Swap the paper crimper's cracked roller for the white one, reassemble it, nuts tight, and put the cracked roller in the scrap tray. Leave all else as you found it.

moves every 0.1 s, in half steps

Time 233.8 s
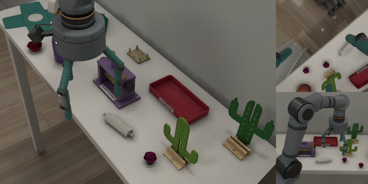C544 R475646397500600500440500580128e418562411

hold
B505500500
B518500500
B534500499
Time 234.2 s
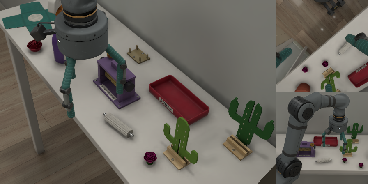C544 R477645399500600501440500580128e421562412

B546499499
B551499499
B548500500
B537500500
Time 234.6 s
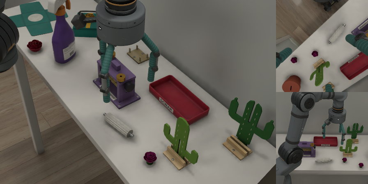C544 R496646412499600500440499580128e437562424

B521500500
hold
hold
hold
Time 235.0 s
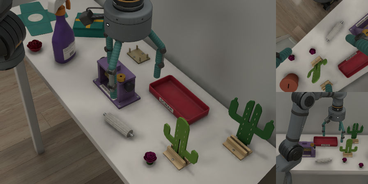C544 R497646413500600500440500580128e442562428

hold
hold
hold
hold
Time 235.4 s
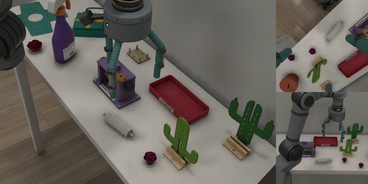C544 R498646414500600500440500580128e441562427

hold
hold
hold
R500484502500530500460
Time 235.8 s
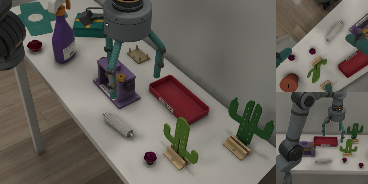C544 R498646414499600500442499581128e441562427

R499468506500560498460
R499464516500580498460
R495474530500588500460
R496492542500594500460
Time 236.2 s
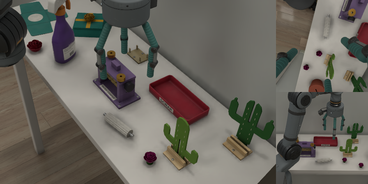C544 R497640417500600500490500599109e440562431

R496512548500600500460
R494526550500604500460
R494530548500606500460
R494530548500606500460
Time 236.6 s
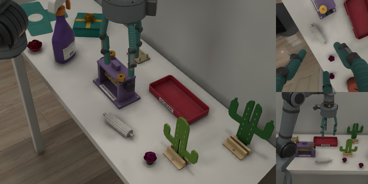C544 R496645429500600500569500572068e439562440

R494530548500604500465
R496532548500604500500
R496530548500604498500
R494530548500606498500
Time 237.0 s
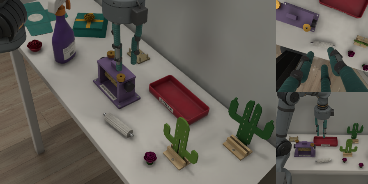C544 R495651439500600500600500504038e439562448

R494530548500608498500
R494532548500608500500
R496530546502604500500
R496530546500606498500
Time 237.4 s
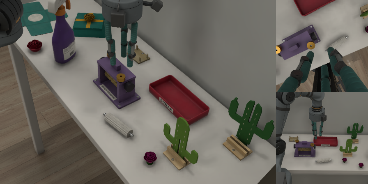C544 R494657448500600500580500440038e439564455

R494530546500604498500
R494524540500586500500
R497518530500566500500
R501510514500538500500
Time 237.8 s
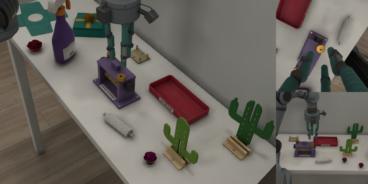C544 R493663456500600500524500403038e439565461

hold
hold
hold
R500514500500506500500
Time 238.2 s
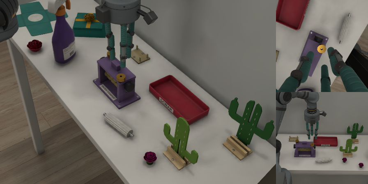C544 R493663456500600500521500402038e439566461

R500528500500514500500
R500542502500520498500
R500548502500522498500
R498552502500522500500
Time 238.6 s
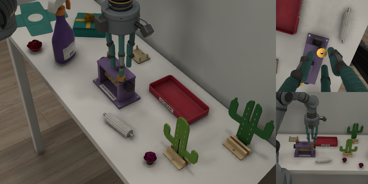C544 R493673457500600500507500400038e441568461

R500548502500518500500
R500540500500510500500
R500530500
R500516500
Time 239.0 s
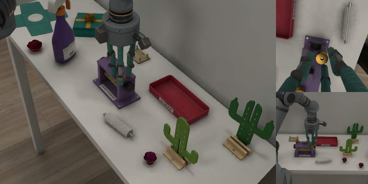C544 R493681457500600500500500400038e446571461

R500506500500498498480
R500502500500484500500
R500500500500464500500
R502500498500430500500
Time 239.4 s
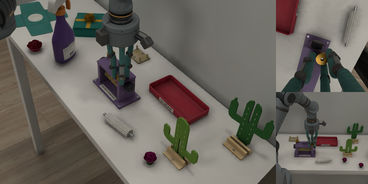C544 R492681457500600500512500401028e446571461

R500500498498398500500
R502500500498382500500
R502500500500378500500
R502500500500378500500
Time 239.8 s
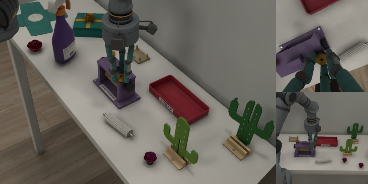C544 R492681457500600500581500441026e447570460

R502500500500378500496
R502500500500378500500
R502500500500378500500
R502500500498378500500
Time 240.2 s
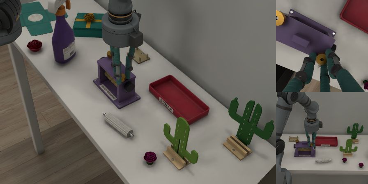C544 R492681457500600500593500537026e448568458

R502500500498380500500
R502500500500378500500
R502500500500380500500
R502500500500378500500
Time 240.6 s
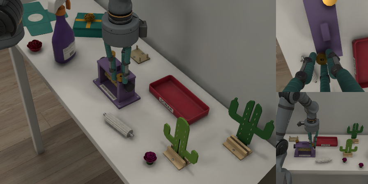C544 R492681457500600500530500595026e448567456

R502500500498380500500
R502500500498378500500
R502500500498378500500
R502500500500378500500
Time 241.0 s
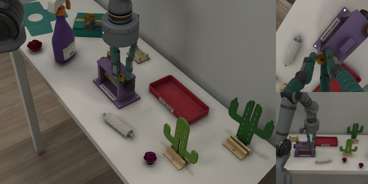C544 R492681457500600500443500582026e449567454

R502500500498380500500
R502500500498380500500
R502500500498378500500
R502500500498378500500
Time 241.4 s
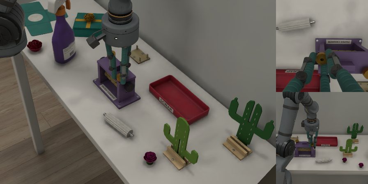C544 R492681457500600500402500518026e450566451

R502500500498380500500
R502500500498380500500
R502500500498390500510
R502500500500444500500
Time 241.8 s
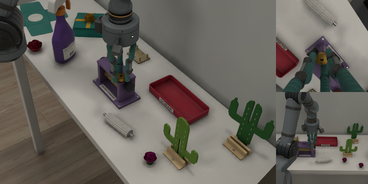C544 R492681457500600500426500433029e450566448

R502500500500508500500
R500500500500566500500
R500500502500604500500
R498500502500620500500
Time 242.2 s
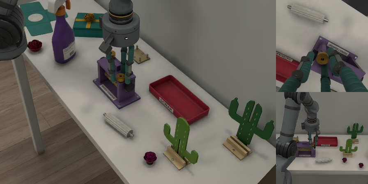C544 R493681457500600500402500481036e450566449

R500500500500622500500
R500500498500620500500
R500500500500620500500
R500500500500620500500
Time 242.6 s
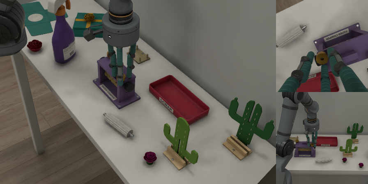C544 R493681457500600500423500564036e450566452

R500500500500622500500
R498500500500622500500
R498500500500622500500
R500500500500620500500
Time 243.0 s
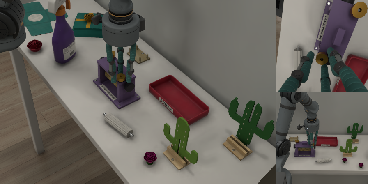C544 R492681457500600500503500600036e449567454

R500500500500620498500
R500500500500620498500
R500500500500620500500
R500500500500622500500
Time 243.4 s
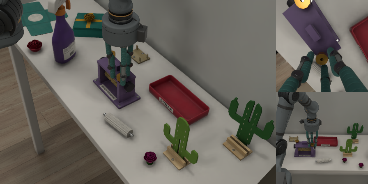C544 R493681457500600500579500561036e448568457

R500500500500622500500
R500500500500622498500
R500500500500620498500
R500500500500620500500
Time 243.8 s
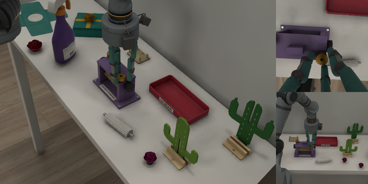C544 R492681457500600500597500476036e447569459

R500500500500620500500
R500500500500622500500
R500498500500620498500
R500500500500620500500
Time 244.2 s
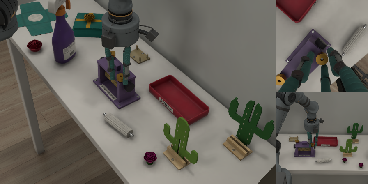C544 R492681457500600500542500409036e446570461

R500500500500612500500
R500500500500570500500
R500500500500528500500
hold
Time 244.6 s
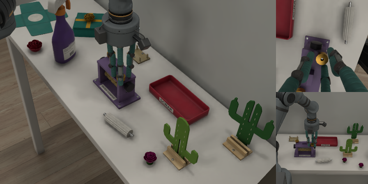C544 R492681457500600500499500400036e446571461

hold
R500500500500482500486
R500500500500462500500
R500500500500428500500
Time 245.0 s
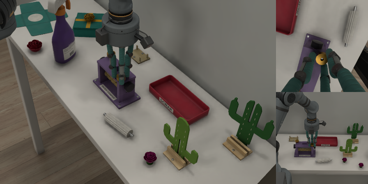C544 R492681457500600500518500402027e446571461

R502500500500398500500
R502500500500382500500
R502500500500378500500
R502500500498378500500
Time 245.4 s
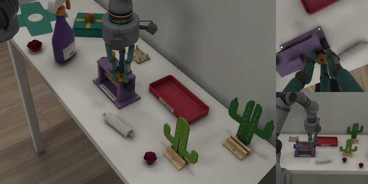C544 R492681457500600500587500450026e447570460

R502500500498378500500
R502500500500378500500
R502500500500380500500
R502500500500380500500
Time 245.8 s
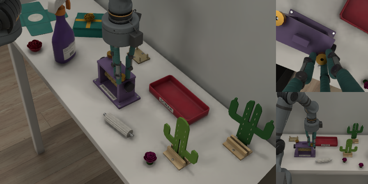C544 R492681457500600500593500537026e447568458

R502500500500380500500
R502500500500378500500
R502500500500378500500
R502500500498378500500
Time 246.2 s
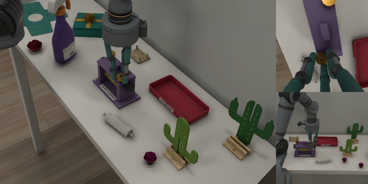C544 R492681457500600500530500595026e448567456

R502500500498378500500
R502500500498380500500
R502500500500378500500
R502500500500378500500
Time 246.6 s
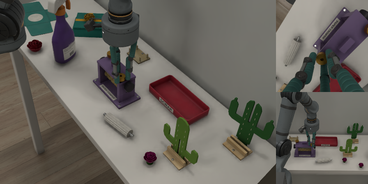C544 R492681457500600500444500583026e449567453

R502500500498378500500
R502500500498380500500
R502500500498380500500
R502500500498378500500
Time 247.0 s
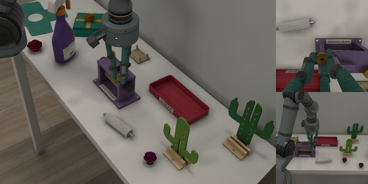C544 R492681457500600500400500508026e450566450

R502500500498378500500
R502500500498378500500
R502500500498390500510
R502500500500444500500
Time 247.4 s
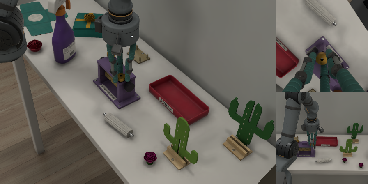C544 R492681457500600500426500433029e450566448

R502500500500508500500
R500500500500568500500
R498500502500604500500
R498500502500618500500
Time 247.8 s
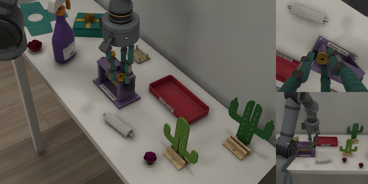C544 R492681457500600500402500480036e450566449

R500500500500622500500
R500500498500622500500
R500500500500622500500
R500500500500622500500
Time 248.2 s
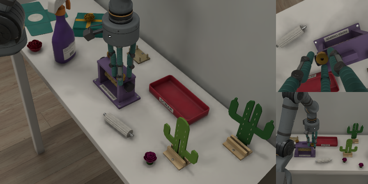C544 R493681457500600500424500565036e449566451

R500500500500622500500
R500500500500620500500
R500500500500620500500
R500500500500620500500
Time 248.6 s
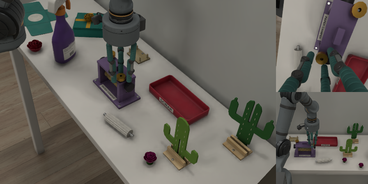C544 R493681457500600500503500600036e449567454

R500500500500622498500
R500500500500620498500
R500500500500620500500
R500500500500620500500
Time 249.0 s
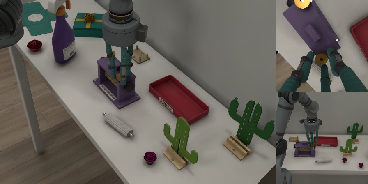C544 R493681457500600500579500561036e448568457

R500500500500622500500
R500500500500622498500
R500500500500620498500
R498500500500620500500
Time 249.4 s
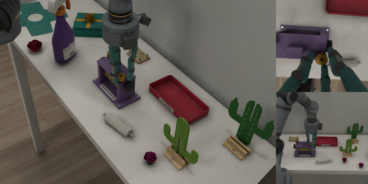C544 R493681457500600500597500476036e447569459

R500500500500622500500
R500500500500622500500
R500500500500620500500
R500500500500620500500
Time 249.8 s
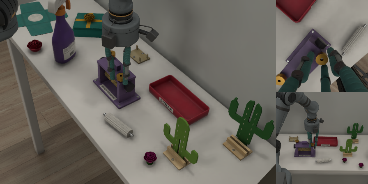C544 R492681457500600500541500409036e446570460

R500500500500612500500
R500500500500570500500
R500500500500526498500
R500500500
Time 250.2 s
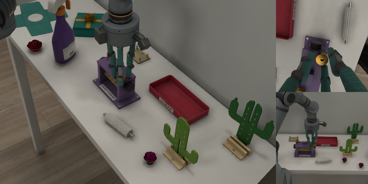C544 R492681457500600500499500400036e446571461

hold
R500500500500496500486
R500500500500484500500
R500500500500466500500
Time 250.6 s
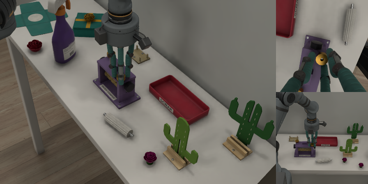C544 R492681457501600500504500400031e445571461

R500500500498430500500
R502500500498398500500
R502500500498382502500
R502500500500378502500
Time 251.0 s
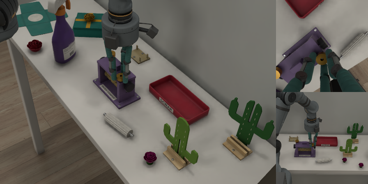C544 R492681457500600500573500432026e446570460

R502500500500378500500
R502500500500378500500
R502500500500378500500
R502500500500378500500
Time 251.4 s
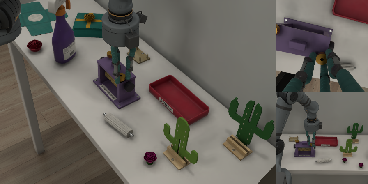C544 R492681457500600500599500515026e447569459

R502500500500380500500
R502500500498378500500
R502500500498380500500
R502500500500380500500
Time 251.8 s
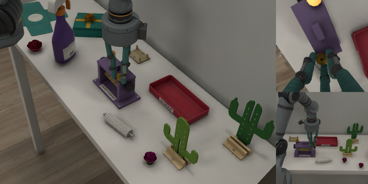C544 R492681457500600500550500586026e448567457

R502500500500378500500
R502500500500378500500
R502500500500380500500
R502500500498380500500
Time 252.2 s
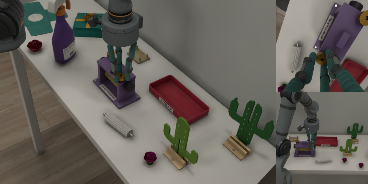C544 R492680457500600500464500593026e449567454

R502500500498378500500
R502500500498378500500
R502500500500378500500
R502500500500380500500
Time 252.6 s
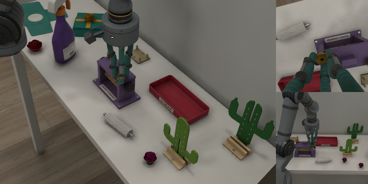C544 R492680457500600500404500529026e449566451

R502500500498378500500
R502500500498380500500
R502500500498380500500
R502500500498390500510
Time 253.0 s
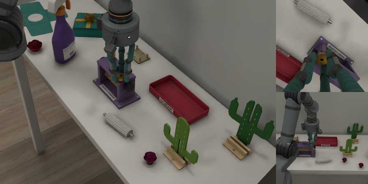C544 R492680457500600500416500445026e450566448

R502500500500442500500
R502500500500508500500
R500500500500568500500
R500500502500604500500
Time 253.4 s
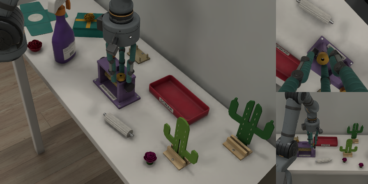C544 R493680457500600500408500460036e450566448

R498500502500618500500
R500500500500620500500
R500500500500620500500
R500500500500622500500
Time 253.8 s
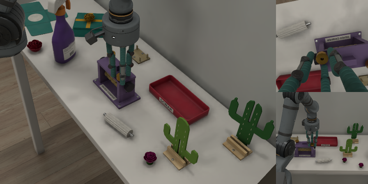C544 R493680457500600500411500545036e450566451

R500500500500622500500
R500500500500622500500
R498500500500620500500
R498500500500620500500
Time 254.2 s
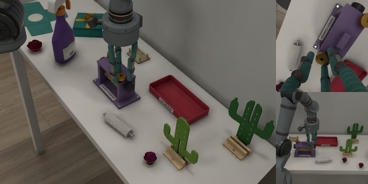C544 R492680457500600500480500598036e449566453

R500500500500620500500
R502500500500620500500
R500500500500620500500
R500500500500622498500
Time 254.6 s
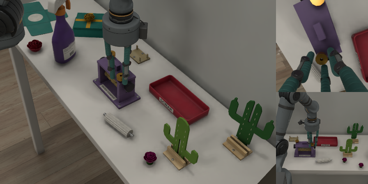C544 R493680457500600500564500577036e448567456

R500500500500622498500
R500500500500622500500
R500500500500622500500
R500500500500620500500
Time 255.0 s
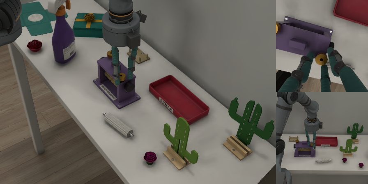C544 R493680457500600500600500497036e447568458

R498500500500620500500
R500500500500620500500
R500500500500620500500
R500500500500622500500
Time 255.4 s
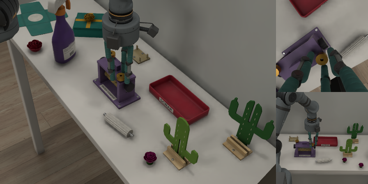C544 R493680457500600500561500421036e446570460

R500500500500622500500
R500500500500612500500
R500500500500572500500
hold
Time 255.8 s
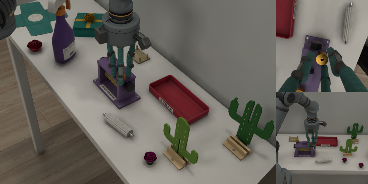C544 R493680457500600500500500400036e446571461

hold
hold
R500500500498484500486
R500500500498464500500
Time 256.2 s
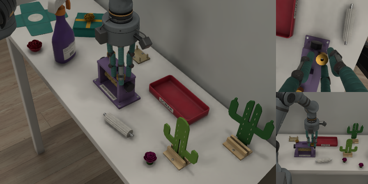C544 R493680457500600500504500400036e446571461

R500500500500428500500
R500500500500396500500
R502500500500382500500
R502500500500380500500
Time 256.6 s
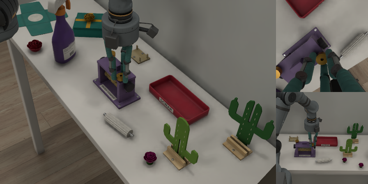C544 R492680457500600500573500432026e446570460

R502500500500380500500
R502500500500380500500
R502500500500378500500
R502500500498380500500
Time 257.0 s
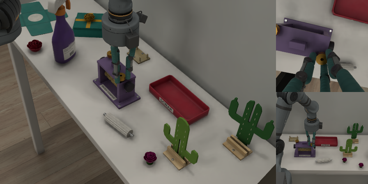C544 R492680457500600500599500515026e447568459

R502500500498380500500
R502498500500386500500
R502496500500428500500
R502494500500474500500
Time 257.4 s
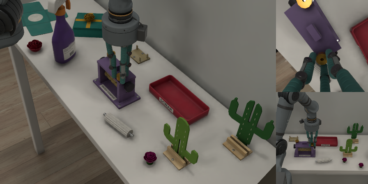C544 R492680457500600500570500572026e448567457

hold
hold
R502496500500452500500
R502498500500402500500
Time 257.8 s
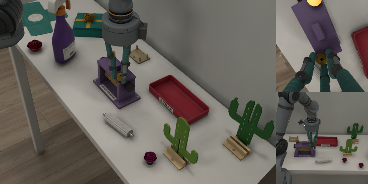C544 R492680457500600500550500586026e448567456

R502500500500382500500
R502500500500380500500
R502500500500378500500
R502500500498378500500
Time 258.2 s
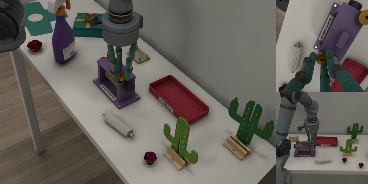C544 R492680457500600500465500594026e449567454

R502500500498380500500
R502500500500380500500
R502500500500378500500
R502500500500380500500
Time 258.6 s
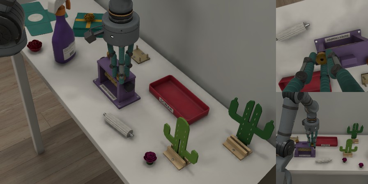C544 R492680457500600500405500531026e449566451

R502500500500380500500
R502500500500380500500
R502500500500380498500
R502500500500380498500
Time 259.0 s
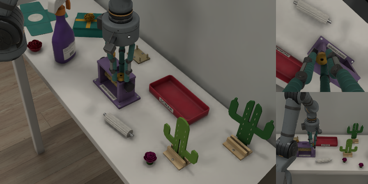C544 R492680457500600500416500446026e450566448

R502500500500380500500
R502498500498388500500
R502496500500430500500
R502494500500474498500
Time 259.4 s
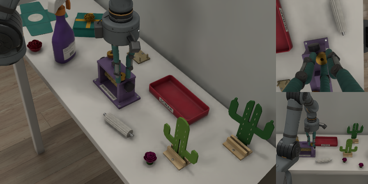C544 R492680457500600500465500406026e450566446

hold
R500498500500500500500
hold
hold
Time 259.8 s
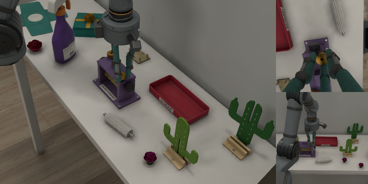C544 R492679457500600500466500406026e450566445

R500484500500514500500
R500466500500532500500
R502452498500554498500
R507450495500570500500
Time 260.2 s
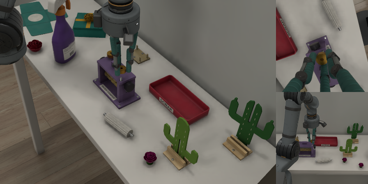C544 R493672456501600500440501420026e446564445

R516466483500574500500
R530488475500574500500
R541512464500582500500
R546528458500594500500
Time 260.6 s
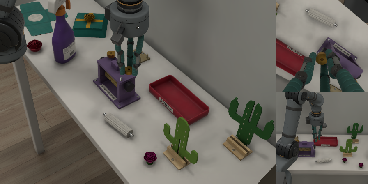C544 R500670450500600500405500468026e448565444

R544542460500600500500
R537552467500602498500
R528562476500602498500
R518566483500602498500
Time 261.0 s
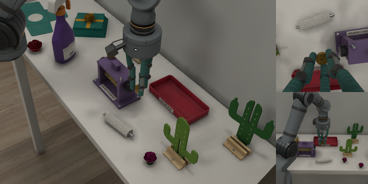C544 R506681444499600500406499533026e459571443

R511570491500602498500
R504572498500600498500
R500572500500598498500
R498566500498592498500
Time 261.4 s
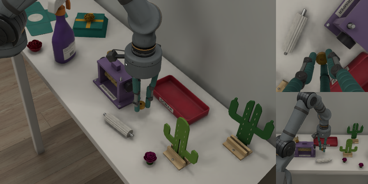C544 R508698443500600500461500592026e468579444

R498552500500566498500
R500536502500538500500
R500518500500516500500
R500506500500504500510
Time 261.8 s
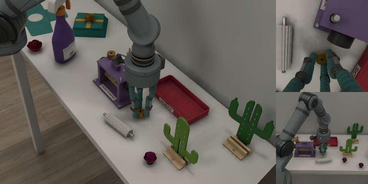C544 R508705443500600500485500599026e472584445

R498502500
hold
hold
hold
hold
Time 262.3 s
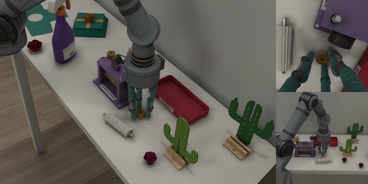C544 R508705443500600500485500599036e472584445

R500484500500512500500
R500464500500526500500
R500440500500550500500
R500424502500570500500
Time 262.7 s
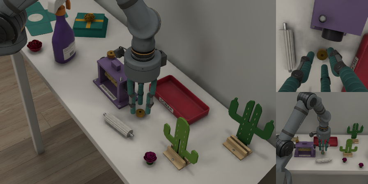C544 R508700443500600500498500600036e468580445

R500418500500580500500
R498418502500582500500
R493418509500584500500
R488426521500584500500
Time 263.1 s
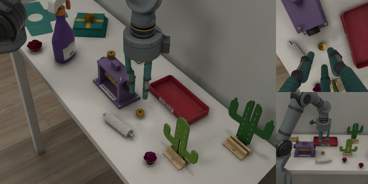C544 R507680444501600500561499580036e458572448

R474448544500582502500
R464468563500586502500
R455486582500596502500
R448496592500604500500
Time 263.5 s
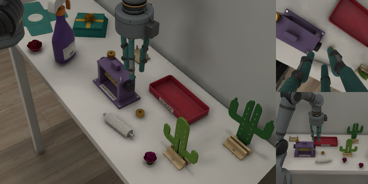C544 R500672456500600500596500526036e449568457

R445502596500606500500
R445502596502606500500
R450502588502600500500
R457500577500590500500
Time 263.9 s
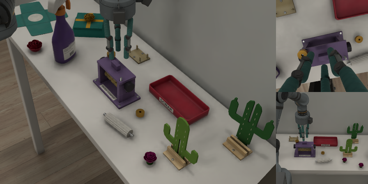C544 R489672476501600500588499452036e438567470

R467500557500568502500
R479500538500544502500
R490502517502522500500
hold
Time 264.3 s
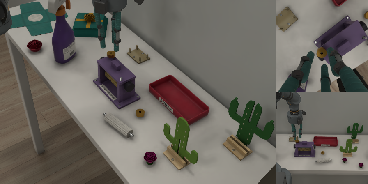C544 R484672485500600500565499424036e434566475

hold
hold
R500510502500524500500
R500520502500548502500
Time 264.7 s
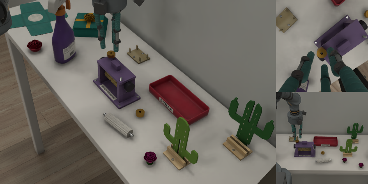C544 R483673485500600500560500420036e434567475

R500528502500552502500
R502532500500542500500
R500530500500522498500
R498522500
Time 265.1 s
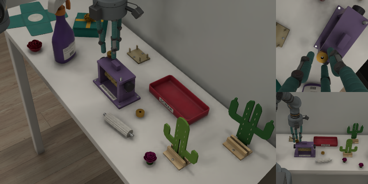C544 R484679485500600500533500406036e437569477

R500512500500500500500
R500506500500498500482
R500502500500484500500
R500500500500464500500
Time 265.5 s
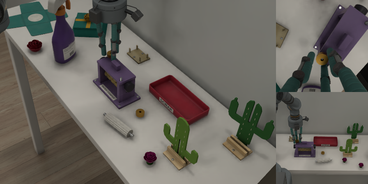C544 R483681485500600500537500407030e438570477

R500500500500430500500
R502500500500398500500
R502500500498382500500
R502500500498378500500
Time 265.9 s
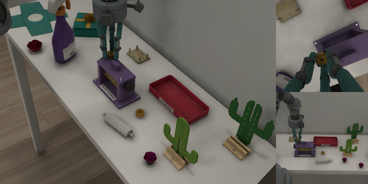C544 R483681485500600500587500451026e439569476

R502500500500378500500
R502500500500378500506
R502500500500380500500
R502500500500378500500
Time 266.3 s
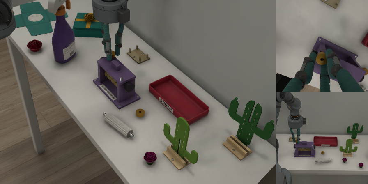C544 R483681485500600500596500526026e440568474

R502500500498378500500
R502500500498380500500
R502500500500378500500
R502500500500378500500
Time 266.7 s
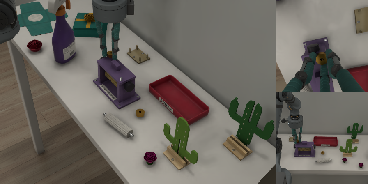C544 R483681485500600500530500595026e442567472

R502500500500378500500
R502500500500380500500
R502500500498378500500
R502500500498380500500
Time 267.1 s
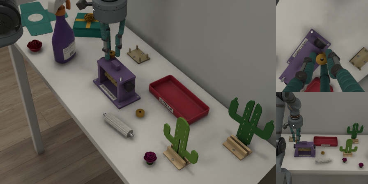C544 R483681485500600500444500583026e443566469

R502500500500378500500
R502500500500378500500
R502500502498378500500
R502500502498378500500
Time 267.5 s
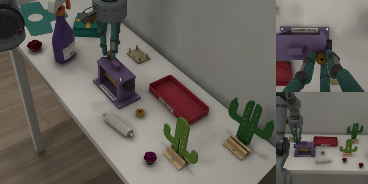C544 R483681485500600500400500507026e445566467

R502500502500380500500e502500496
R502500500500378500500
R502500502498378500500
R502500502500388500510
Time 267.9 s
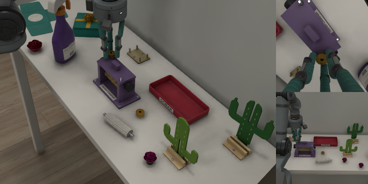C544 R483681485500600500432500427026e446566465

R502500502500444500500
R502500502500510498500
R500500500500566500500
R498500498500602500500
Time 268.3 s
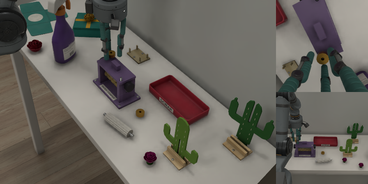C544 R484681486500600500435500424036e446566465

R500500498500620500500
R500500500500622500500
R500500502500622500500
R500500500500622500500
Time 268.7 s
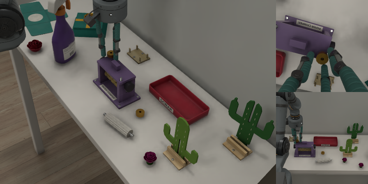C544 R484681485500600500400500492036e444566467

R500500500500620500500
R500500500500620500500
R500500500500620500500
R498500500500622500500
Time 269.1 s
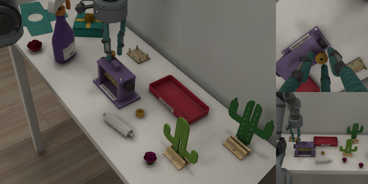C544 R484681485500600500431500572036e443567470

R498500500500622500500
R500500500500620498500
R502500500500620498500
R500500500500620500500
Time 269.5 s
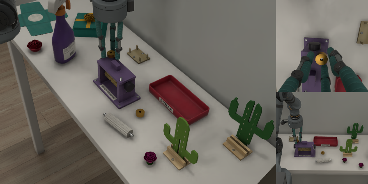C544 R483681486500600500525500597036e442567472

R500500498500620500500
R500500498500622500500
R500500500500622500500
R500500502500620500500
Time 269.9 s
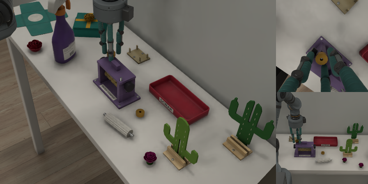C544 R483681485499600500591500542036e440568474

R500500500500622498500
R500500500500622498500
R500500500500622500500
R500500500500622500500
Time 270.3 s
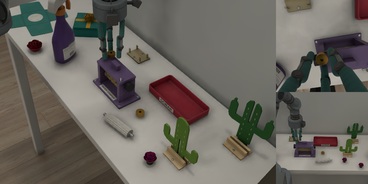C544 R484681485500600500589500455036e439569476

R500500500500622500500
R500500500500612500500
R500500500500570500500
R500500500500524500500
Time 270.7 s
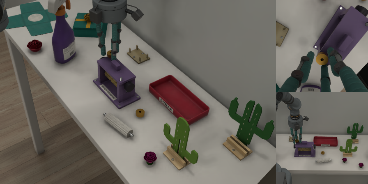C544 R483681485500600500535500406036e438570477

R500500500500504500500
hold
R500500500500496500486
R500500500500484500500
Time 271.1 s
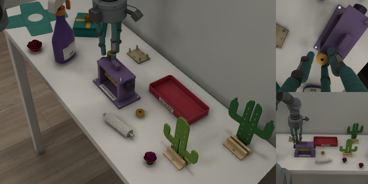C544 R483681486500600500534500406036e438570477

R500500500498466500500
R500500500498430500500
R502500500500396500500
R502500500500382500500
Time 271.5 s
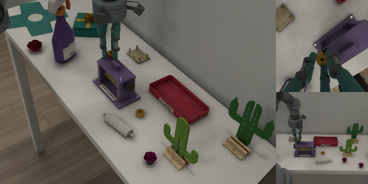C544 R483681485500600500574500432026e438570477

R502500500500378500500
R502500500500378500500
R502500500500380500500
R502500500500378500500
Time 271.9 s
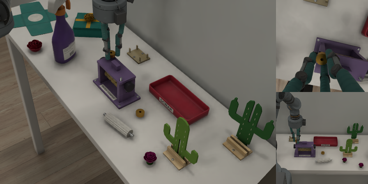C544 R483681485500600500599500515026e440568475

R502500500500378500500
R502500500498378500500
R502500500498380500500
R502500500500380500500
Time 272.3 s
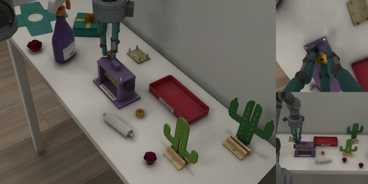C544 R483681485500600500550500587026e441567473

R502500500500378500500
R502500500500378500500
R502500500500380500500
R502500500498378500500
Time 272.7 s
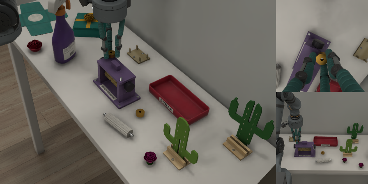C544 R483681485500600500474500597026e442567471

R502500500498378500500
R502500500500378500500
R502500500500378500500
R502500502498378500500
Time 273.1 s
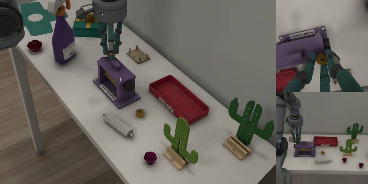C544 R483681485500600500404500530026e444566468

R502500502498378500500
R502500502500378500500
R502500502500380500500
R502500502500378500500
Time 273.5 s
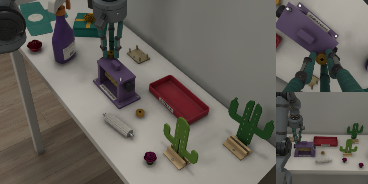C544 R483681485500600500417500444026e445566465

R502500502500390500510
R502500502500444500500
R502500502500508500500
R500500500500566500500
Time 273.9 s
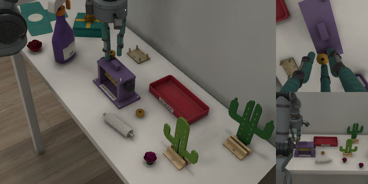C544 R484681486500600500448500415036e446566464

R498500500500604500500
R498500500500618500500
R500500500500622500500
R500500500500622500500
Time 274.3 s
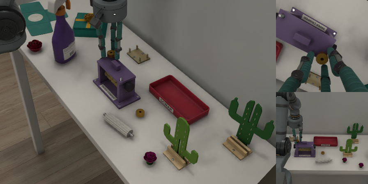C544 R483681485500600500402500480036e445566466

R500500500500622500500
R500500500500620500500
R500500500500620500500
R500500500500622500500
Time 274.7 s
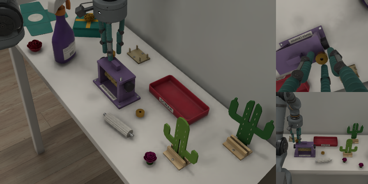C544 R483681485500600500423500564036e444566469

R500500500500622500500
R500500500500620500500
R500500498500620500500
R500500498500622498500
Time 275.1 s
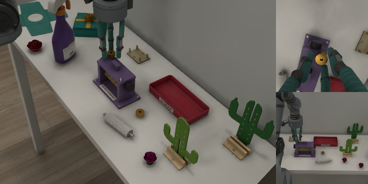C544 R483681485499600500502500600036e442567471

R500500500500622498500
R500500502500620500500
R500500500500622500500
R500500500500620500500
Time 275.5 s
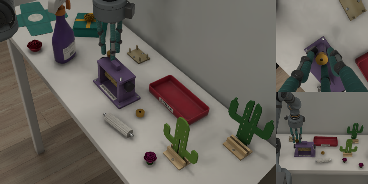C544 R483681485500600500572500569036e441567473

R500500500500620500500
R500500500500622500500
R500500500500622500500
R500500500500620500500
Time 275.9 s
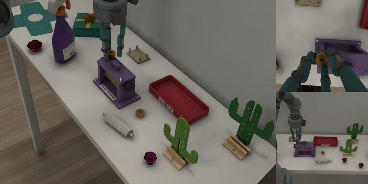C544 R483681485500600500597500476036e440569475

R500500500500620500500
R500500500500622500500
R500500500498614500500
R500500500498572500500
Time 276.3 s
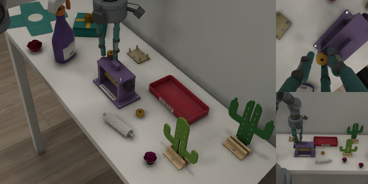C544 R484681485500600500544500410036e438570477

hold
R500500500500504498500
hold
hold
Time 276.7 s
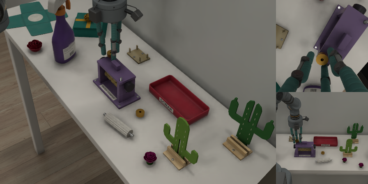C544 R483681485500600500532500405036e438570477

R500500500500482500486
R500500500500462502500
R500500500500428502500
R500500500500398500500
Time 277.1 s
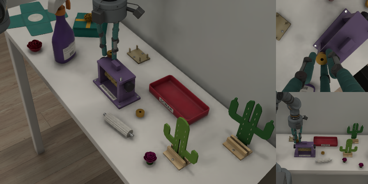C544 R483681485500600500550500413027e438570476

R502500500500382500500
R502500500500378500500
R502500500500378500500
R502500500500378500500
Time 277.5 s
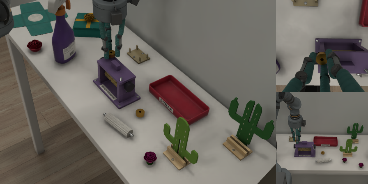C544 R483681485500600500600500493026e440568475

R502500500500378500500
R502500500500378500500
R502500500500380500500
R502500500500380500500
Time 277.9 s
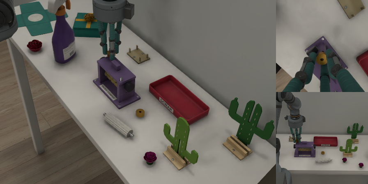C544 R483681485500600500568500573026e441567473

R502500500500378500500
R502500500500378500500
R502500500500380500500
R502500500500378500500
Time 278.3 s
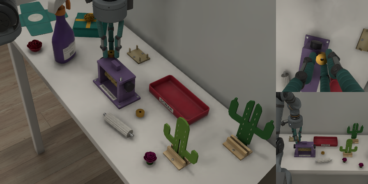C544 R483680485500600500485500599026e442567471

R502500500500378500500
R502500500500378500500
R502500500500378498500
R502500502500380498500
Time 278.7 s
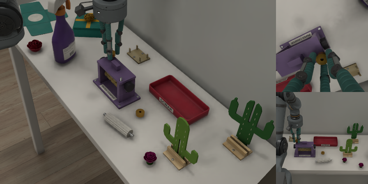C544 R483680485500600500413500550026e444566468

R502500502498380500500
R502500502498380500500
R502500502500378500500
R502500502500378500500e503500494
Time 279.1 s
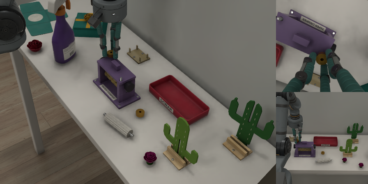C544 R483680485500600500407500463026e445566465

R502500502500380500500
R502500502500390498510
R502500502500444498500
R502500500500508500500
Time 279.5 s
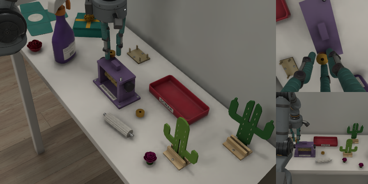C544 R484680485500600500453500412033e445566464

R500500500500566502500
R500500500500604500500
R498500500500620500500
R498500500500622500500
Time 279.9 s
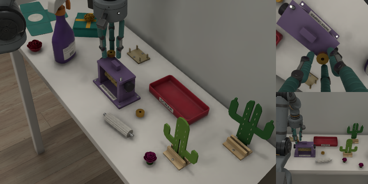C544 R484680485500600500409500459036e445566466

R500500500500620500500
R500500500500622500500
R500500500500622500500
R500500500500620500500
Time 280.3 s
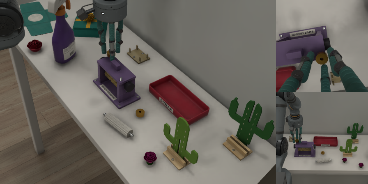C544 R483680485500600500411500546036e444566468

R500500500500620500500
R500500500500622500500
R500500500500620498500
R500500500500622498500
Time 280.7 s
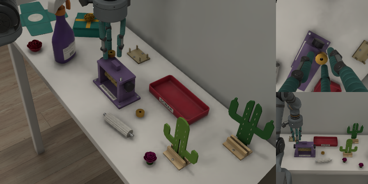C544 R484680485500600500480500598036e442567471

R500500500500622500500
R500500500500620500500
R500500498500620500500
R500500500500620500500
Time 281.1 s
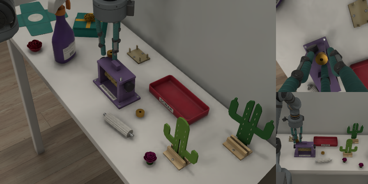C544 R483680485500600500564500577036e441567473

R500500500500620500500
R500500500500620500500
R500500500500620498500
R500500500500620498500
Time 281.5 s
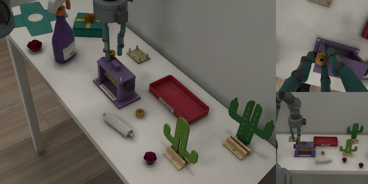C544 R484680485500600500600500498036e439568475

R498500500500622500500
R500500500500622500500
R500500500500622500500
R500500500500612500500
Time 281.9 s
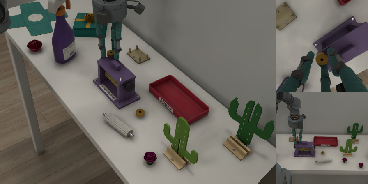C544 R484680485500600500561500421036e438569476

R500500500500570500500
R500500500500526500500
hold
hold
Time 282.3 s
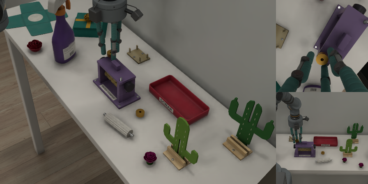C544 R483680485500600500533500405036e437570477

R500500500500484500486
R500500500498462500500
R500500500498428500500
R500500500500398500500
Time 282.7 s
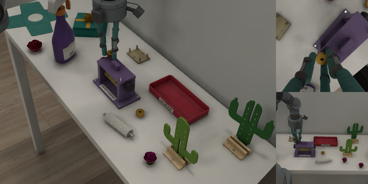C544 R483680485500600499558500418026e438570477

R502500500500382500500
R502500500500380500500
R502500500500378500500
R502500500500378500500
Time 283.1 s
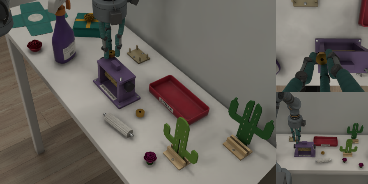C544 R483680485500600500600500493026e439568475

R502500500500380500500
R502500500498380500500
R502500500498380500500
R502500500500380500500
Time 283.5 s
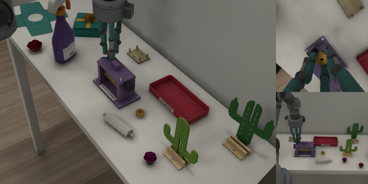C544 R483680485500600500568500573026e441567473

R502500500500380500500
R502500500500380500500
R502500500500378500500
R502500500498380500500
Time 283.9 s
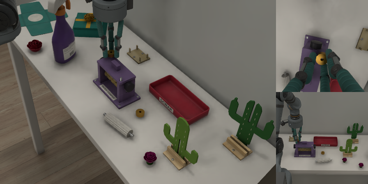C544 R483680485500600500486500599026e442567471

R502500500498380500500
R502500500500380500500
R502500500500378500500
R502500500498380500500
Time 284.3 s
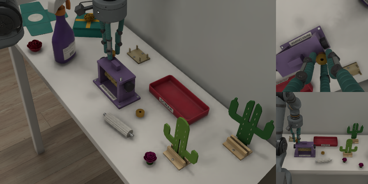C544 R483680485500600500414500552026e443566468

R502500502498380500500
R502500502500380500500
R502500500500380500500
R502500500500380500500
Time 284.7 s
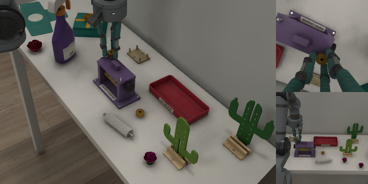C544 R483680485500600499403500476026e445566466

R502500502500380500500
R502500502500380500500
R502500500500380500500
R502498500500388500500
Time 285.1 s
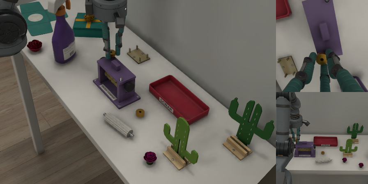C544 R483680485500600499468499405026e446566463

R502496500502428500500
R502494500
hold
R500498502
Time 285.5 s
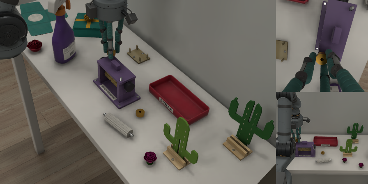C544 R483679485500600500499500400026e446566462

hold
hold
R502484500
R502468500500504500500
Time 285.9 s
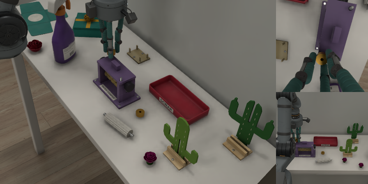C544 R483678485500600500498500400026e445566461

R508456503500510498500
R514456503500512500500
R532472507500512500500
R549496508500514500500
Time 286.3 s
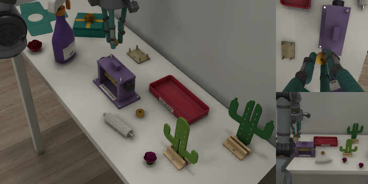C544 R487670486500600500491500400026e444565460

R569522512500518502500
R579540517500522500500
R579558517500524498500
R571570514500524496500
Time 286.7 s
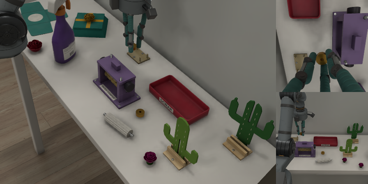C544 R502677489499600500476499403026e458574466

R557582511500524496500
R539590508500524498500
R522586504502520498500
R510574503502516496500
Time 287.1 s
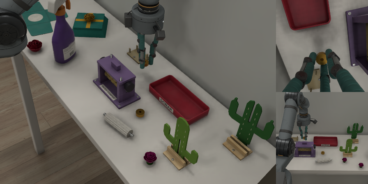C544 R511694491499600499461499408026e469586471

R502554500500512498500
R500536500500508498500
R500520502
R498510500500500500510
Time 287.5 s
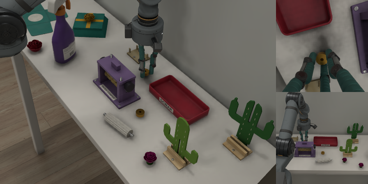C544 R512705491500600500454500411026e472591472

hold
hold
hold
hold
hold
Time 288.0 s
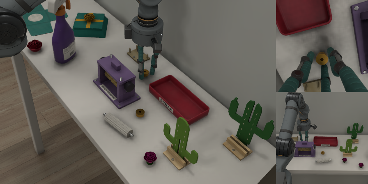C544 R512705491500600500455500411036e472591472

R500486500
R500468500500502500500
R500446500500508500500
R498428498500514500503
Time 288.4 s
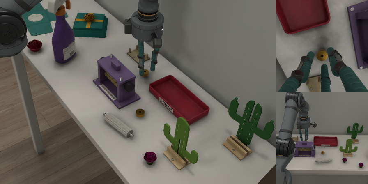C544 R512698491500600500452500412036e470587471

R493414493500520500500
R483410486500526500500
R470416475500526500500
R457426464500526502500
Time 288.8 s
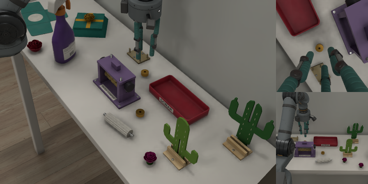C544 R508680488501600500438501421039e461576466

R442448453500526502500e442450471
R435468444500526502500
R433488446500524502500
R440502451498520502500
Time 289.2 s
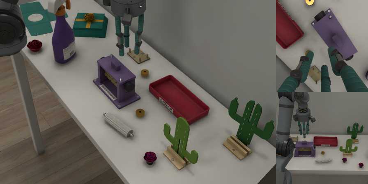C544 R496672478501600501425501434039e448566459

R457508462498514504500
R472508477500510504500
R487506489500506502500
R496502496
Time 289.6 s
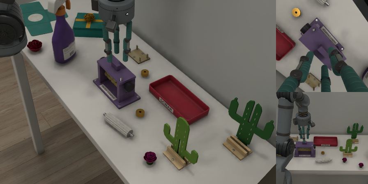C544 R489673472500600501419501441039e444564456

hold
hold
R500516500
R498532498
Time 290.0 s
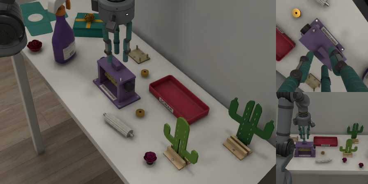C544 R489674472500600500419500441039e444564456

R498538498
R500532500500500500478
R500520500
hold
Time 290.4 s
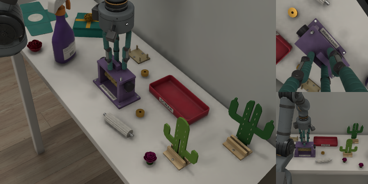C544 R489681471500600500419500441031e448566457

R500500500
hold
hold
R500484500
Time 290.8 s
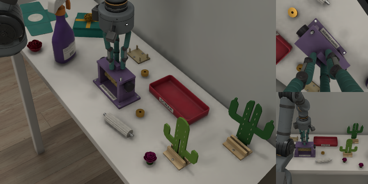C544 R489681471500600500419500441024e448566457

R500464500500498500490
R498442500
R494434497
R481446490
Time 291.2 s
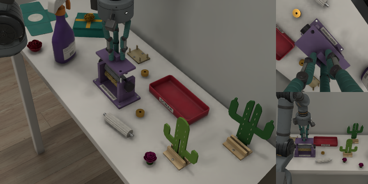C544 R488670471500600500420500440023e442563455

R465466485
R444494473
R427518465
R423544463
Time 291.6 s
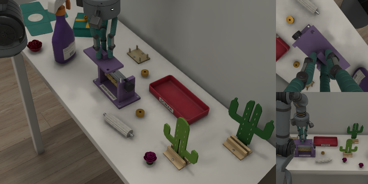C544 R477668466501600500420501440023e431560450

R432560470498502502500
R458556480
R483542492
R492534497
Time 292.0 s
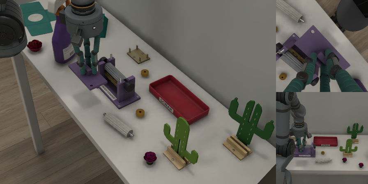C544 R467679462500600499419500441023e431560450

R496532498e520506526
R494530497e516508542
R492530499e514510543
R492544497e531518537
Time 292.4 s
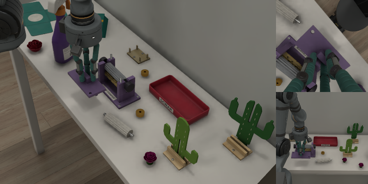C544 R466686461500600500419500441023e436562457

R496566496e556532525
R500566498e561538515
R502548500e543530510
R502526500500500498500e520518506
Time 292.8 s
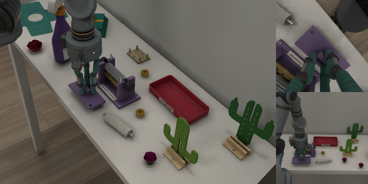C544 R466699461499600500419499441023e447569461

R498512500500500498512e506510505
Re498504504
hold
R502502500
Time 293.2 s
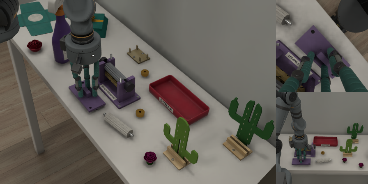C544 R466700461500600500419500441035e448570461

hold
R500500500
hold
hold
R500496500
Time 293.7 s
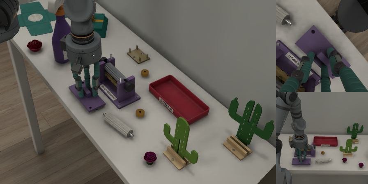C544 R466700461500600500419500441035e448570461

R500482500e476490504
R500462500e453480506
R500432502e425470511
R506412503500500500514e412468516
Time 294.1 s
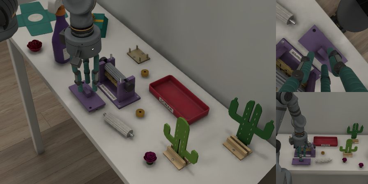C544 R466692461500600500419500441035e438566463

R521406510
R540412520
R566436530
R583464537
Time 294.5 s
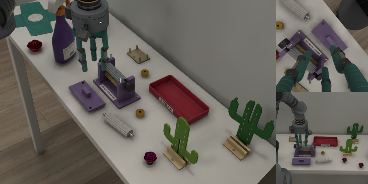C544 R474674465501600500419500441049e429562465

R581490539
R567508532
R544520520
R523526510
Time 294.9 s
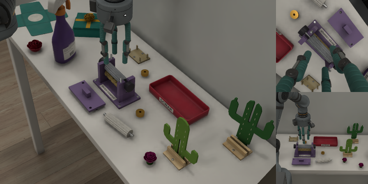C544 R488675471499600499419499441049e440567467

R508518503
hold
hold
hold
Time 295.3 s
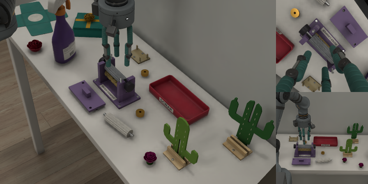C544 R489677472500600500419500441049e442568468

R502516502
R502532502
R502546502
R500550500
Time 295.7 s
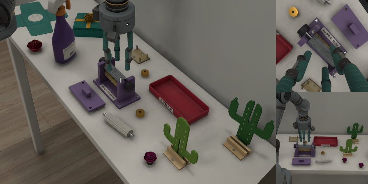C544 R489681472500600500419500441049e445570468

R500544500
R500532500500498500484
R500518500
hold
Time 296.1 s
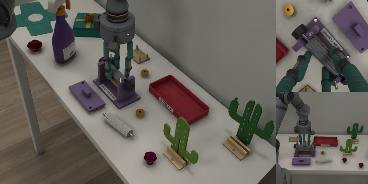C544 R489690472500600500420500440045e449573469

hold
hold
hold
R500484500500500500493
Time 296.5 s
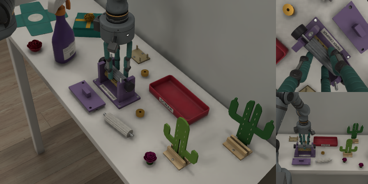C544 R489690472500600500420500440039e449573469

R500466500
R498444500
R498430502500506500500
R495424506500530500500
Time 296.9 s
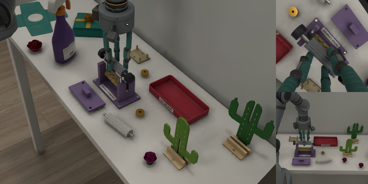C544 R489679472500600500419500442039e443568468

R491428515500554500500
R479448532500568502500
R468472549500574502500
R456494566500586500500
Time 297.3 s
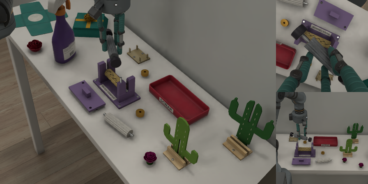C544 R485668478500600500401500484039e434565471

R447508578500596500500e456502548
R447520576500596500500e464508549
R454532568502592500500e474512544
R468552547502590500500
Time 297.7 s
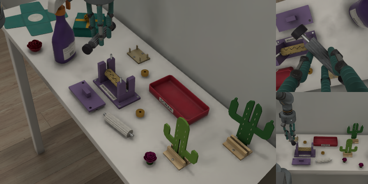C544 R474672494500600499414500551039e426566481

R481572528502584500500
R493588513502552500500
R498596504500520500500
R500592500
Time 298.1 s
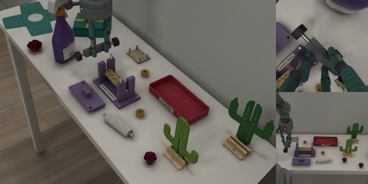C544 R472690498499600499441500581039e433573486

R500578498
R500558498
R500538500
R502518500
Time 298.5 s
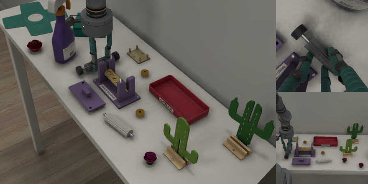C544 R471703498499600499441500581039e440580488

R500508500500500498511
hold
hold
hold
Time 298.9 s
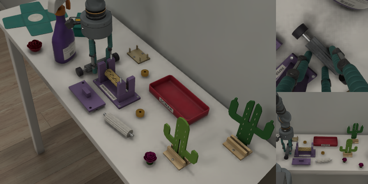C544 R471704498500600500441500581050e440581489

hold
hold
hold
R500482500
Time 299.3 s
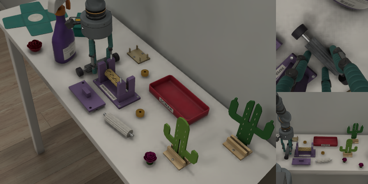C544 R471704498500600500441500581050e440581489

R500462500
R500440498
R500424498
R500416500
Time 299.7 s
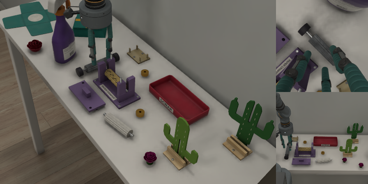C544 R472692498501600500441501581050e434574486

R500414500500494502500
R505416494500468502500
R511426487500438502500
R523450468500420502500
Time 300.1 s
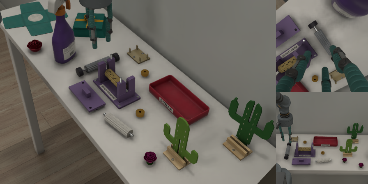C544 R472675497500600500424500565050e426567482

R534476451500412502500
R544502438500402500500
R548516430498394500500
R549522428498394500500
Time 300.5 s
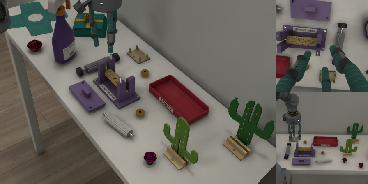C544 R480673486500600500400500510050e433566475

R546522432500398500500e549512464
R535516447500420500500
R523510466498446500500
R512506483498472500500
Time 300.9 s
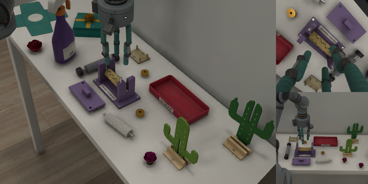C544 R489677473500600500417500444050e441568468

hold
hold
hold
hold
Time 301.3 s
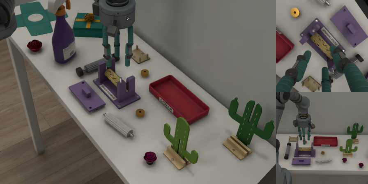C544 R489677472500600500420499441050e442568468

hold
R500514500
R500530498
R500546500
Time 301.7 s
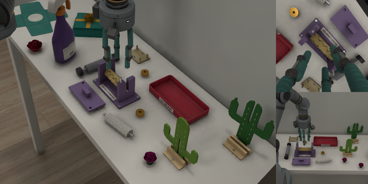C544 R489680472500600500419499441050e444569468

R500554500
R500556500
R500552500
R500544500
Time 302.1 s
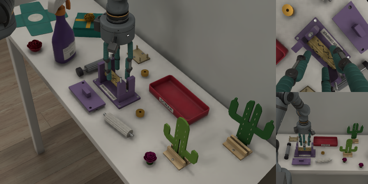C544 R489692472499600500419499441050e450574469

R500532500500500498483
R500518500
R500506500
hold
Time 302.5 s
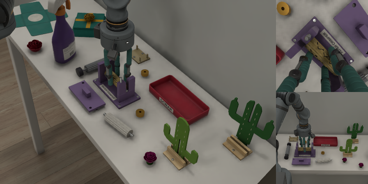C544 R489696472500600500419500441041e453576469

hold
hold
R500484500500500500493
R500466500
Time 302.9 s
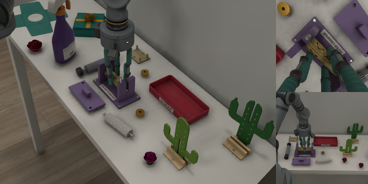C544 R489695472500600500419500441039e452575469

R498446500
R500430500
R500422500
R500422498
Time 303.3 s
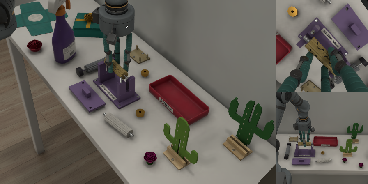C544 R489681472501600500419500441039e444569468

R510426499
R520434496
R537458493
R553486491
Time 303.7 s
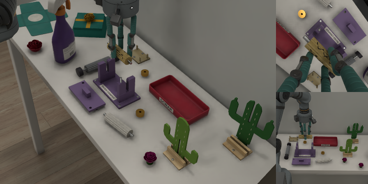C544 R493668471500600500419500441039e441566466

R571516488
R584536485
R590548484
R590552484
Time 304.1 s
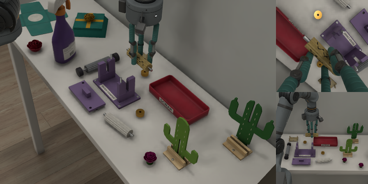C544 R510674468499600499419499441039e457575464

R590552484
R590550484
R584548485
R573542486
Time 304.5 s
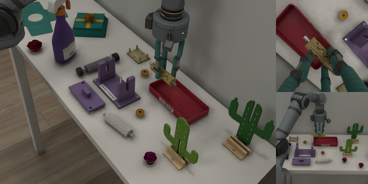C544 R528684465499600499419498441039e474590460

R553530491
R535520493
R518508498
R506502499
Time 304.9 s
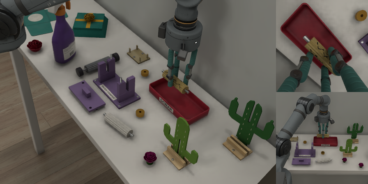C544 R536689464500600500419500441039e480598458

hold
hold
R500516500
R500532498
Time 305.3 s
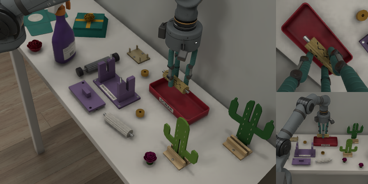C544 R536690464500600500419500441039e480599458

R500548498
R502552498
R500546498
R500534500e504520504
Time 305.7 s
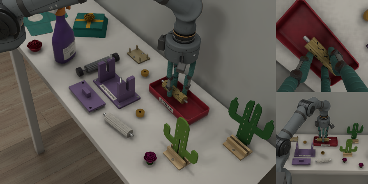C544 R536701463500600500419500441039e482604458

R500518500e500512504
R500508500500500500510e500508502
R500502500500500500509
hold
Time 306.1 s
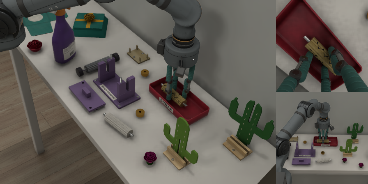C544 R536703463500600500419500441041e482606459

hold
hold
hold
R500482500
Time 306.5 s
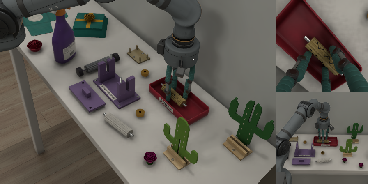C544 R536703463500600500419500441048e482606459

R500464500
R496444498500498500500
R491436493500496500506
R477444484500496500500
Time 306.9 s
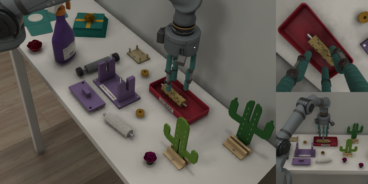C544 R535691462501600500421500439050e480599458

R458464470500494502500
R438488456500492502500
R423502445500492500500
R415508438500492500500
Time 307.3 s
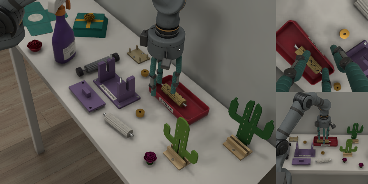C544 R522689452501600500424501435054e471587454

R413508438500492502500
R411508436500490504500
R411508438500490504500e454470476
R417508440498492502500e460476476
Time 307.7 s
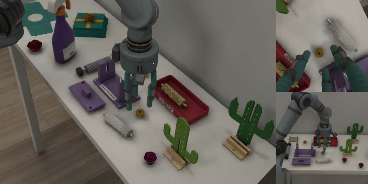C544 R503690439501600501429501430054e460578448

R426508449498492502500e466478477
R445506463
R466504475500496502500
R485502489
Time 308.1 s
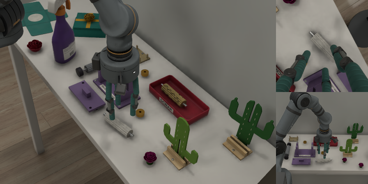C544 R493691432501600501431501427054e454574444

hold
hold
hold
R498516496500498502500
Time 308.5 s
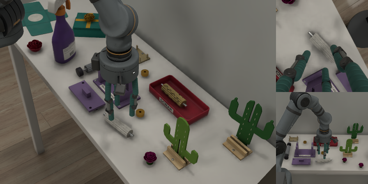C544 R493692432501600500431501427054e454574444

R495530493
R495544493500498500500
R496550496500498500500
R498546498
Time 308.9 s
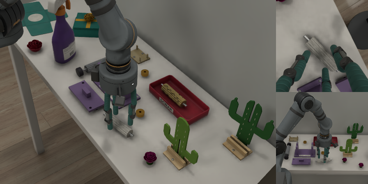C544 R492701430499600500433500426054e459578441

R500534500498500500479
R500518500
R500506500
hold
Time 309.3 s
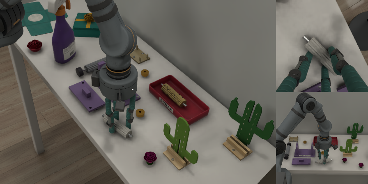C544 R492705430500600500433499426040e462581441

hold
hold
R500482502
R500460502500500500493
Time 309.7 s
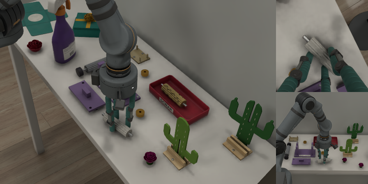C544 R492702430500600500433499426039e461580441

R500432504500502500500
R499412510502506500500
R498402526502510500500
R498406544500510500500
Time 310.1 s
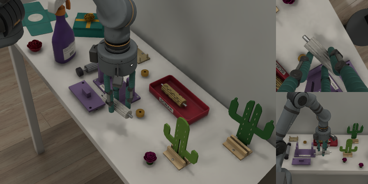C544 R492684434501600500429501430039e451571445

R496418568500510502500
R494436588500510502500
R495456602500510502500
R494474608502510502500
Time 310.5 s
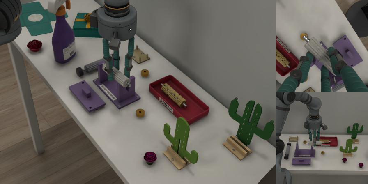C544 R490671453500600499424499435039e441565456

R495488604502510500500
R494502592502508500500
R496522568502506500500
R498540544502506500500
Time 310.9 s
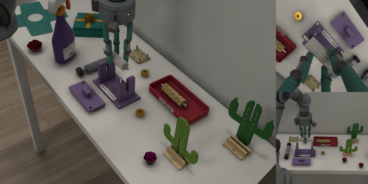C544 R489673470499600500420499439039e440566466

R500544520
R501536506500502498500
R500520500
R498506500
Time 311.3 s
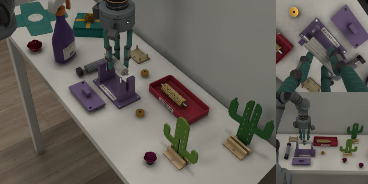C544 R489680472500600500419500441039e443569468

hold
hold
R500514500
R500530500
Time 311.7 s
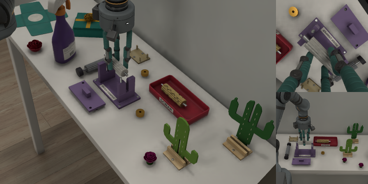C544 R489682472500600500420500440039e444569468

R500540500
R500542500
R500542500e520522506
R500542500e517524508
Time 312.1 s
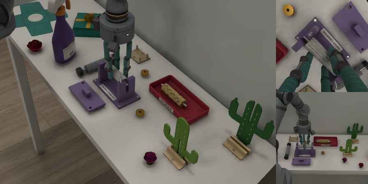C544 R489691472500600500420500441039e449573469

R500538500500498500500
R500530500
R500520500
R500508500
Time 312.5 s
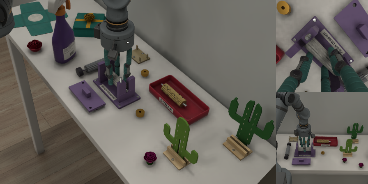C544 R489697472500600500420500440039e452577470

R500502500
hold
hold
R500500500500500500511
hold
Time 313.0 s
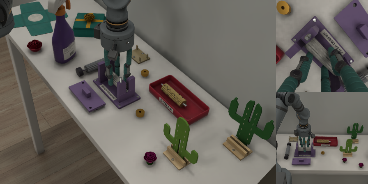C544 R489697472500600500420500440041e452577470

hold
hold
R500498500
R500484500
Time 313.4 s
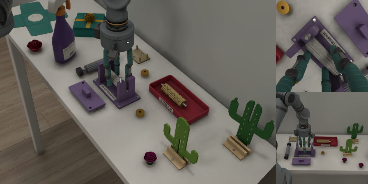C544 R489697472500600500420500440050e452577470

R500464500
R500442500
R498428500500502500500
R498420500500514500500
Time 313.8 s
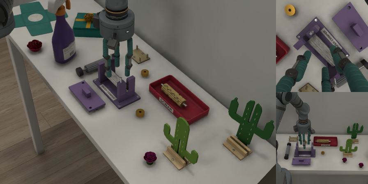C544 R489685472500600500420500441050e446571469

R498418504500530502504
R490428517500550502500
R479446532500566500500
R463472555500582500500
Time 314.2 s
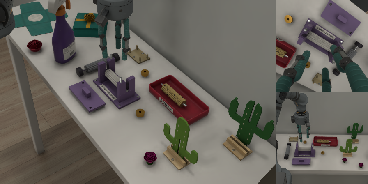C544 R487670475500600500404500470054e436566470

R451492572502592500500
R445508579502600502500
R447516578500600502500
R458534563500594500500
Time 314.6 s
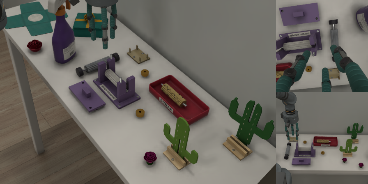C544 R476671491500600500408500540054e428566479

R470552546500584500500
R484570525502566500500
R495576510502546500500
R500562502502524500500
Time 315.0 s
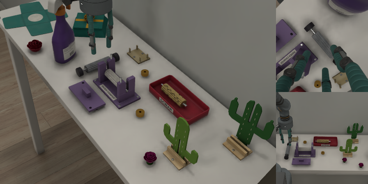C544 R472685498500600500439500579054e430571485

R500540500
R498520500500500498500
hold
hold
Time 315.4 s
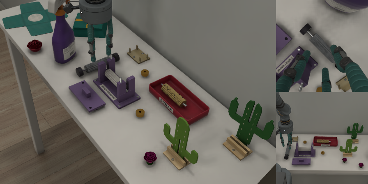C544 R471690498500600500441500581054e433573486

hold
R502514500e502512504
R500532502
R498546504
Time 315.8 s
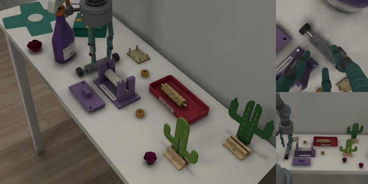C544 R472693498500600500441500581054e434575487

R498552502
R500546500
R500534500500500500479
R500518500
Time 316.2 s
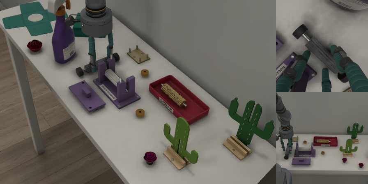C544 R471703498499600500441500581054e439581489

R500508500
hold
R500500500
hold
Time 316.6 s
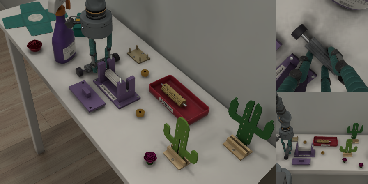C544 R471704498500600500441500581040e439581489

hold
R500484500500500500493
R500464500
R500442500
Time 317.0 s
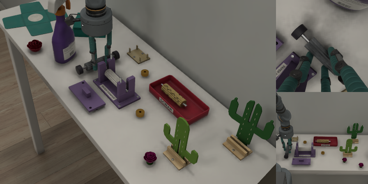C544 R472700498500600500441500581039e438579488

R498426498
R500420500
R500418498500496500500
R505418494500470500500
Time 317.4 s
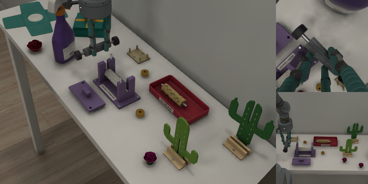C544 R471684498500600500440500580039e429570485

R509420485500442502500
R523436466500424502500
R539454447500414502500
R551472428500404502500
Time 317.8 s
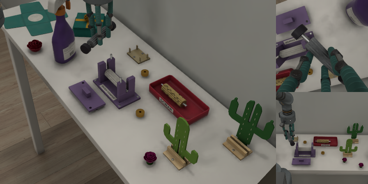C544 R476670492500600500409500540039e427565479

R555484419498400500500
R553498422500406500500
R544512436500414500500
R532534455500422498500
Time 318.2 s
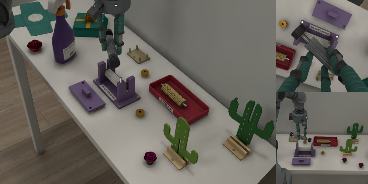C544 R487669476499600501404499473039e436566469

R518550474498432498500e533516493
R507548489498454498500
R502536498498478498500
R500518500
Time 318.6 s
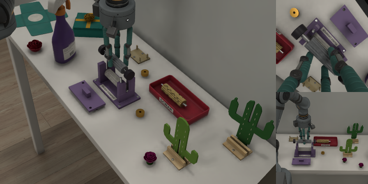C544 R489678472500600500419500442039e442569468

R498506500500498500500
hold
hold
R500512500
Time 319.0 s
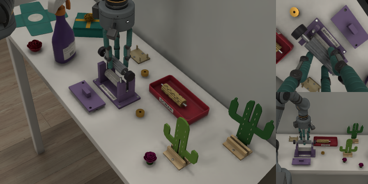C544 R489679472500600500420500440039e443569468

R500526500
R500534500
R500536502
R500532502
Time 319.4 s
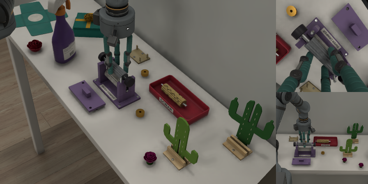C544 R489686472500600500420500440039e446571469

R500526500
R500516498
R500508498
R500502500
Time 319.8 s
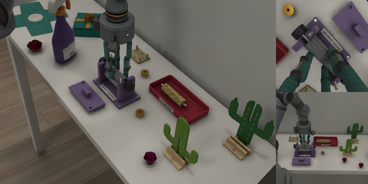C544 R489690472500600500420500440039e448573469

hold
hold
R500500500500500500511
hold
hold
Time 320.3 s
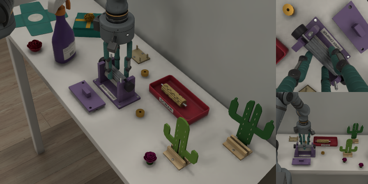C544 R489690472500600500420500440047e449573469

hold
R500492500
R500476500
R500454500
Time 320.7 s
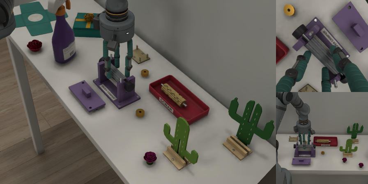C544 R489688472500600500420500441050e447572469

R500434500
R494430497500500500489
R483442492
R465464483500500502500
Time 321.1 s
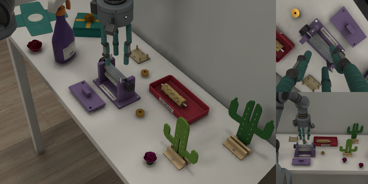C544 R488674471501600500420501440046e439566467

R446490473
R431514466
R419528463
R427542467
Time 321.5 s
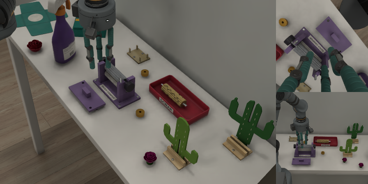C544 R474675464500600500420501441039e429562465

R446556475
R469560485500502502500
R487548493
R496528498
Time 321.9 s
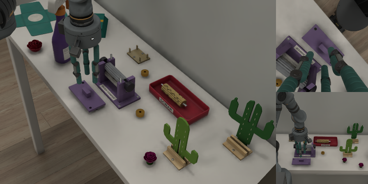C544 R466686461500600501419500441039e433564463

R498510500
hold
hold
R500514500
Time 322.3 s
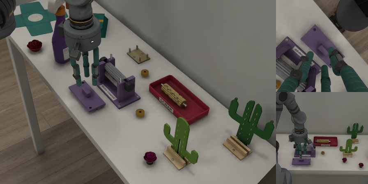C544 R466688461500600500419500441039e434564463

R498528500e518516504
R498540500e524524504
R498544500e526528502
R500540500e526524500
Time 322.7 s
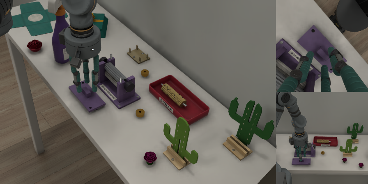C544 R465696461499600501419500441039e439569463

R500530500498498500477
R500516500
R500506500
hold
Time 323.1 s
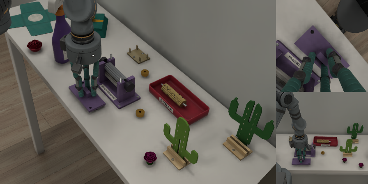C544 R465700461499600500420499441026e443572464

hold
hold
R500482500
R500460500
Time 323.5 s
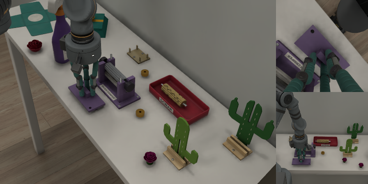C544 R466699461500600500420499441024e441571464

R500432500
R502412502
R513400507
R529400513
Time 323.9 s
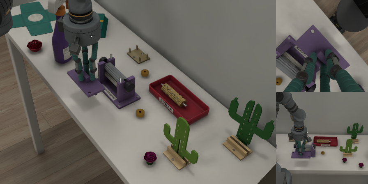C544 R467681461500600500420500441023e428563465

R552414525
R573432533
R583458537
R579484537
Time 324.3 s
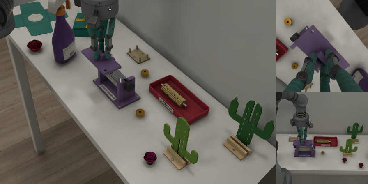C544 R480666467499600499420499441023e430563467

R558514527
R535534517
R517542510
R506536503
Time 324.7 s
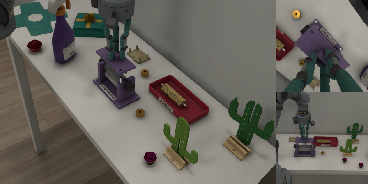C544 R489672472499600500420499441023e439567468

R500522500
R500506500
hold
hold
R500502500
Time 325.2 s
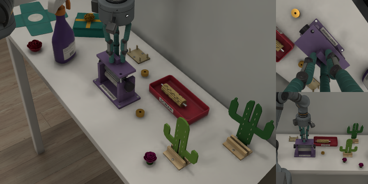C544 R489675472500600500420500441023e440568468

R500506500
R498510502
R498510502
R500508500
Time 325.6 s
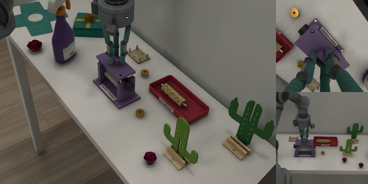C544 R488676472499600500420499441023e441568469

R500508500
R500510500
R500510500
R500510500
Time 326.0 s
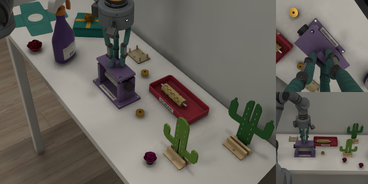C544 R489678472500600500420499441023e442569469

R500510500
R500508500
R500508500
R500506500
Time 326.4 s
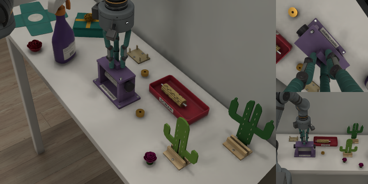C544 R489680472499600500420499441023e443569469

hold
hold
R500500500500500498511
hold
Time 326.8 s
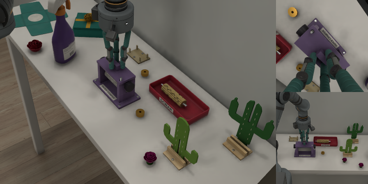C544 R489681472500600500420500441026e443569469

hold
hold
R500498500
R500484500
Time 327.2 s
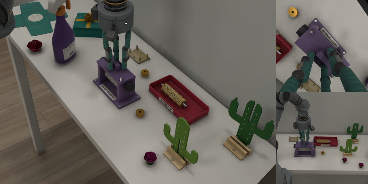C544 R488680472500600500420500441035e442569469

R500468500
R503448494500498500500
R507436489500496502503
R516446473500496502500
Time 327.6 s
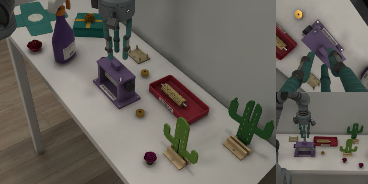C544 R490669470500600500421500439036e438566467

R528464456500496502500
R542488435502496500500
R551510424502494500500
R551530420500494500500e556526461
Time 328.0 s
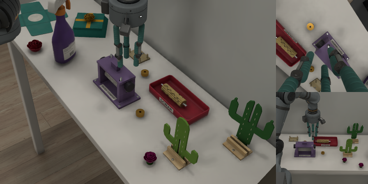C544 R499668456500600500423500436038e444567460

R549546424500494500500
R540566439500494500500
R532582453498494498500
R521586470498494498500
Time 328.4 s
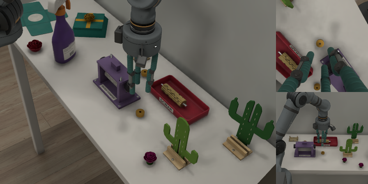C544 R507682444499600500426500433038e457575452

R509580487
R502560496500496498500
R500538500
R500518500
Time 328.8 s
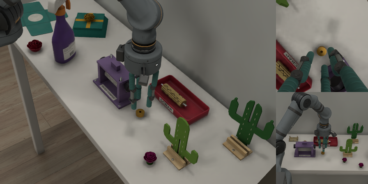C544 R507693443499600501428500431038e463581450

hold
hold
hold
R500512500
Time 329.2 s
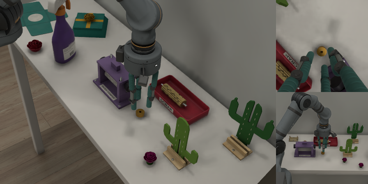C544 R508694443500600500428500431038e463581450

R500526500
R500538500
R502540500
R500536500
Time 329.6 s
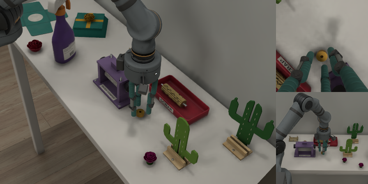C544 R508702443499600500428500431038e467585450

R500526500498500498485
R500514500
R500506502500500500500
R500502500
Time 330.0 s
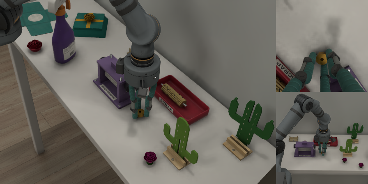C544 R508705443500600500428500431026e468587450

hold
hold
R500500500500500500496
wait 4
R500482500500498500500
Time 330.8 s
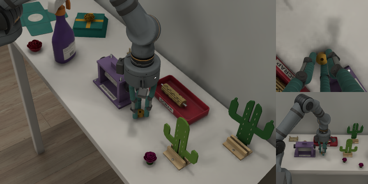C544 R508705443500600500428500431026e468587450

R500460500500496500500
R500432500500494500500
R498410500500492500500
R494396503500490500500
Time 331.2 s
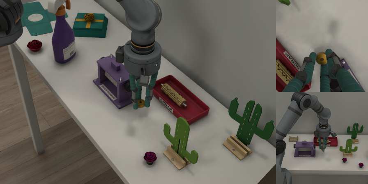C544 R508691443501600500431500428026e462579450

R487396513500490502500
R473412528500490502500
R460436541500492502500
R447466554500492502500e444476539
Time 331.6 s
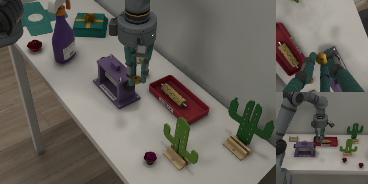C544 R502673448501600500436500423026e451570454

R442490561500492502500
R451504550500494502500
R469508533500496500500
R487506513
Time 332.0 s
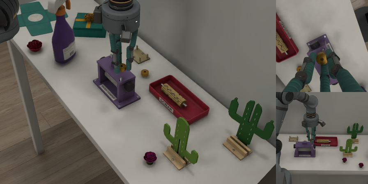C544 R492672459501600500439500420026e442567461

R496502504
hold
hold
R500502498
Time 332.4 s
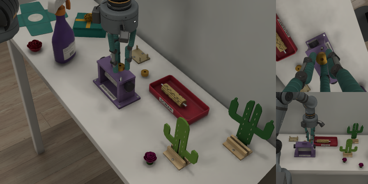C544 R492672459500600500439500420026e442567461

R500504496
R501508494500498502500
R503510494
R502510496500500500500
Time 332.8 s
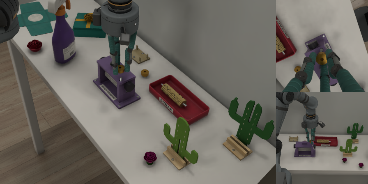C544 R492674458499600500440499420026e443567461

R502508496
R501508494
R501510494
R500510496
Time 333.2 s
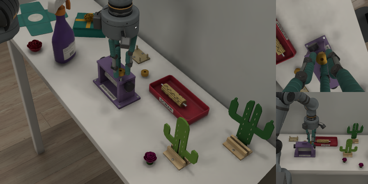C544 R492676457500600500440500420026e444568460

R500510498
R500510500
R500510500
R500510500
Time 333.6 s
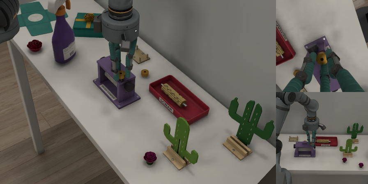C544 R492678457500600500440500420026e445569460

R500510500
R500510500
hold
hold
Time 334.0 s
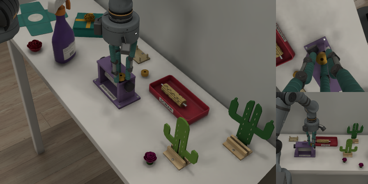C544 R492680457500600500440500420026e446569460

R500500500500516500500
R500500500500536500500
R500502500500570500500
R500502500500602500500
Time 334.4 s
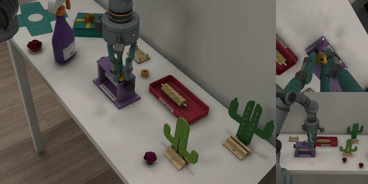C544 R492680457500600500420500440026e446570460

R500502500500618500500
R500502500500622500500
R500500500500620498500
R500500500500620498500
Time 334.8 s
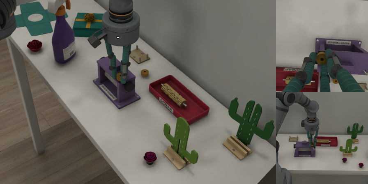C544 R492680457500600500403500524026e445571462

R500500500500620498500
R500500500502622500500
R500500500502622498500
R500500500500622498500
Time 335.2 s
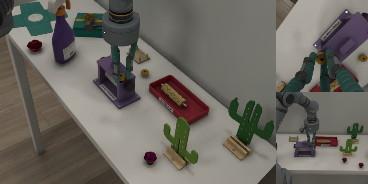C544 R492680457500600500458500591026e445572462

R500500500500620500500e493512507
R500500500502620500500
R500500500500622498500
R500500500500620498500
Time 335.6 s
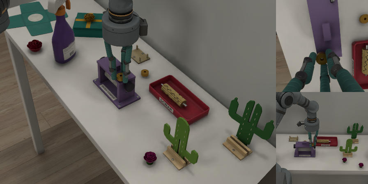C544 R492680457500600500534500594026e443574464

R500500500500620498500
R500500500500620498500
R500500500500622498500
R500500500500622498500
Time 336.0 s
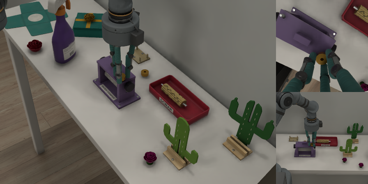C544 R492680457500600500598500521026e443575464

R500500500500620500500
R500500500502620498500
R500500500500622498500
R500500500500622500500
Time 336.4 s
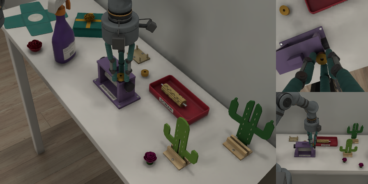C544 R492680457500600500585500447026e442576465

R500500500502622500500
R500500500502612500510
R500500500500558500500
R500500500500492500500e498506502
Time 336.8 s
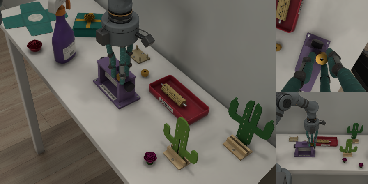C544 R492680457500600500518500402033e441577465

R500500500500432500500
R498500500500396500500
R500500500500382500500
R500502500500378500500
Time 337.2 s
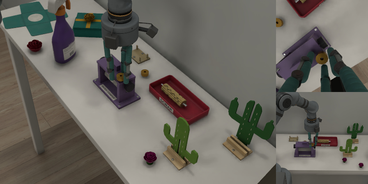C544 R492680457500600500574500433036e442577465

R500502500498378500500
R500500500498378500500
R500498500500380502500
R500500500500380502500
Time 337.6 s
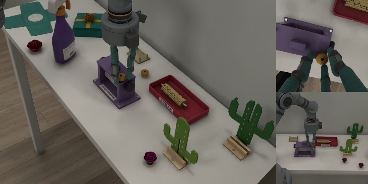C544 R492680457500600500599500516036e443575464

R500500500500378500500
R500500500500378500500
R500500500500378500500
R500500500500380502500e502500498
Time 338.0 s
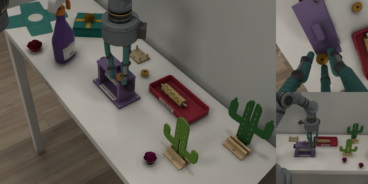C544 R492680457500600500549500587036e444573464

R500500500500380502500
R500500500500378500500
R500500500500378500500
R500500500500380500500
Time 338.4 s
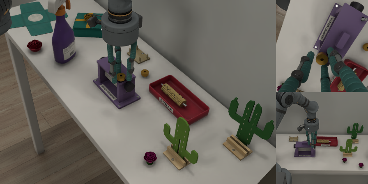C544 R492680457500600500473500596036e444573463

R500500500500378500500
R500500500500378502500
R500500500500380502500
R500500500500380500500
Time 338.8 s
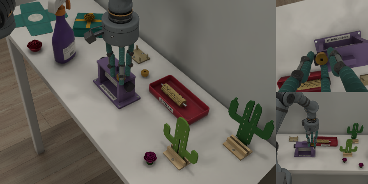C544 R492680457500600500404500528036e445571462

R500500500500380500500
R500500500500378500500
R500502500500378500500e502498498
R502500500500388500500
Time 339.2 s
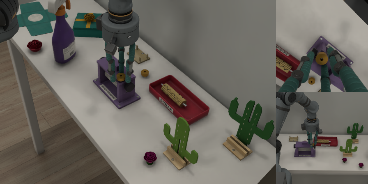C544 R492681457500600500418500443036e446570460

R500500500500428500500
R500500500
hold
hold
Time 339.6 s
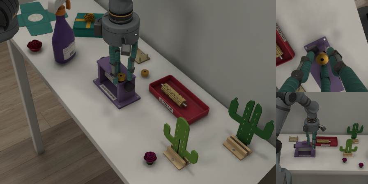C544 R492681457500600500440500420036e446570460

hold
hold
R500500500500516500486
R500500500498536500500
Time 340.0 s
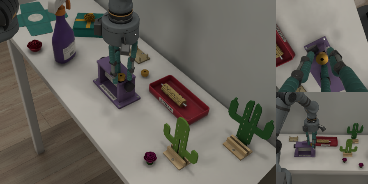C544 R492680457500600500436500423036e446570460

R500500500500572500500
R500500500500602500500
R500500500500618500500
R500500500500622500500
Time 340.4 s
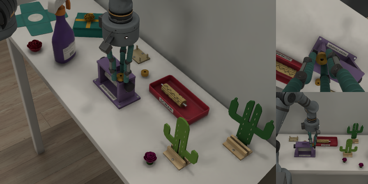C544 R492681457500600500405500468027e446570461

R500500500500622500500
R500500500500620500500
R500500500500622498500
R500500500500622498500
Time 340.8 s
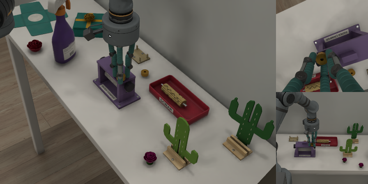C544 R492681457500600500423500563026e445572462

R500500500500620498500
R500500500500622498500
R500500500500622498500
R500500500500622498500e493508505
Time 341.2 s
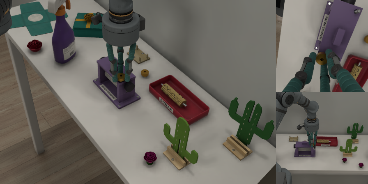C544 R492681457500600499502501600026e444573463

R500500500500620498500
R498500500500622498500
R498500500500620498500
R498500500500622498500
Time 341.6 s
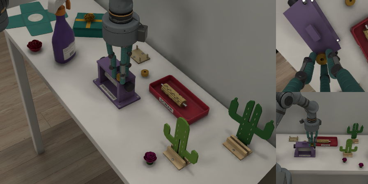C544 R492681457499600500579501562026e443574464

R500500500500622498500
R500500500500622498500
R500500500500620498500e492512505
R498500500500620500500
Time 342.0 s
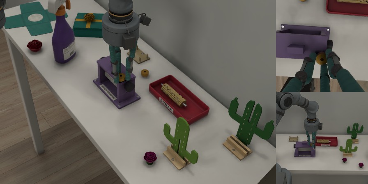C544 R492681457500600500597500477026e442576465

R498500500500620498500
R498500500500622498500
R500500500500622500500
R500500500500610500510
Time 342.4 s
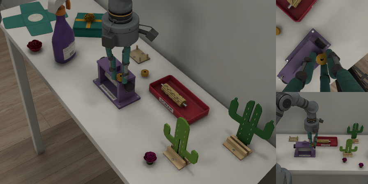C544 R492681457500600500553500415026e442578465

R500500500500556500500
R500500500500492500500
R500500500500434500500
R500500500500396500500
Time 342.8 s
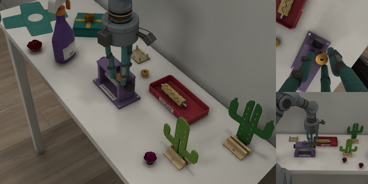C544 R492681457500600500538500408036e441577465

R500500500500380500500
R500500500500378500500
R500500500500378502500
R500500500500380502500
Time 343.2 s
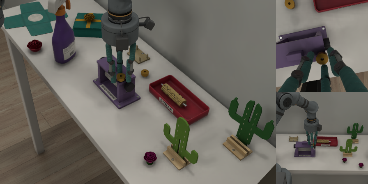C544 R492681457500600500596500472036e442576465

R500500500500378500500e502500498
R500500500500378500500
R500500500500380500500
R500500500500378500500
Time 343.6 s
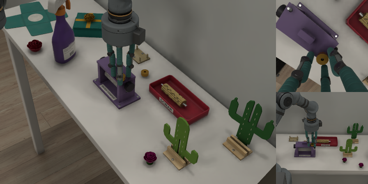C544 R492681457500600500582500557036e443575464

R500500500500378500500
R500500500500378500500
R500500500500378502500
R500500500498378502500
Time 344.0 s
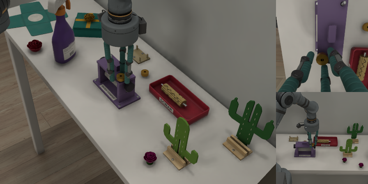C544 R492681457500600500506500600036e444573463

R502500500500378500500
R500500500500380500500
R500500500500380500500
R500500500500378500500
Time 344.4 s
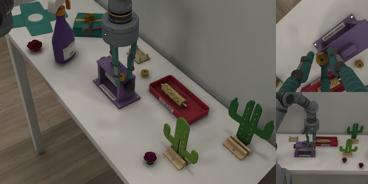C544 R492681457500600500434500575036e445572462

R500500500500378502500e502498498
R500500500498378502500
R498500500498378500500
R500500500500380500500
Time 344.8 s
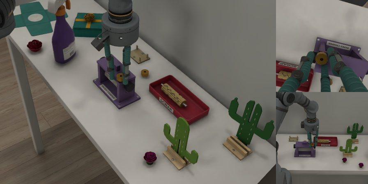C544 R492681457500600499401500484036e445571462

R502500498500380502500
R500500500500388502500
R500500500500428500500
hold
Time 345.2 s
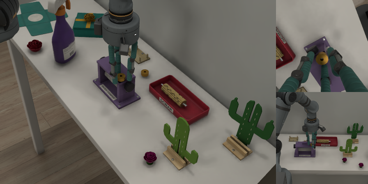C544 R492681457500600500439500421036e447569460

hold
R500500500
R500500500500502500486
R500500500500516500500
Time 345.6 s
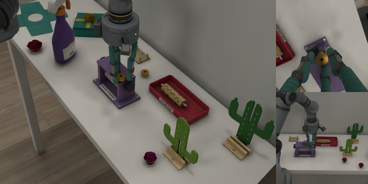C544 R492681457500600500440500420035e446569460

R500500500500536500500
R500500500500572500500
R500500500500602500500
R500500500500618500500
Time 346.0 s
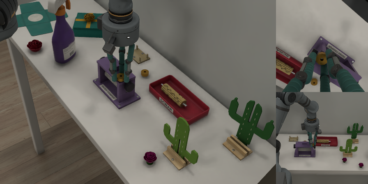C544 R492681457500600500405500468026e446570461

R500500500502622500496
R500500500500620498500
R500500500500620498500
R500500500500622498500e491510509
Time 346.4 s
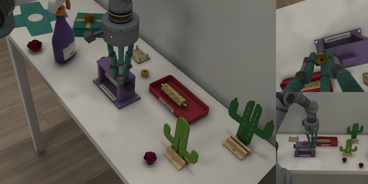C544 R492681457500600499416500554026e445571462

R500500500502622500500
R500500500502622498500
R500500500500622498500
R500500500500620498500
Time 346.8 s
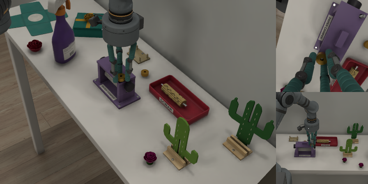C544 R492681457500600500490500600026e444573463

R500500500500622498500
R500500500500622498500
R500500500500622498500
R500500500500622498500
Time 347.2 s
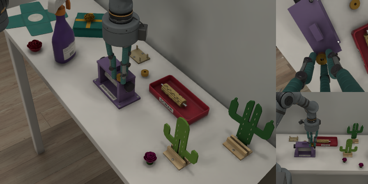C544 R492681457500600500572501569026e444574464

R500500500500620498500
R498500500500620498500
R498500500500620498500
R498500500500622500500e490512505
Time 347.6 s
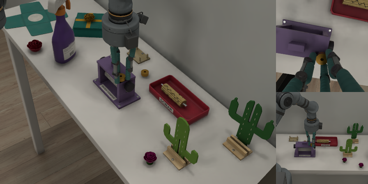C544 R492681457500600500599500488026e443575464

R500500500502622500500
R498500500500620498500
R500500500500622500500
R500500500500622500500
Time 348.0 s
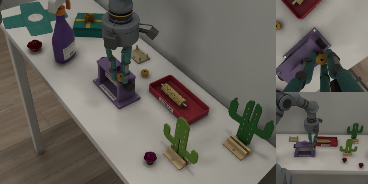C544 R492681457500600500553500415026e442578465

R500500500500610500510
R498500500500556500500
R500500500500492500500
R500500500500434500500
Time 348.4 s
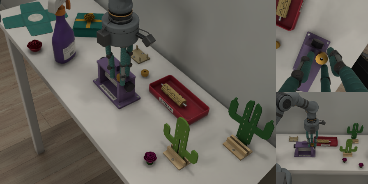C544 R492681457500600500524500403036e442578465

R500500500500396500500
R500500500500382500500
R500500500500380500500
R500500500500378500500
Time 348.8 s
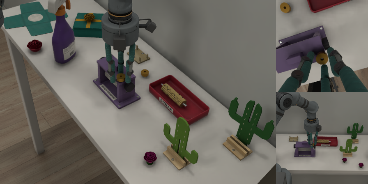C544 R492681457500600500592500461036e442576465

R502500500500378500500
R500500500500378500500
R500500500500378500500
R500500500500380502500e504498498
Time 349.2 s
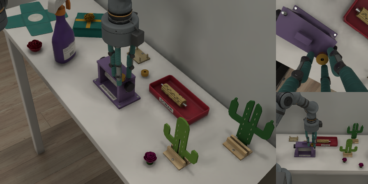C544 R492681457500600500593500538036e443575464

R500500500500380502500
R500500500500378500500
R500500500500378500500
R500500498500378500500
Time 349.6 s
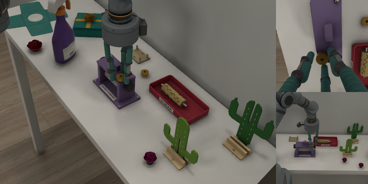C544 R492681457500600500518500598036e444574464

R500500500500378500500
R500500500500378500500
R500500500500380502500
R500500500500380502500e504500498
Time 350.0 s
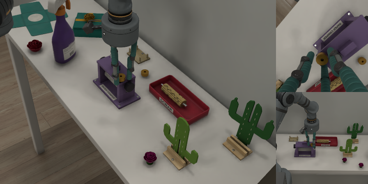C544 R492681457500600500434500575036e445572462

R502500500500380500500
R500500502500378500500
R500500500498380500500
R500500498498380500500
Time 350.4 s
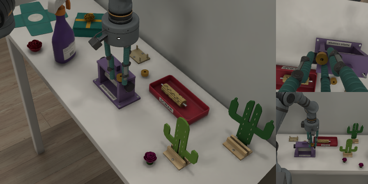C544 R492681457500600500400500495036e445571462

R500500500500378500500
R500500500500378500500
R500500500500388502500
R500500500500430502500
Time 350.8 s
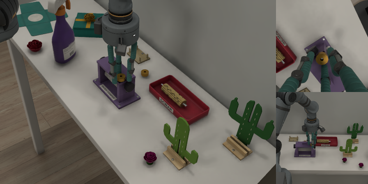C544 R492681457500600500436500423036e447570460

R500500500500474500500
hold
hold
R500500500500508500482
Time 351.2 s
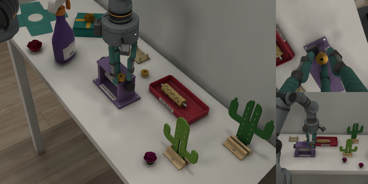C544 R492681457500600500439500421036e447569460

R500500500500520500500
R500500500500542500500
R500500500500562500500
R500500500500576500500
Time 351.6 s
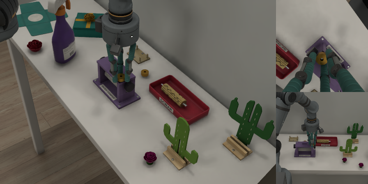C544 R492681457500600500416500447026e446570460

R500500500500582500500
R500500500500582500500
R500500500500582500490
R500500500500582500500e493508507
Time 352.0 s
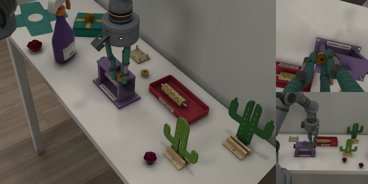C544 R492681457500600500400500504025e446571461

R500500500500582500500
R500500500500582498500
R500500500500582498500
R500500500500582498500
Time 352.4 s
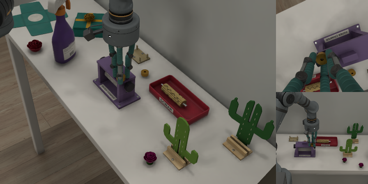C544 R492681457499600500420500561025e445572462

R500500500500582498500
R500500500500582498500
R500500500500580498500
R500500500500582498500
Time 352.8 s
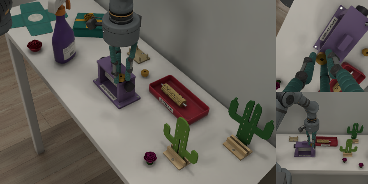C544 R492681457499600500469500595025e445573463

R500500500500582498500
R498500500500582498500
R498500500500582498500
R498500500500582498500
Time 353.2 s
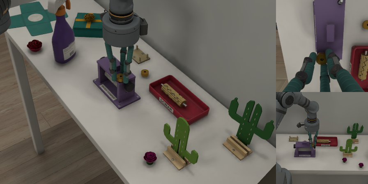C544 R492681457499600500529500596025e444574463

R498500500500582498500
R498500500500582498500
R498500500500582498500
R498500500500582498500
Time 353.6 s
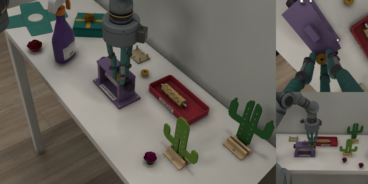C544 R492681457499600500579500562025e444574463

R498500500498582498500
R498500500498582498500e491510507
R498500500500580500500
R500500500500474500500
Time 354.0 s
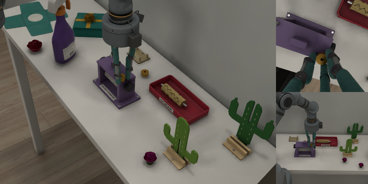C544 R492681457500600500599500517026e443576464

hold
hold
hold
hold
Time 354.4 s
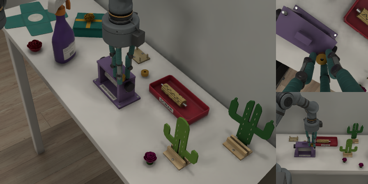C544 R492681457500600500592500539025e443576464

R500500500500514500500
R500500500500530500500
R500500500500542500500
R500500500500542500500
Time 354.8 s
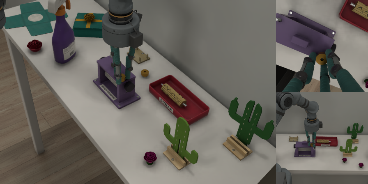C544 R492681457500600500597500524026e443576464

R500500500500530500500
R500500500500516500500
hold
hold
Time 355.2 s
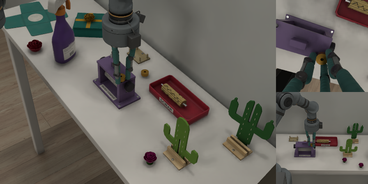C544 R492681457500600500599500513026e443576464

R500500500500504500512
hold
R498500500500504500500
hold
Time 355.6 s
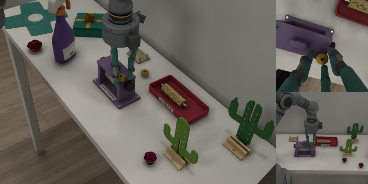C544 R492681457500600500599500511038e443576464

R500496500500500500500
R502484500500492500500
R502468500500480500500
R503454506500464500500
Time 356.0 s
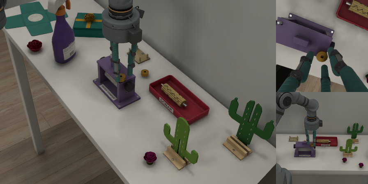C544 R493676457500600500598500521038e442574464

R507446513500450500500
R515460529500444500500
R528480549500440502500
R538500568500430502500
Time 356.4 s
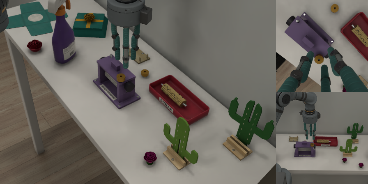C544 R497669465500600500580500560038e442572467

R547514580500418500500
R549524587502412500500
R547532586502410500500
R543550576502408498500
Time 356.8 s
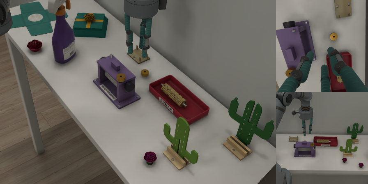C544 R507675483499600500527501596038e452578474

R537568563502410498500
R524576544502416498500
R516574525502426498500
R507560511502446498500
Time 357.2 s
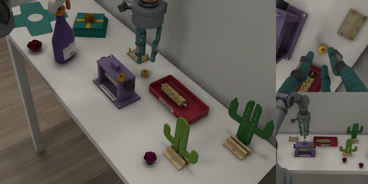C544 R511690491499600500469500595038e461587479

R502540502502466498500
R500520500502484498500
hold
R500500500500500498500
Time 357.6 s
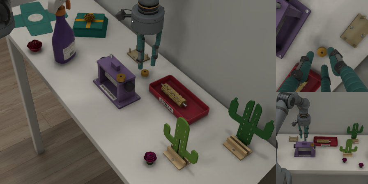C544 R511694491499600501459499591038e462590480

hold
hold
R500510498
R500524498500502500500
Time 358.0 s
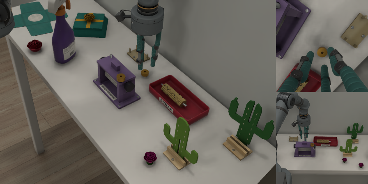C544 R511695491500600500459500591038e462590480

R502538500
R500542500
R500536500
R500528500500500500485
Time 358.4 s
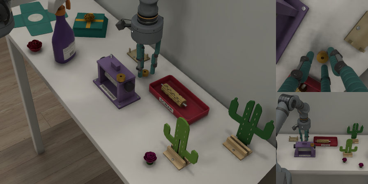C544 R511703491500600500460500591038e465594480

R500516500
hold
hold
hold
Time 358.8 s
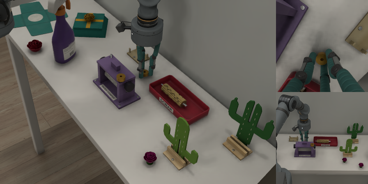C544 R511705491500600500460500591026e465595480

hold
R500482502500486500496
R500462502500466500500
R500438500500436500500
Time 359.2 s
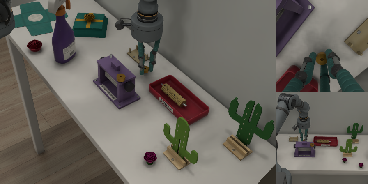C544 R511701492500600500449500586026e464593480

R498422498500410500500
R490414497498396502500
R482414496498390502500
R468420497500390502500
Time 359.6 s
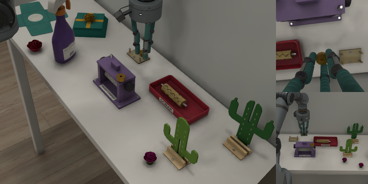C544 R509681491501600500402501521026e459582477

R452430494500390502500
R435446490498388502500
R423466489498390502500
R417486491500394502500e437462490
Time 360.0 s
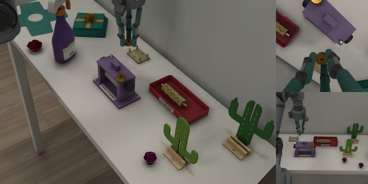C544 R495671489501600500418501443026e447570473

R418500491500398502500
R436506492498420502500
R456508494498444502500
R480506496500472502500
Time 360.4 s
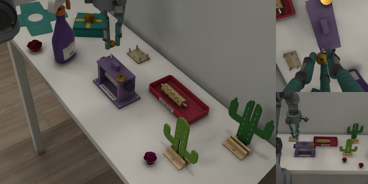C544 R483672487500600500458500409026e437565471

R494502499
hold
hold
hold
R502504498
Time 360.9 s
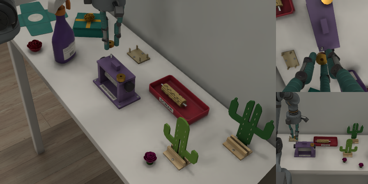C544 R482672487500600500458500409026e437565471

R502508496
R503510494
R503510494
R503510494
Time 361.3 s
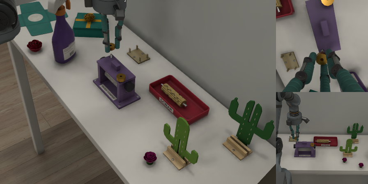C544 R483675486500600500458500409026e438565471

R501510494
R501510494
R502510496
R502510498
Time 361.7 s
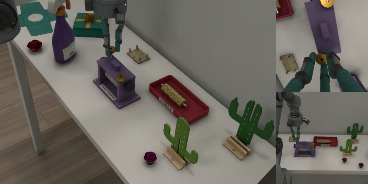C544 R483677485500600500458500409026e439566471

R500512500
R500512500
R500510500
R500510500
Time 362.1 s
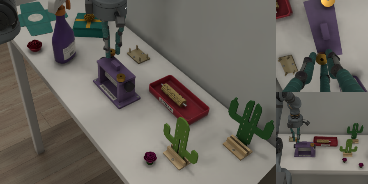C544 R483679485500600500458500409026e441566471

R500510500
hold
hold
R500500500500516500500
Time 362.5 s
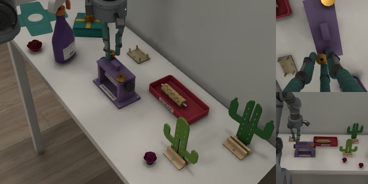C544 R483680485500600500457500410026e441567472

R500500500498536500500
R500500498500570500500
R500500498500602500500
R500500498500618500500
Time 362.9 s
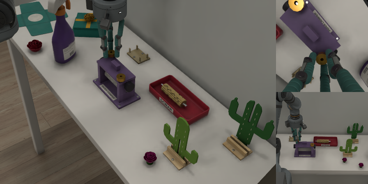C544 R483680485500600500414500449026e441567473

R500500498500622500500
R500500498500620500500
R500500498500622500500
R500500498500622500500
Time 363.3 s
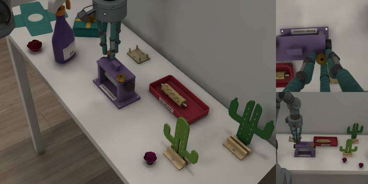C544 R483680485500600500406500535026e440568475

R500500498500622500500
R500500498500622500500
R500500498500622500500
R500500498500620498500
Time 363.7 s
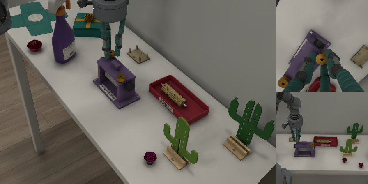C544 R483680485500600500469500595026e439569476

R500500498500620498500
R500500498500620500500
R500500498500622500500
R500500498500622498500
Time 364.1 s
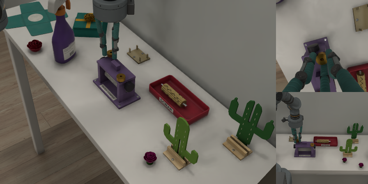C544 R483680485500600500555500583026e437570477

R500500498500622498500e489510507
R500500498500620498500
R500500498500620498500
R500500498500622500500
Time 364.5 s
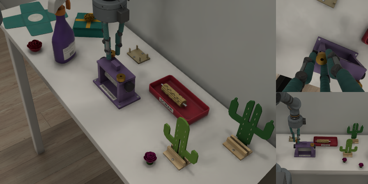C544 R483680485500600500600500510026e436572478

R500500498500622500500
R500500498500622500500
R500500498500622500500
R500500498500622498500
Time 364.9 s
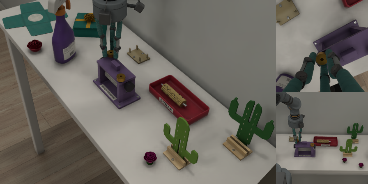C544 R483680485500600500569500428026e435574479

R500500498500610500510
R500500498500556500500
R500500498500490500500
R500500500500432500500
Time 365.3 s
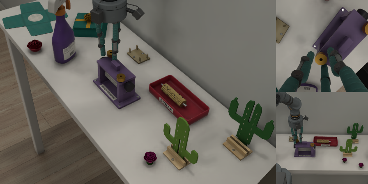C544 R483680485500600500550500413036e435574479

R500500502500396500500
R500500502500382500500
R500500500500380500500
R500500500500380500500
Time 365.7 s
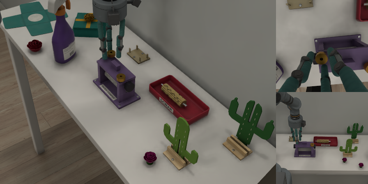C544 R483681485500600500598500482036e435573478

R500500500500378500500
R500500500500378500500
R500500500500378500500e502498498
R500500500500378500500
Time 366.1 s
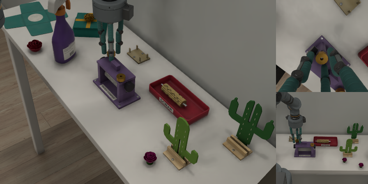C544 R483681485500600500575500566036e436571478

R500500502500380500500
R500500500500380502500
R500500500500378502500
R500500500500378500500
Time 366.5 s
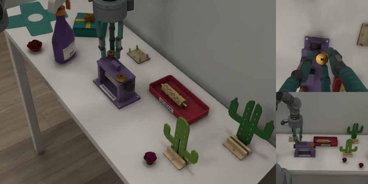C544 R483680485500600500507500600036e437570477

R500500500500378500500
R500500500500380500500
R500500500500380500500
R500500500500380500500
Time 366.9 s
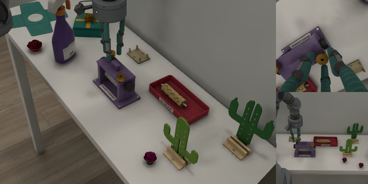C544 R483680485500600500420500559036e439569475

R500500500500378502500
R500500500498378502500
R500500500500378500500e504498496
R500500500500378500500
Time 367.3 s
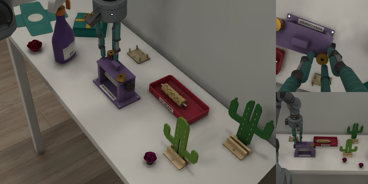C544 R483680485500600500403500474036e440568474

R500500500500378500500
R500500500500380500500
R502500500500388500500
R500500500500428500500
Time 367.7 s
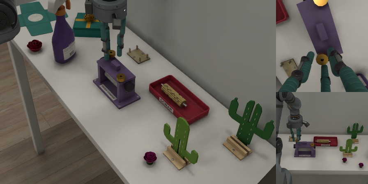C544 R483680485500600500454500411036e441567472

R500500500500474500500
R500500500
hold
R500500500500504500486
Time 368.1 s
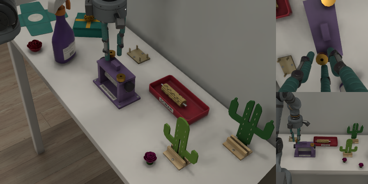C544 R483680485500600500458500409036e442567472

R500500500500516500500
R500500500500536500500
R500500500500570500500
R500500498500602500500
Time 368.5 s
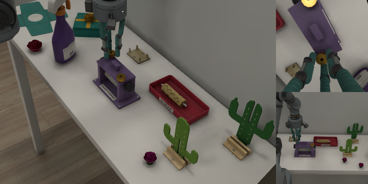C544 R483680485500600500428500431026e441567472

R500500498500618500500
R500500498500622500500
R500500498500622500500
R500500498500622500500
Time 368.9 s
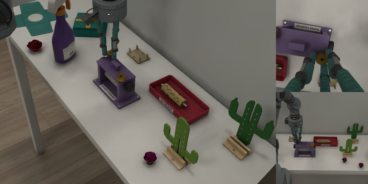C544 R483681485500600500401500514026e440568474

R500500498500622500500
R500500498500622500500
R500500498500620500500e489508511
R500500498500622498500
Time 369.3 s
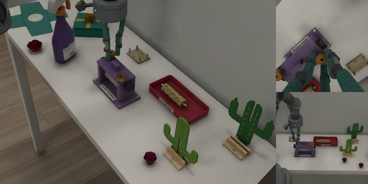C544 R483681485499600500449500586026e439569476

R500500498500620498500
R500500498500620498500
R500500498500620500500
R500500498500622500500
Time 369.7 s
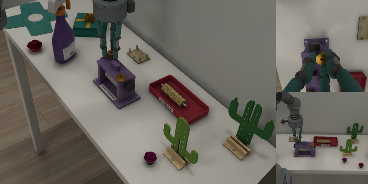C544 R483681485499600500535500594026e437571477

R500500498500622498500
R500500498500622498500
R500500498500622500500
R500500498500620500500
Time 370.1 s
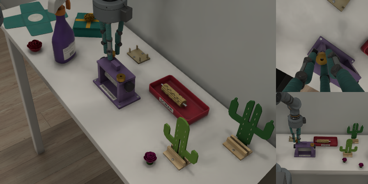C544 R483681485499600500595500531026e436572478

R500500498500620500500
R500500498500622500500
R500500498500622500500
R500500498500620498500
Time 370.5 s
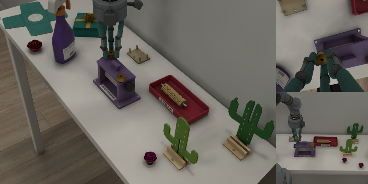C544 R483681485499600500584500445026e435573479

R500500498500622498500
R500500498500610500510
R500500498500556500500
R500500498500492500500
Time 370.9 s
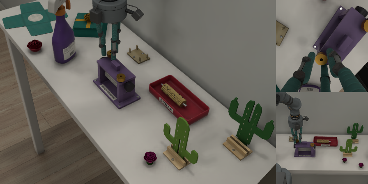C544 R483681485500600500540500408035e435574479

R500500500500434500500
R500500502500396500500
R500500502500380500500
R500500500500378500500e500496498
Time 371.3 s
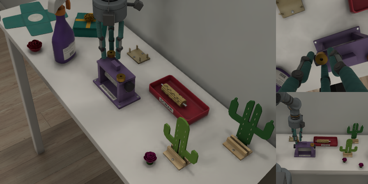C544 R483681485500600500592500461036e435573479

R500500500500378500500
R500500500500380500500
R500500500500378500500
R500500500500380500500
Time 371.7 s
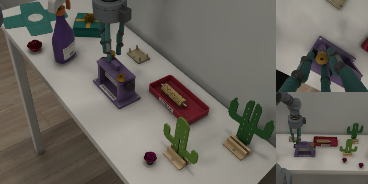C544 R483681485500600500588500547036e436572478

R500500500500378500500
R500500500500378500500
R500500500500378500500
R500500500500378500500
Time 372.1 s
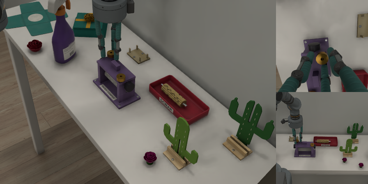C544 R483681485500600500518500598036e437570477

R500500500498380502500
R500500500498380500500
R500500500500380500500
R500500500500380502500e504498496
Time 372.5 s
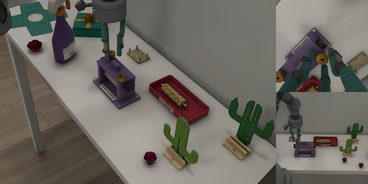C544 R483681485501600500444501583036e438569476

R500500500500378502500
R500500502500378500500
R500500500500378500500
R500500498500380502500
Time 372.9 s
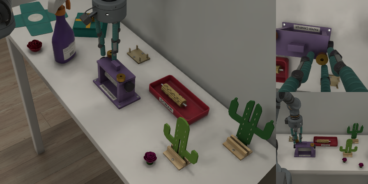C544 R483681485500600500400500496036e440568475

R502500500500380502500
R500502500500380500500
R500502500500378500500
R500500500500386500500
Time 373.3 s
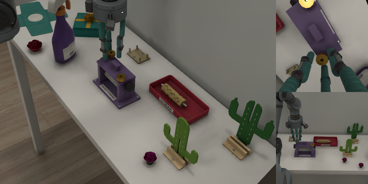C544 R483681485500600500440500420036e441567472

R500498500500428500500
R500500500500474500500
hold
hold
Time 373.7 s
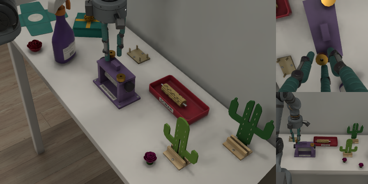C544 R483681485500600500459500409036e442567471

R500498500500516500486
R500498500500538500500
R500500502500572500500e493504511
R500502502500604500500
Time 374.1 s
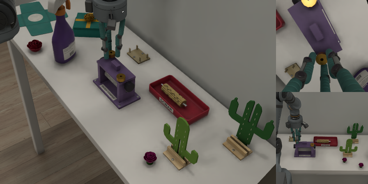C544 R483681485500600500428500431027e441567473

R500500500500618500500
R500500498500622500500
R500500498500620500500
R500500498500622498500
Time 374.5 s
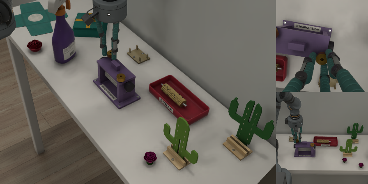C544 R483681485499600500401500513026e440568474

R500500498500622498500
R500500498500622500500
R500500498502622500500
R500500498500620498500
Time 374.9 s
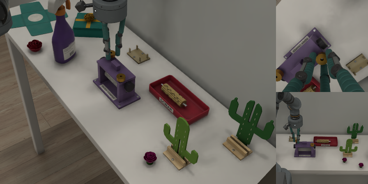C544 R483681485500600500449500586026e439569476

R500500498500620498500
R500500498500620500500
R500500498500622500500
R500500498500620498500
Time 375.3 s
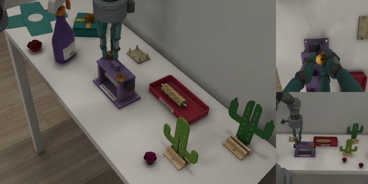C544 R483681485499600500535500594026e438570477

R500500498500620498500
R500500498500622500500
R500500498500622500500
R500500498500620500500
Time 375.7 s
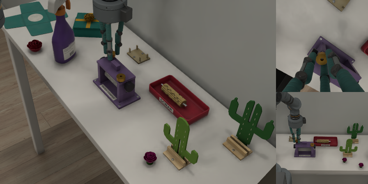C544 R483681485499600500595501531026e437572478

R500500498500620498500e489510507
R500500498500620498500
R500500498500620500500
R500500498500622500500
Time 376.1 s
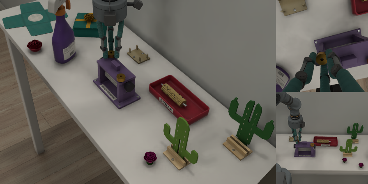C544 R483681485500600500584500445026e435574479

R500500498500622500500
R500500498500610500510
R500500498500556500500
R500500498500492500500
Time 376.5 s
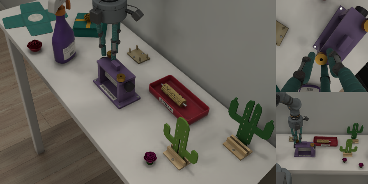C544 R483681485500600500540500409035e435575479

R500500500500434500500
R500500502500396500500
R500500502500380500500
R500500502500378500500
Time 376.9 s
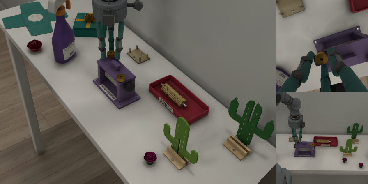C544 R483681485500600500592500461036e435573479

R500500500500380500500
R500500500500380500500
R500500500500378500500
R500500500500378500500
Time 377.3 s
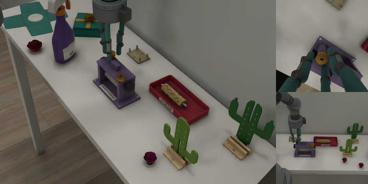C544 R483681485500600500588500547036e436572478

R500500500500378500500
R500500500500378500500e502500498
R500500500500378500500
R500500500500380500500
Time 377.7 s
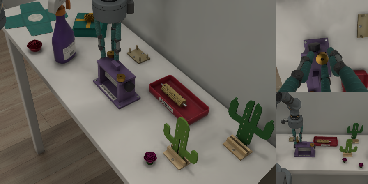C544 R483681485500600500518500598036e437571478

R500500500498380500500
R502500500498380502500
R500500500500380502500
R500500500500380502500
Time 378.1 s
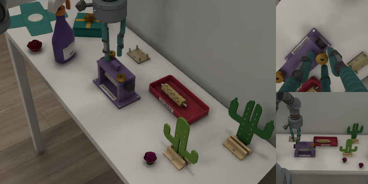C544 R483681485500600500435500576036e439570476

R500500500500378500500
R500500500500378500500
R498500500500380500500
R500500500500380500500
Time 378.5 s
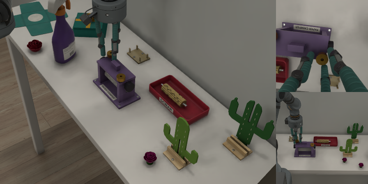C544 R483681485500600500400500507036e440568475

R500500500500380502500
R500500500500378502500
R500500500500378500500
R500500500500388500500
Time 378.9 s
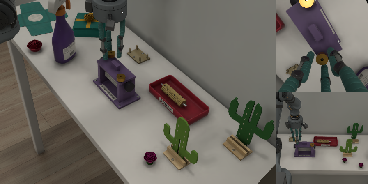C544 R483681485500600500440500420036e441567472

R500500500500428500500e502500500
R502500500500472500500
R500500502
hold
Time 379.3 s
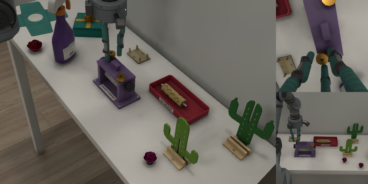C544 R483681485500600500459500409036e442567472

R500500498500502500482
R500500498500510500500
R500500500500520500500
R500500500500542500500
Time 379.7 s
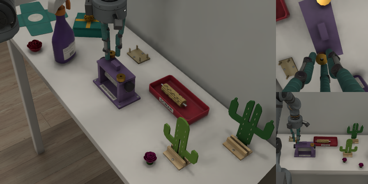C544 R483681485500600500449500414027e441567473

R500500498500564500500
R500500498500576500500
R500500498500580500500
R500500498500582500500
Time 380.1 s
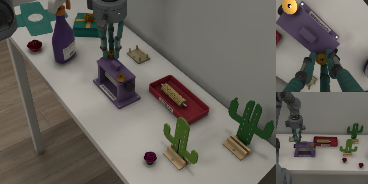C544 R483681485500600500411500454026e441568474

R500500498500582500490
R500500498500582500500
R500500498500582500500
R500500498500582500500
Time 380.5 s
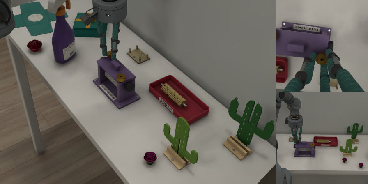C544 R483681485500600500401500514026e440568475

R500500498500580500500
R500500498500580500500
R500500498500582500500
R500500498500584498500
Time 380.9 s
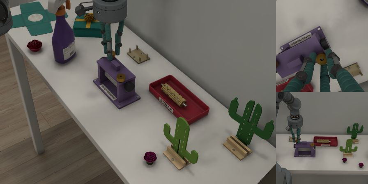C544 R483681485499600500426500568026e439569476

R500500498500582498500
R500500498500582500500
R500500498500582500500
R500500498500582498500
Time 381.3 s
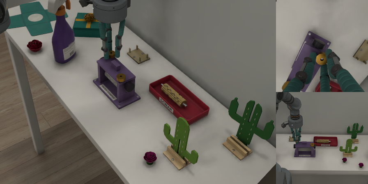C544 R483681485499600500478500598026e439570477

R500500498500582498500
R500500498500580500500
R500500498500582500500
R500500498500582498500
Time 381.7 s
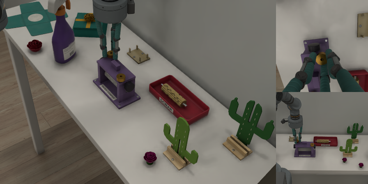C544 R483681485499600500538500593026e438571477

R500500498500582498500e490508505
R500500498500582500500
R500500498500582500500
R500500498500582500500
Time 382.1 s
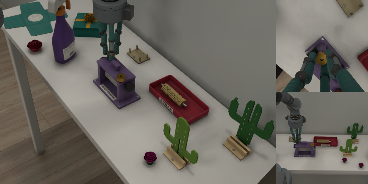C544 R483681485499600500583500556026e437572478

R500500498500580500500
R500500500500476500500
hold
hold
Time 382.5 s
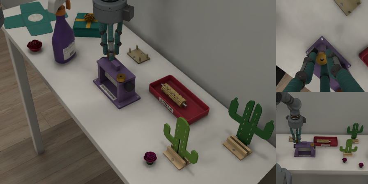C544 R483681485499600500582500557025e437572478

hold
hold
R500500498500514500500
R500500498500532500500
R500500500500544500500
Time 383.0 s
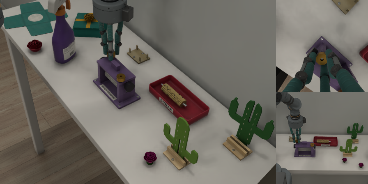C544 R483681485499600500587500549025e437572478

R500500500500542500500
R500500500500528500500
R500500500500514500500
hold
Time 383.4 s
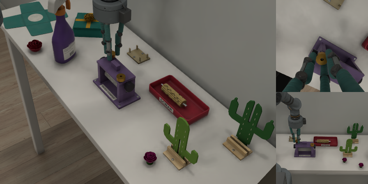C544 R483681485500600500595500532025e436572478

hold
R500500500500504500512
hold
hold
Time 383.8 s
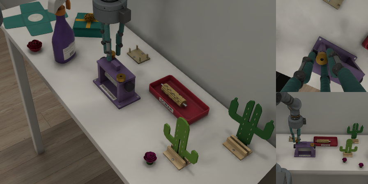C544 R483681485500600500595500531030e436572478

hold
R500490500
R500472500
R501450494
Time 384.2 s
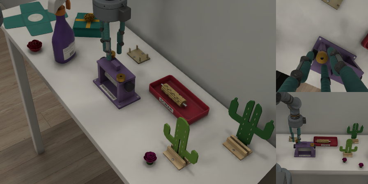C544 R483679485500600500595500530038e435571478

R503428486
R507422466500500502540
R513428439500500502540
R518444415500500502540
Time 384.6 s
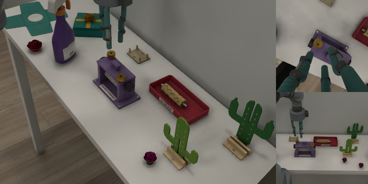C544 R485663478500600500595500530043e431566473

R519456401500500500540
R519462395500500500540
R519462393498500502540
R519464397498500502540
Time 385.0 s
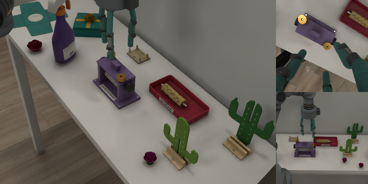C544 R489654457500600500595500530077e433564463

R520468407500500500540
R515474423500500500540
R509482447500500502533
R505490470
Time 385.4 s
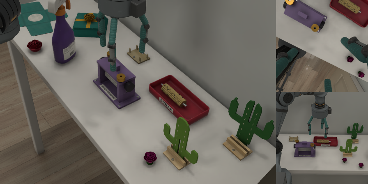C544 R492648440499600501595500531113e437564455

R503496488498502500500
hold
hold
hold
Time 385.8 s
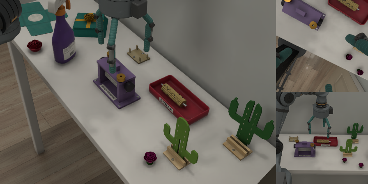C544 R493648439499600500595500530128e437565454

hold
hold
hold
hold
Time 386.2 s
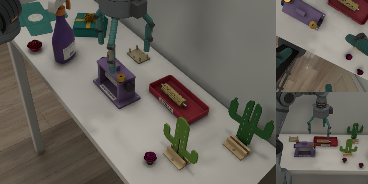C544 R493648439499600500595501530128e437564454

hold
hold
hold
hold
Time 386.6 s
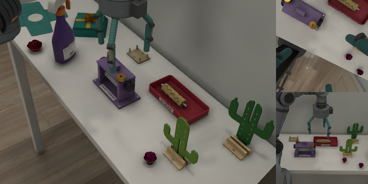C544 R493648439499600500595501530128e437564454

done
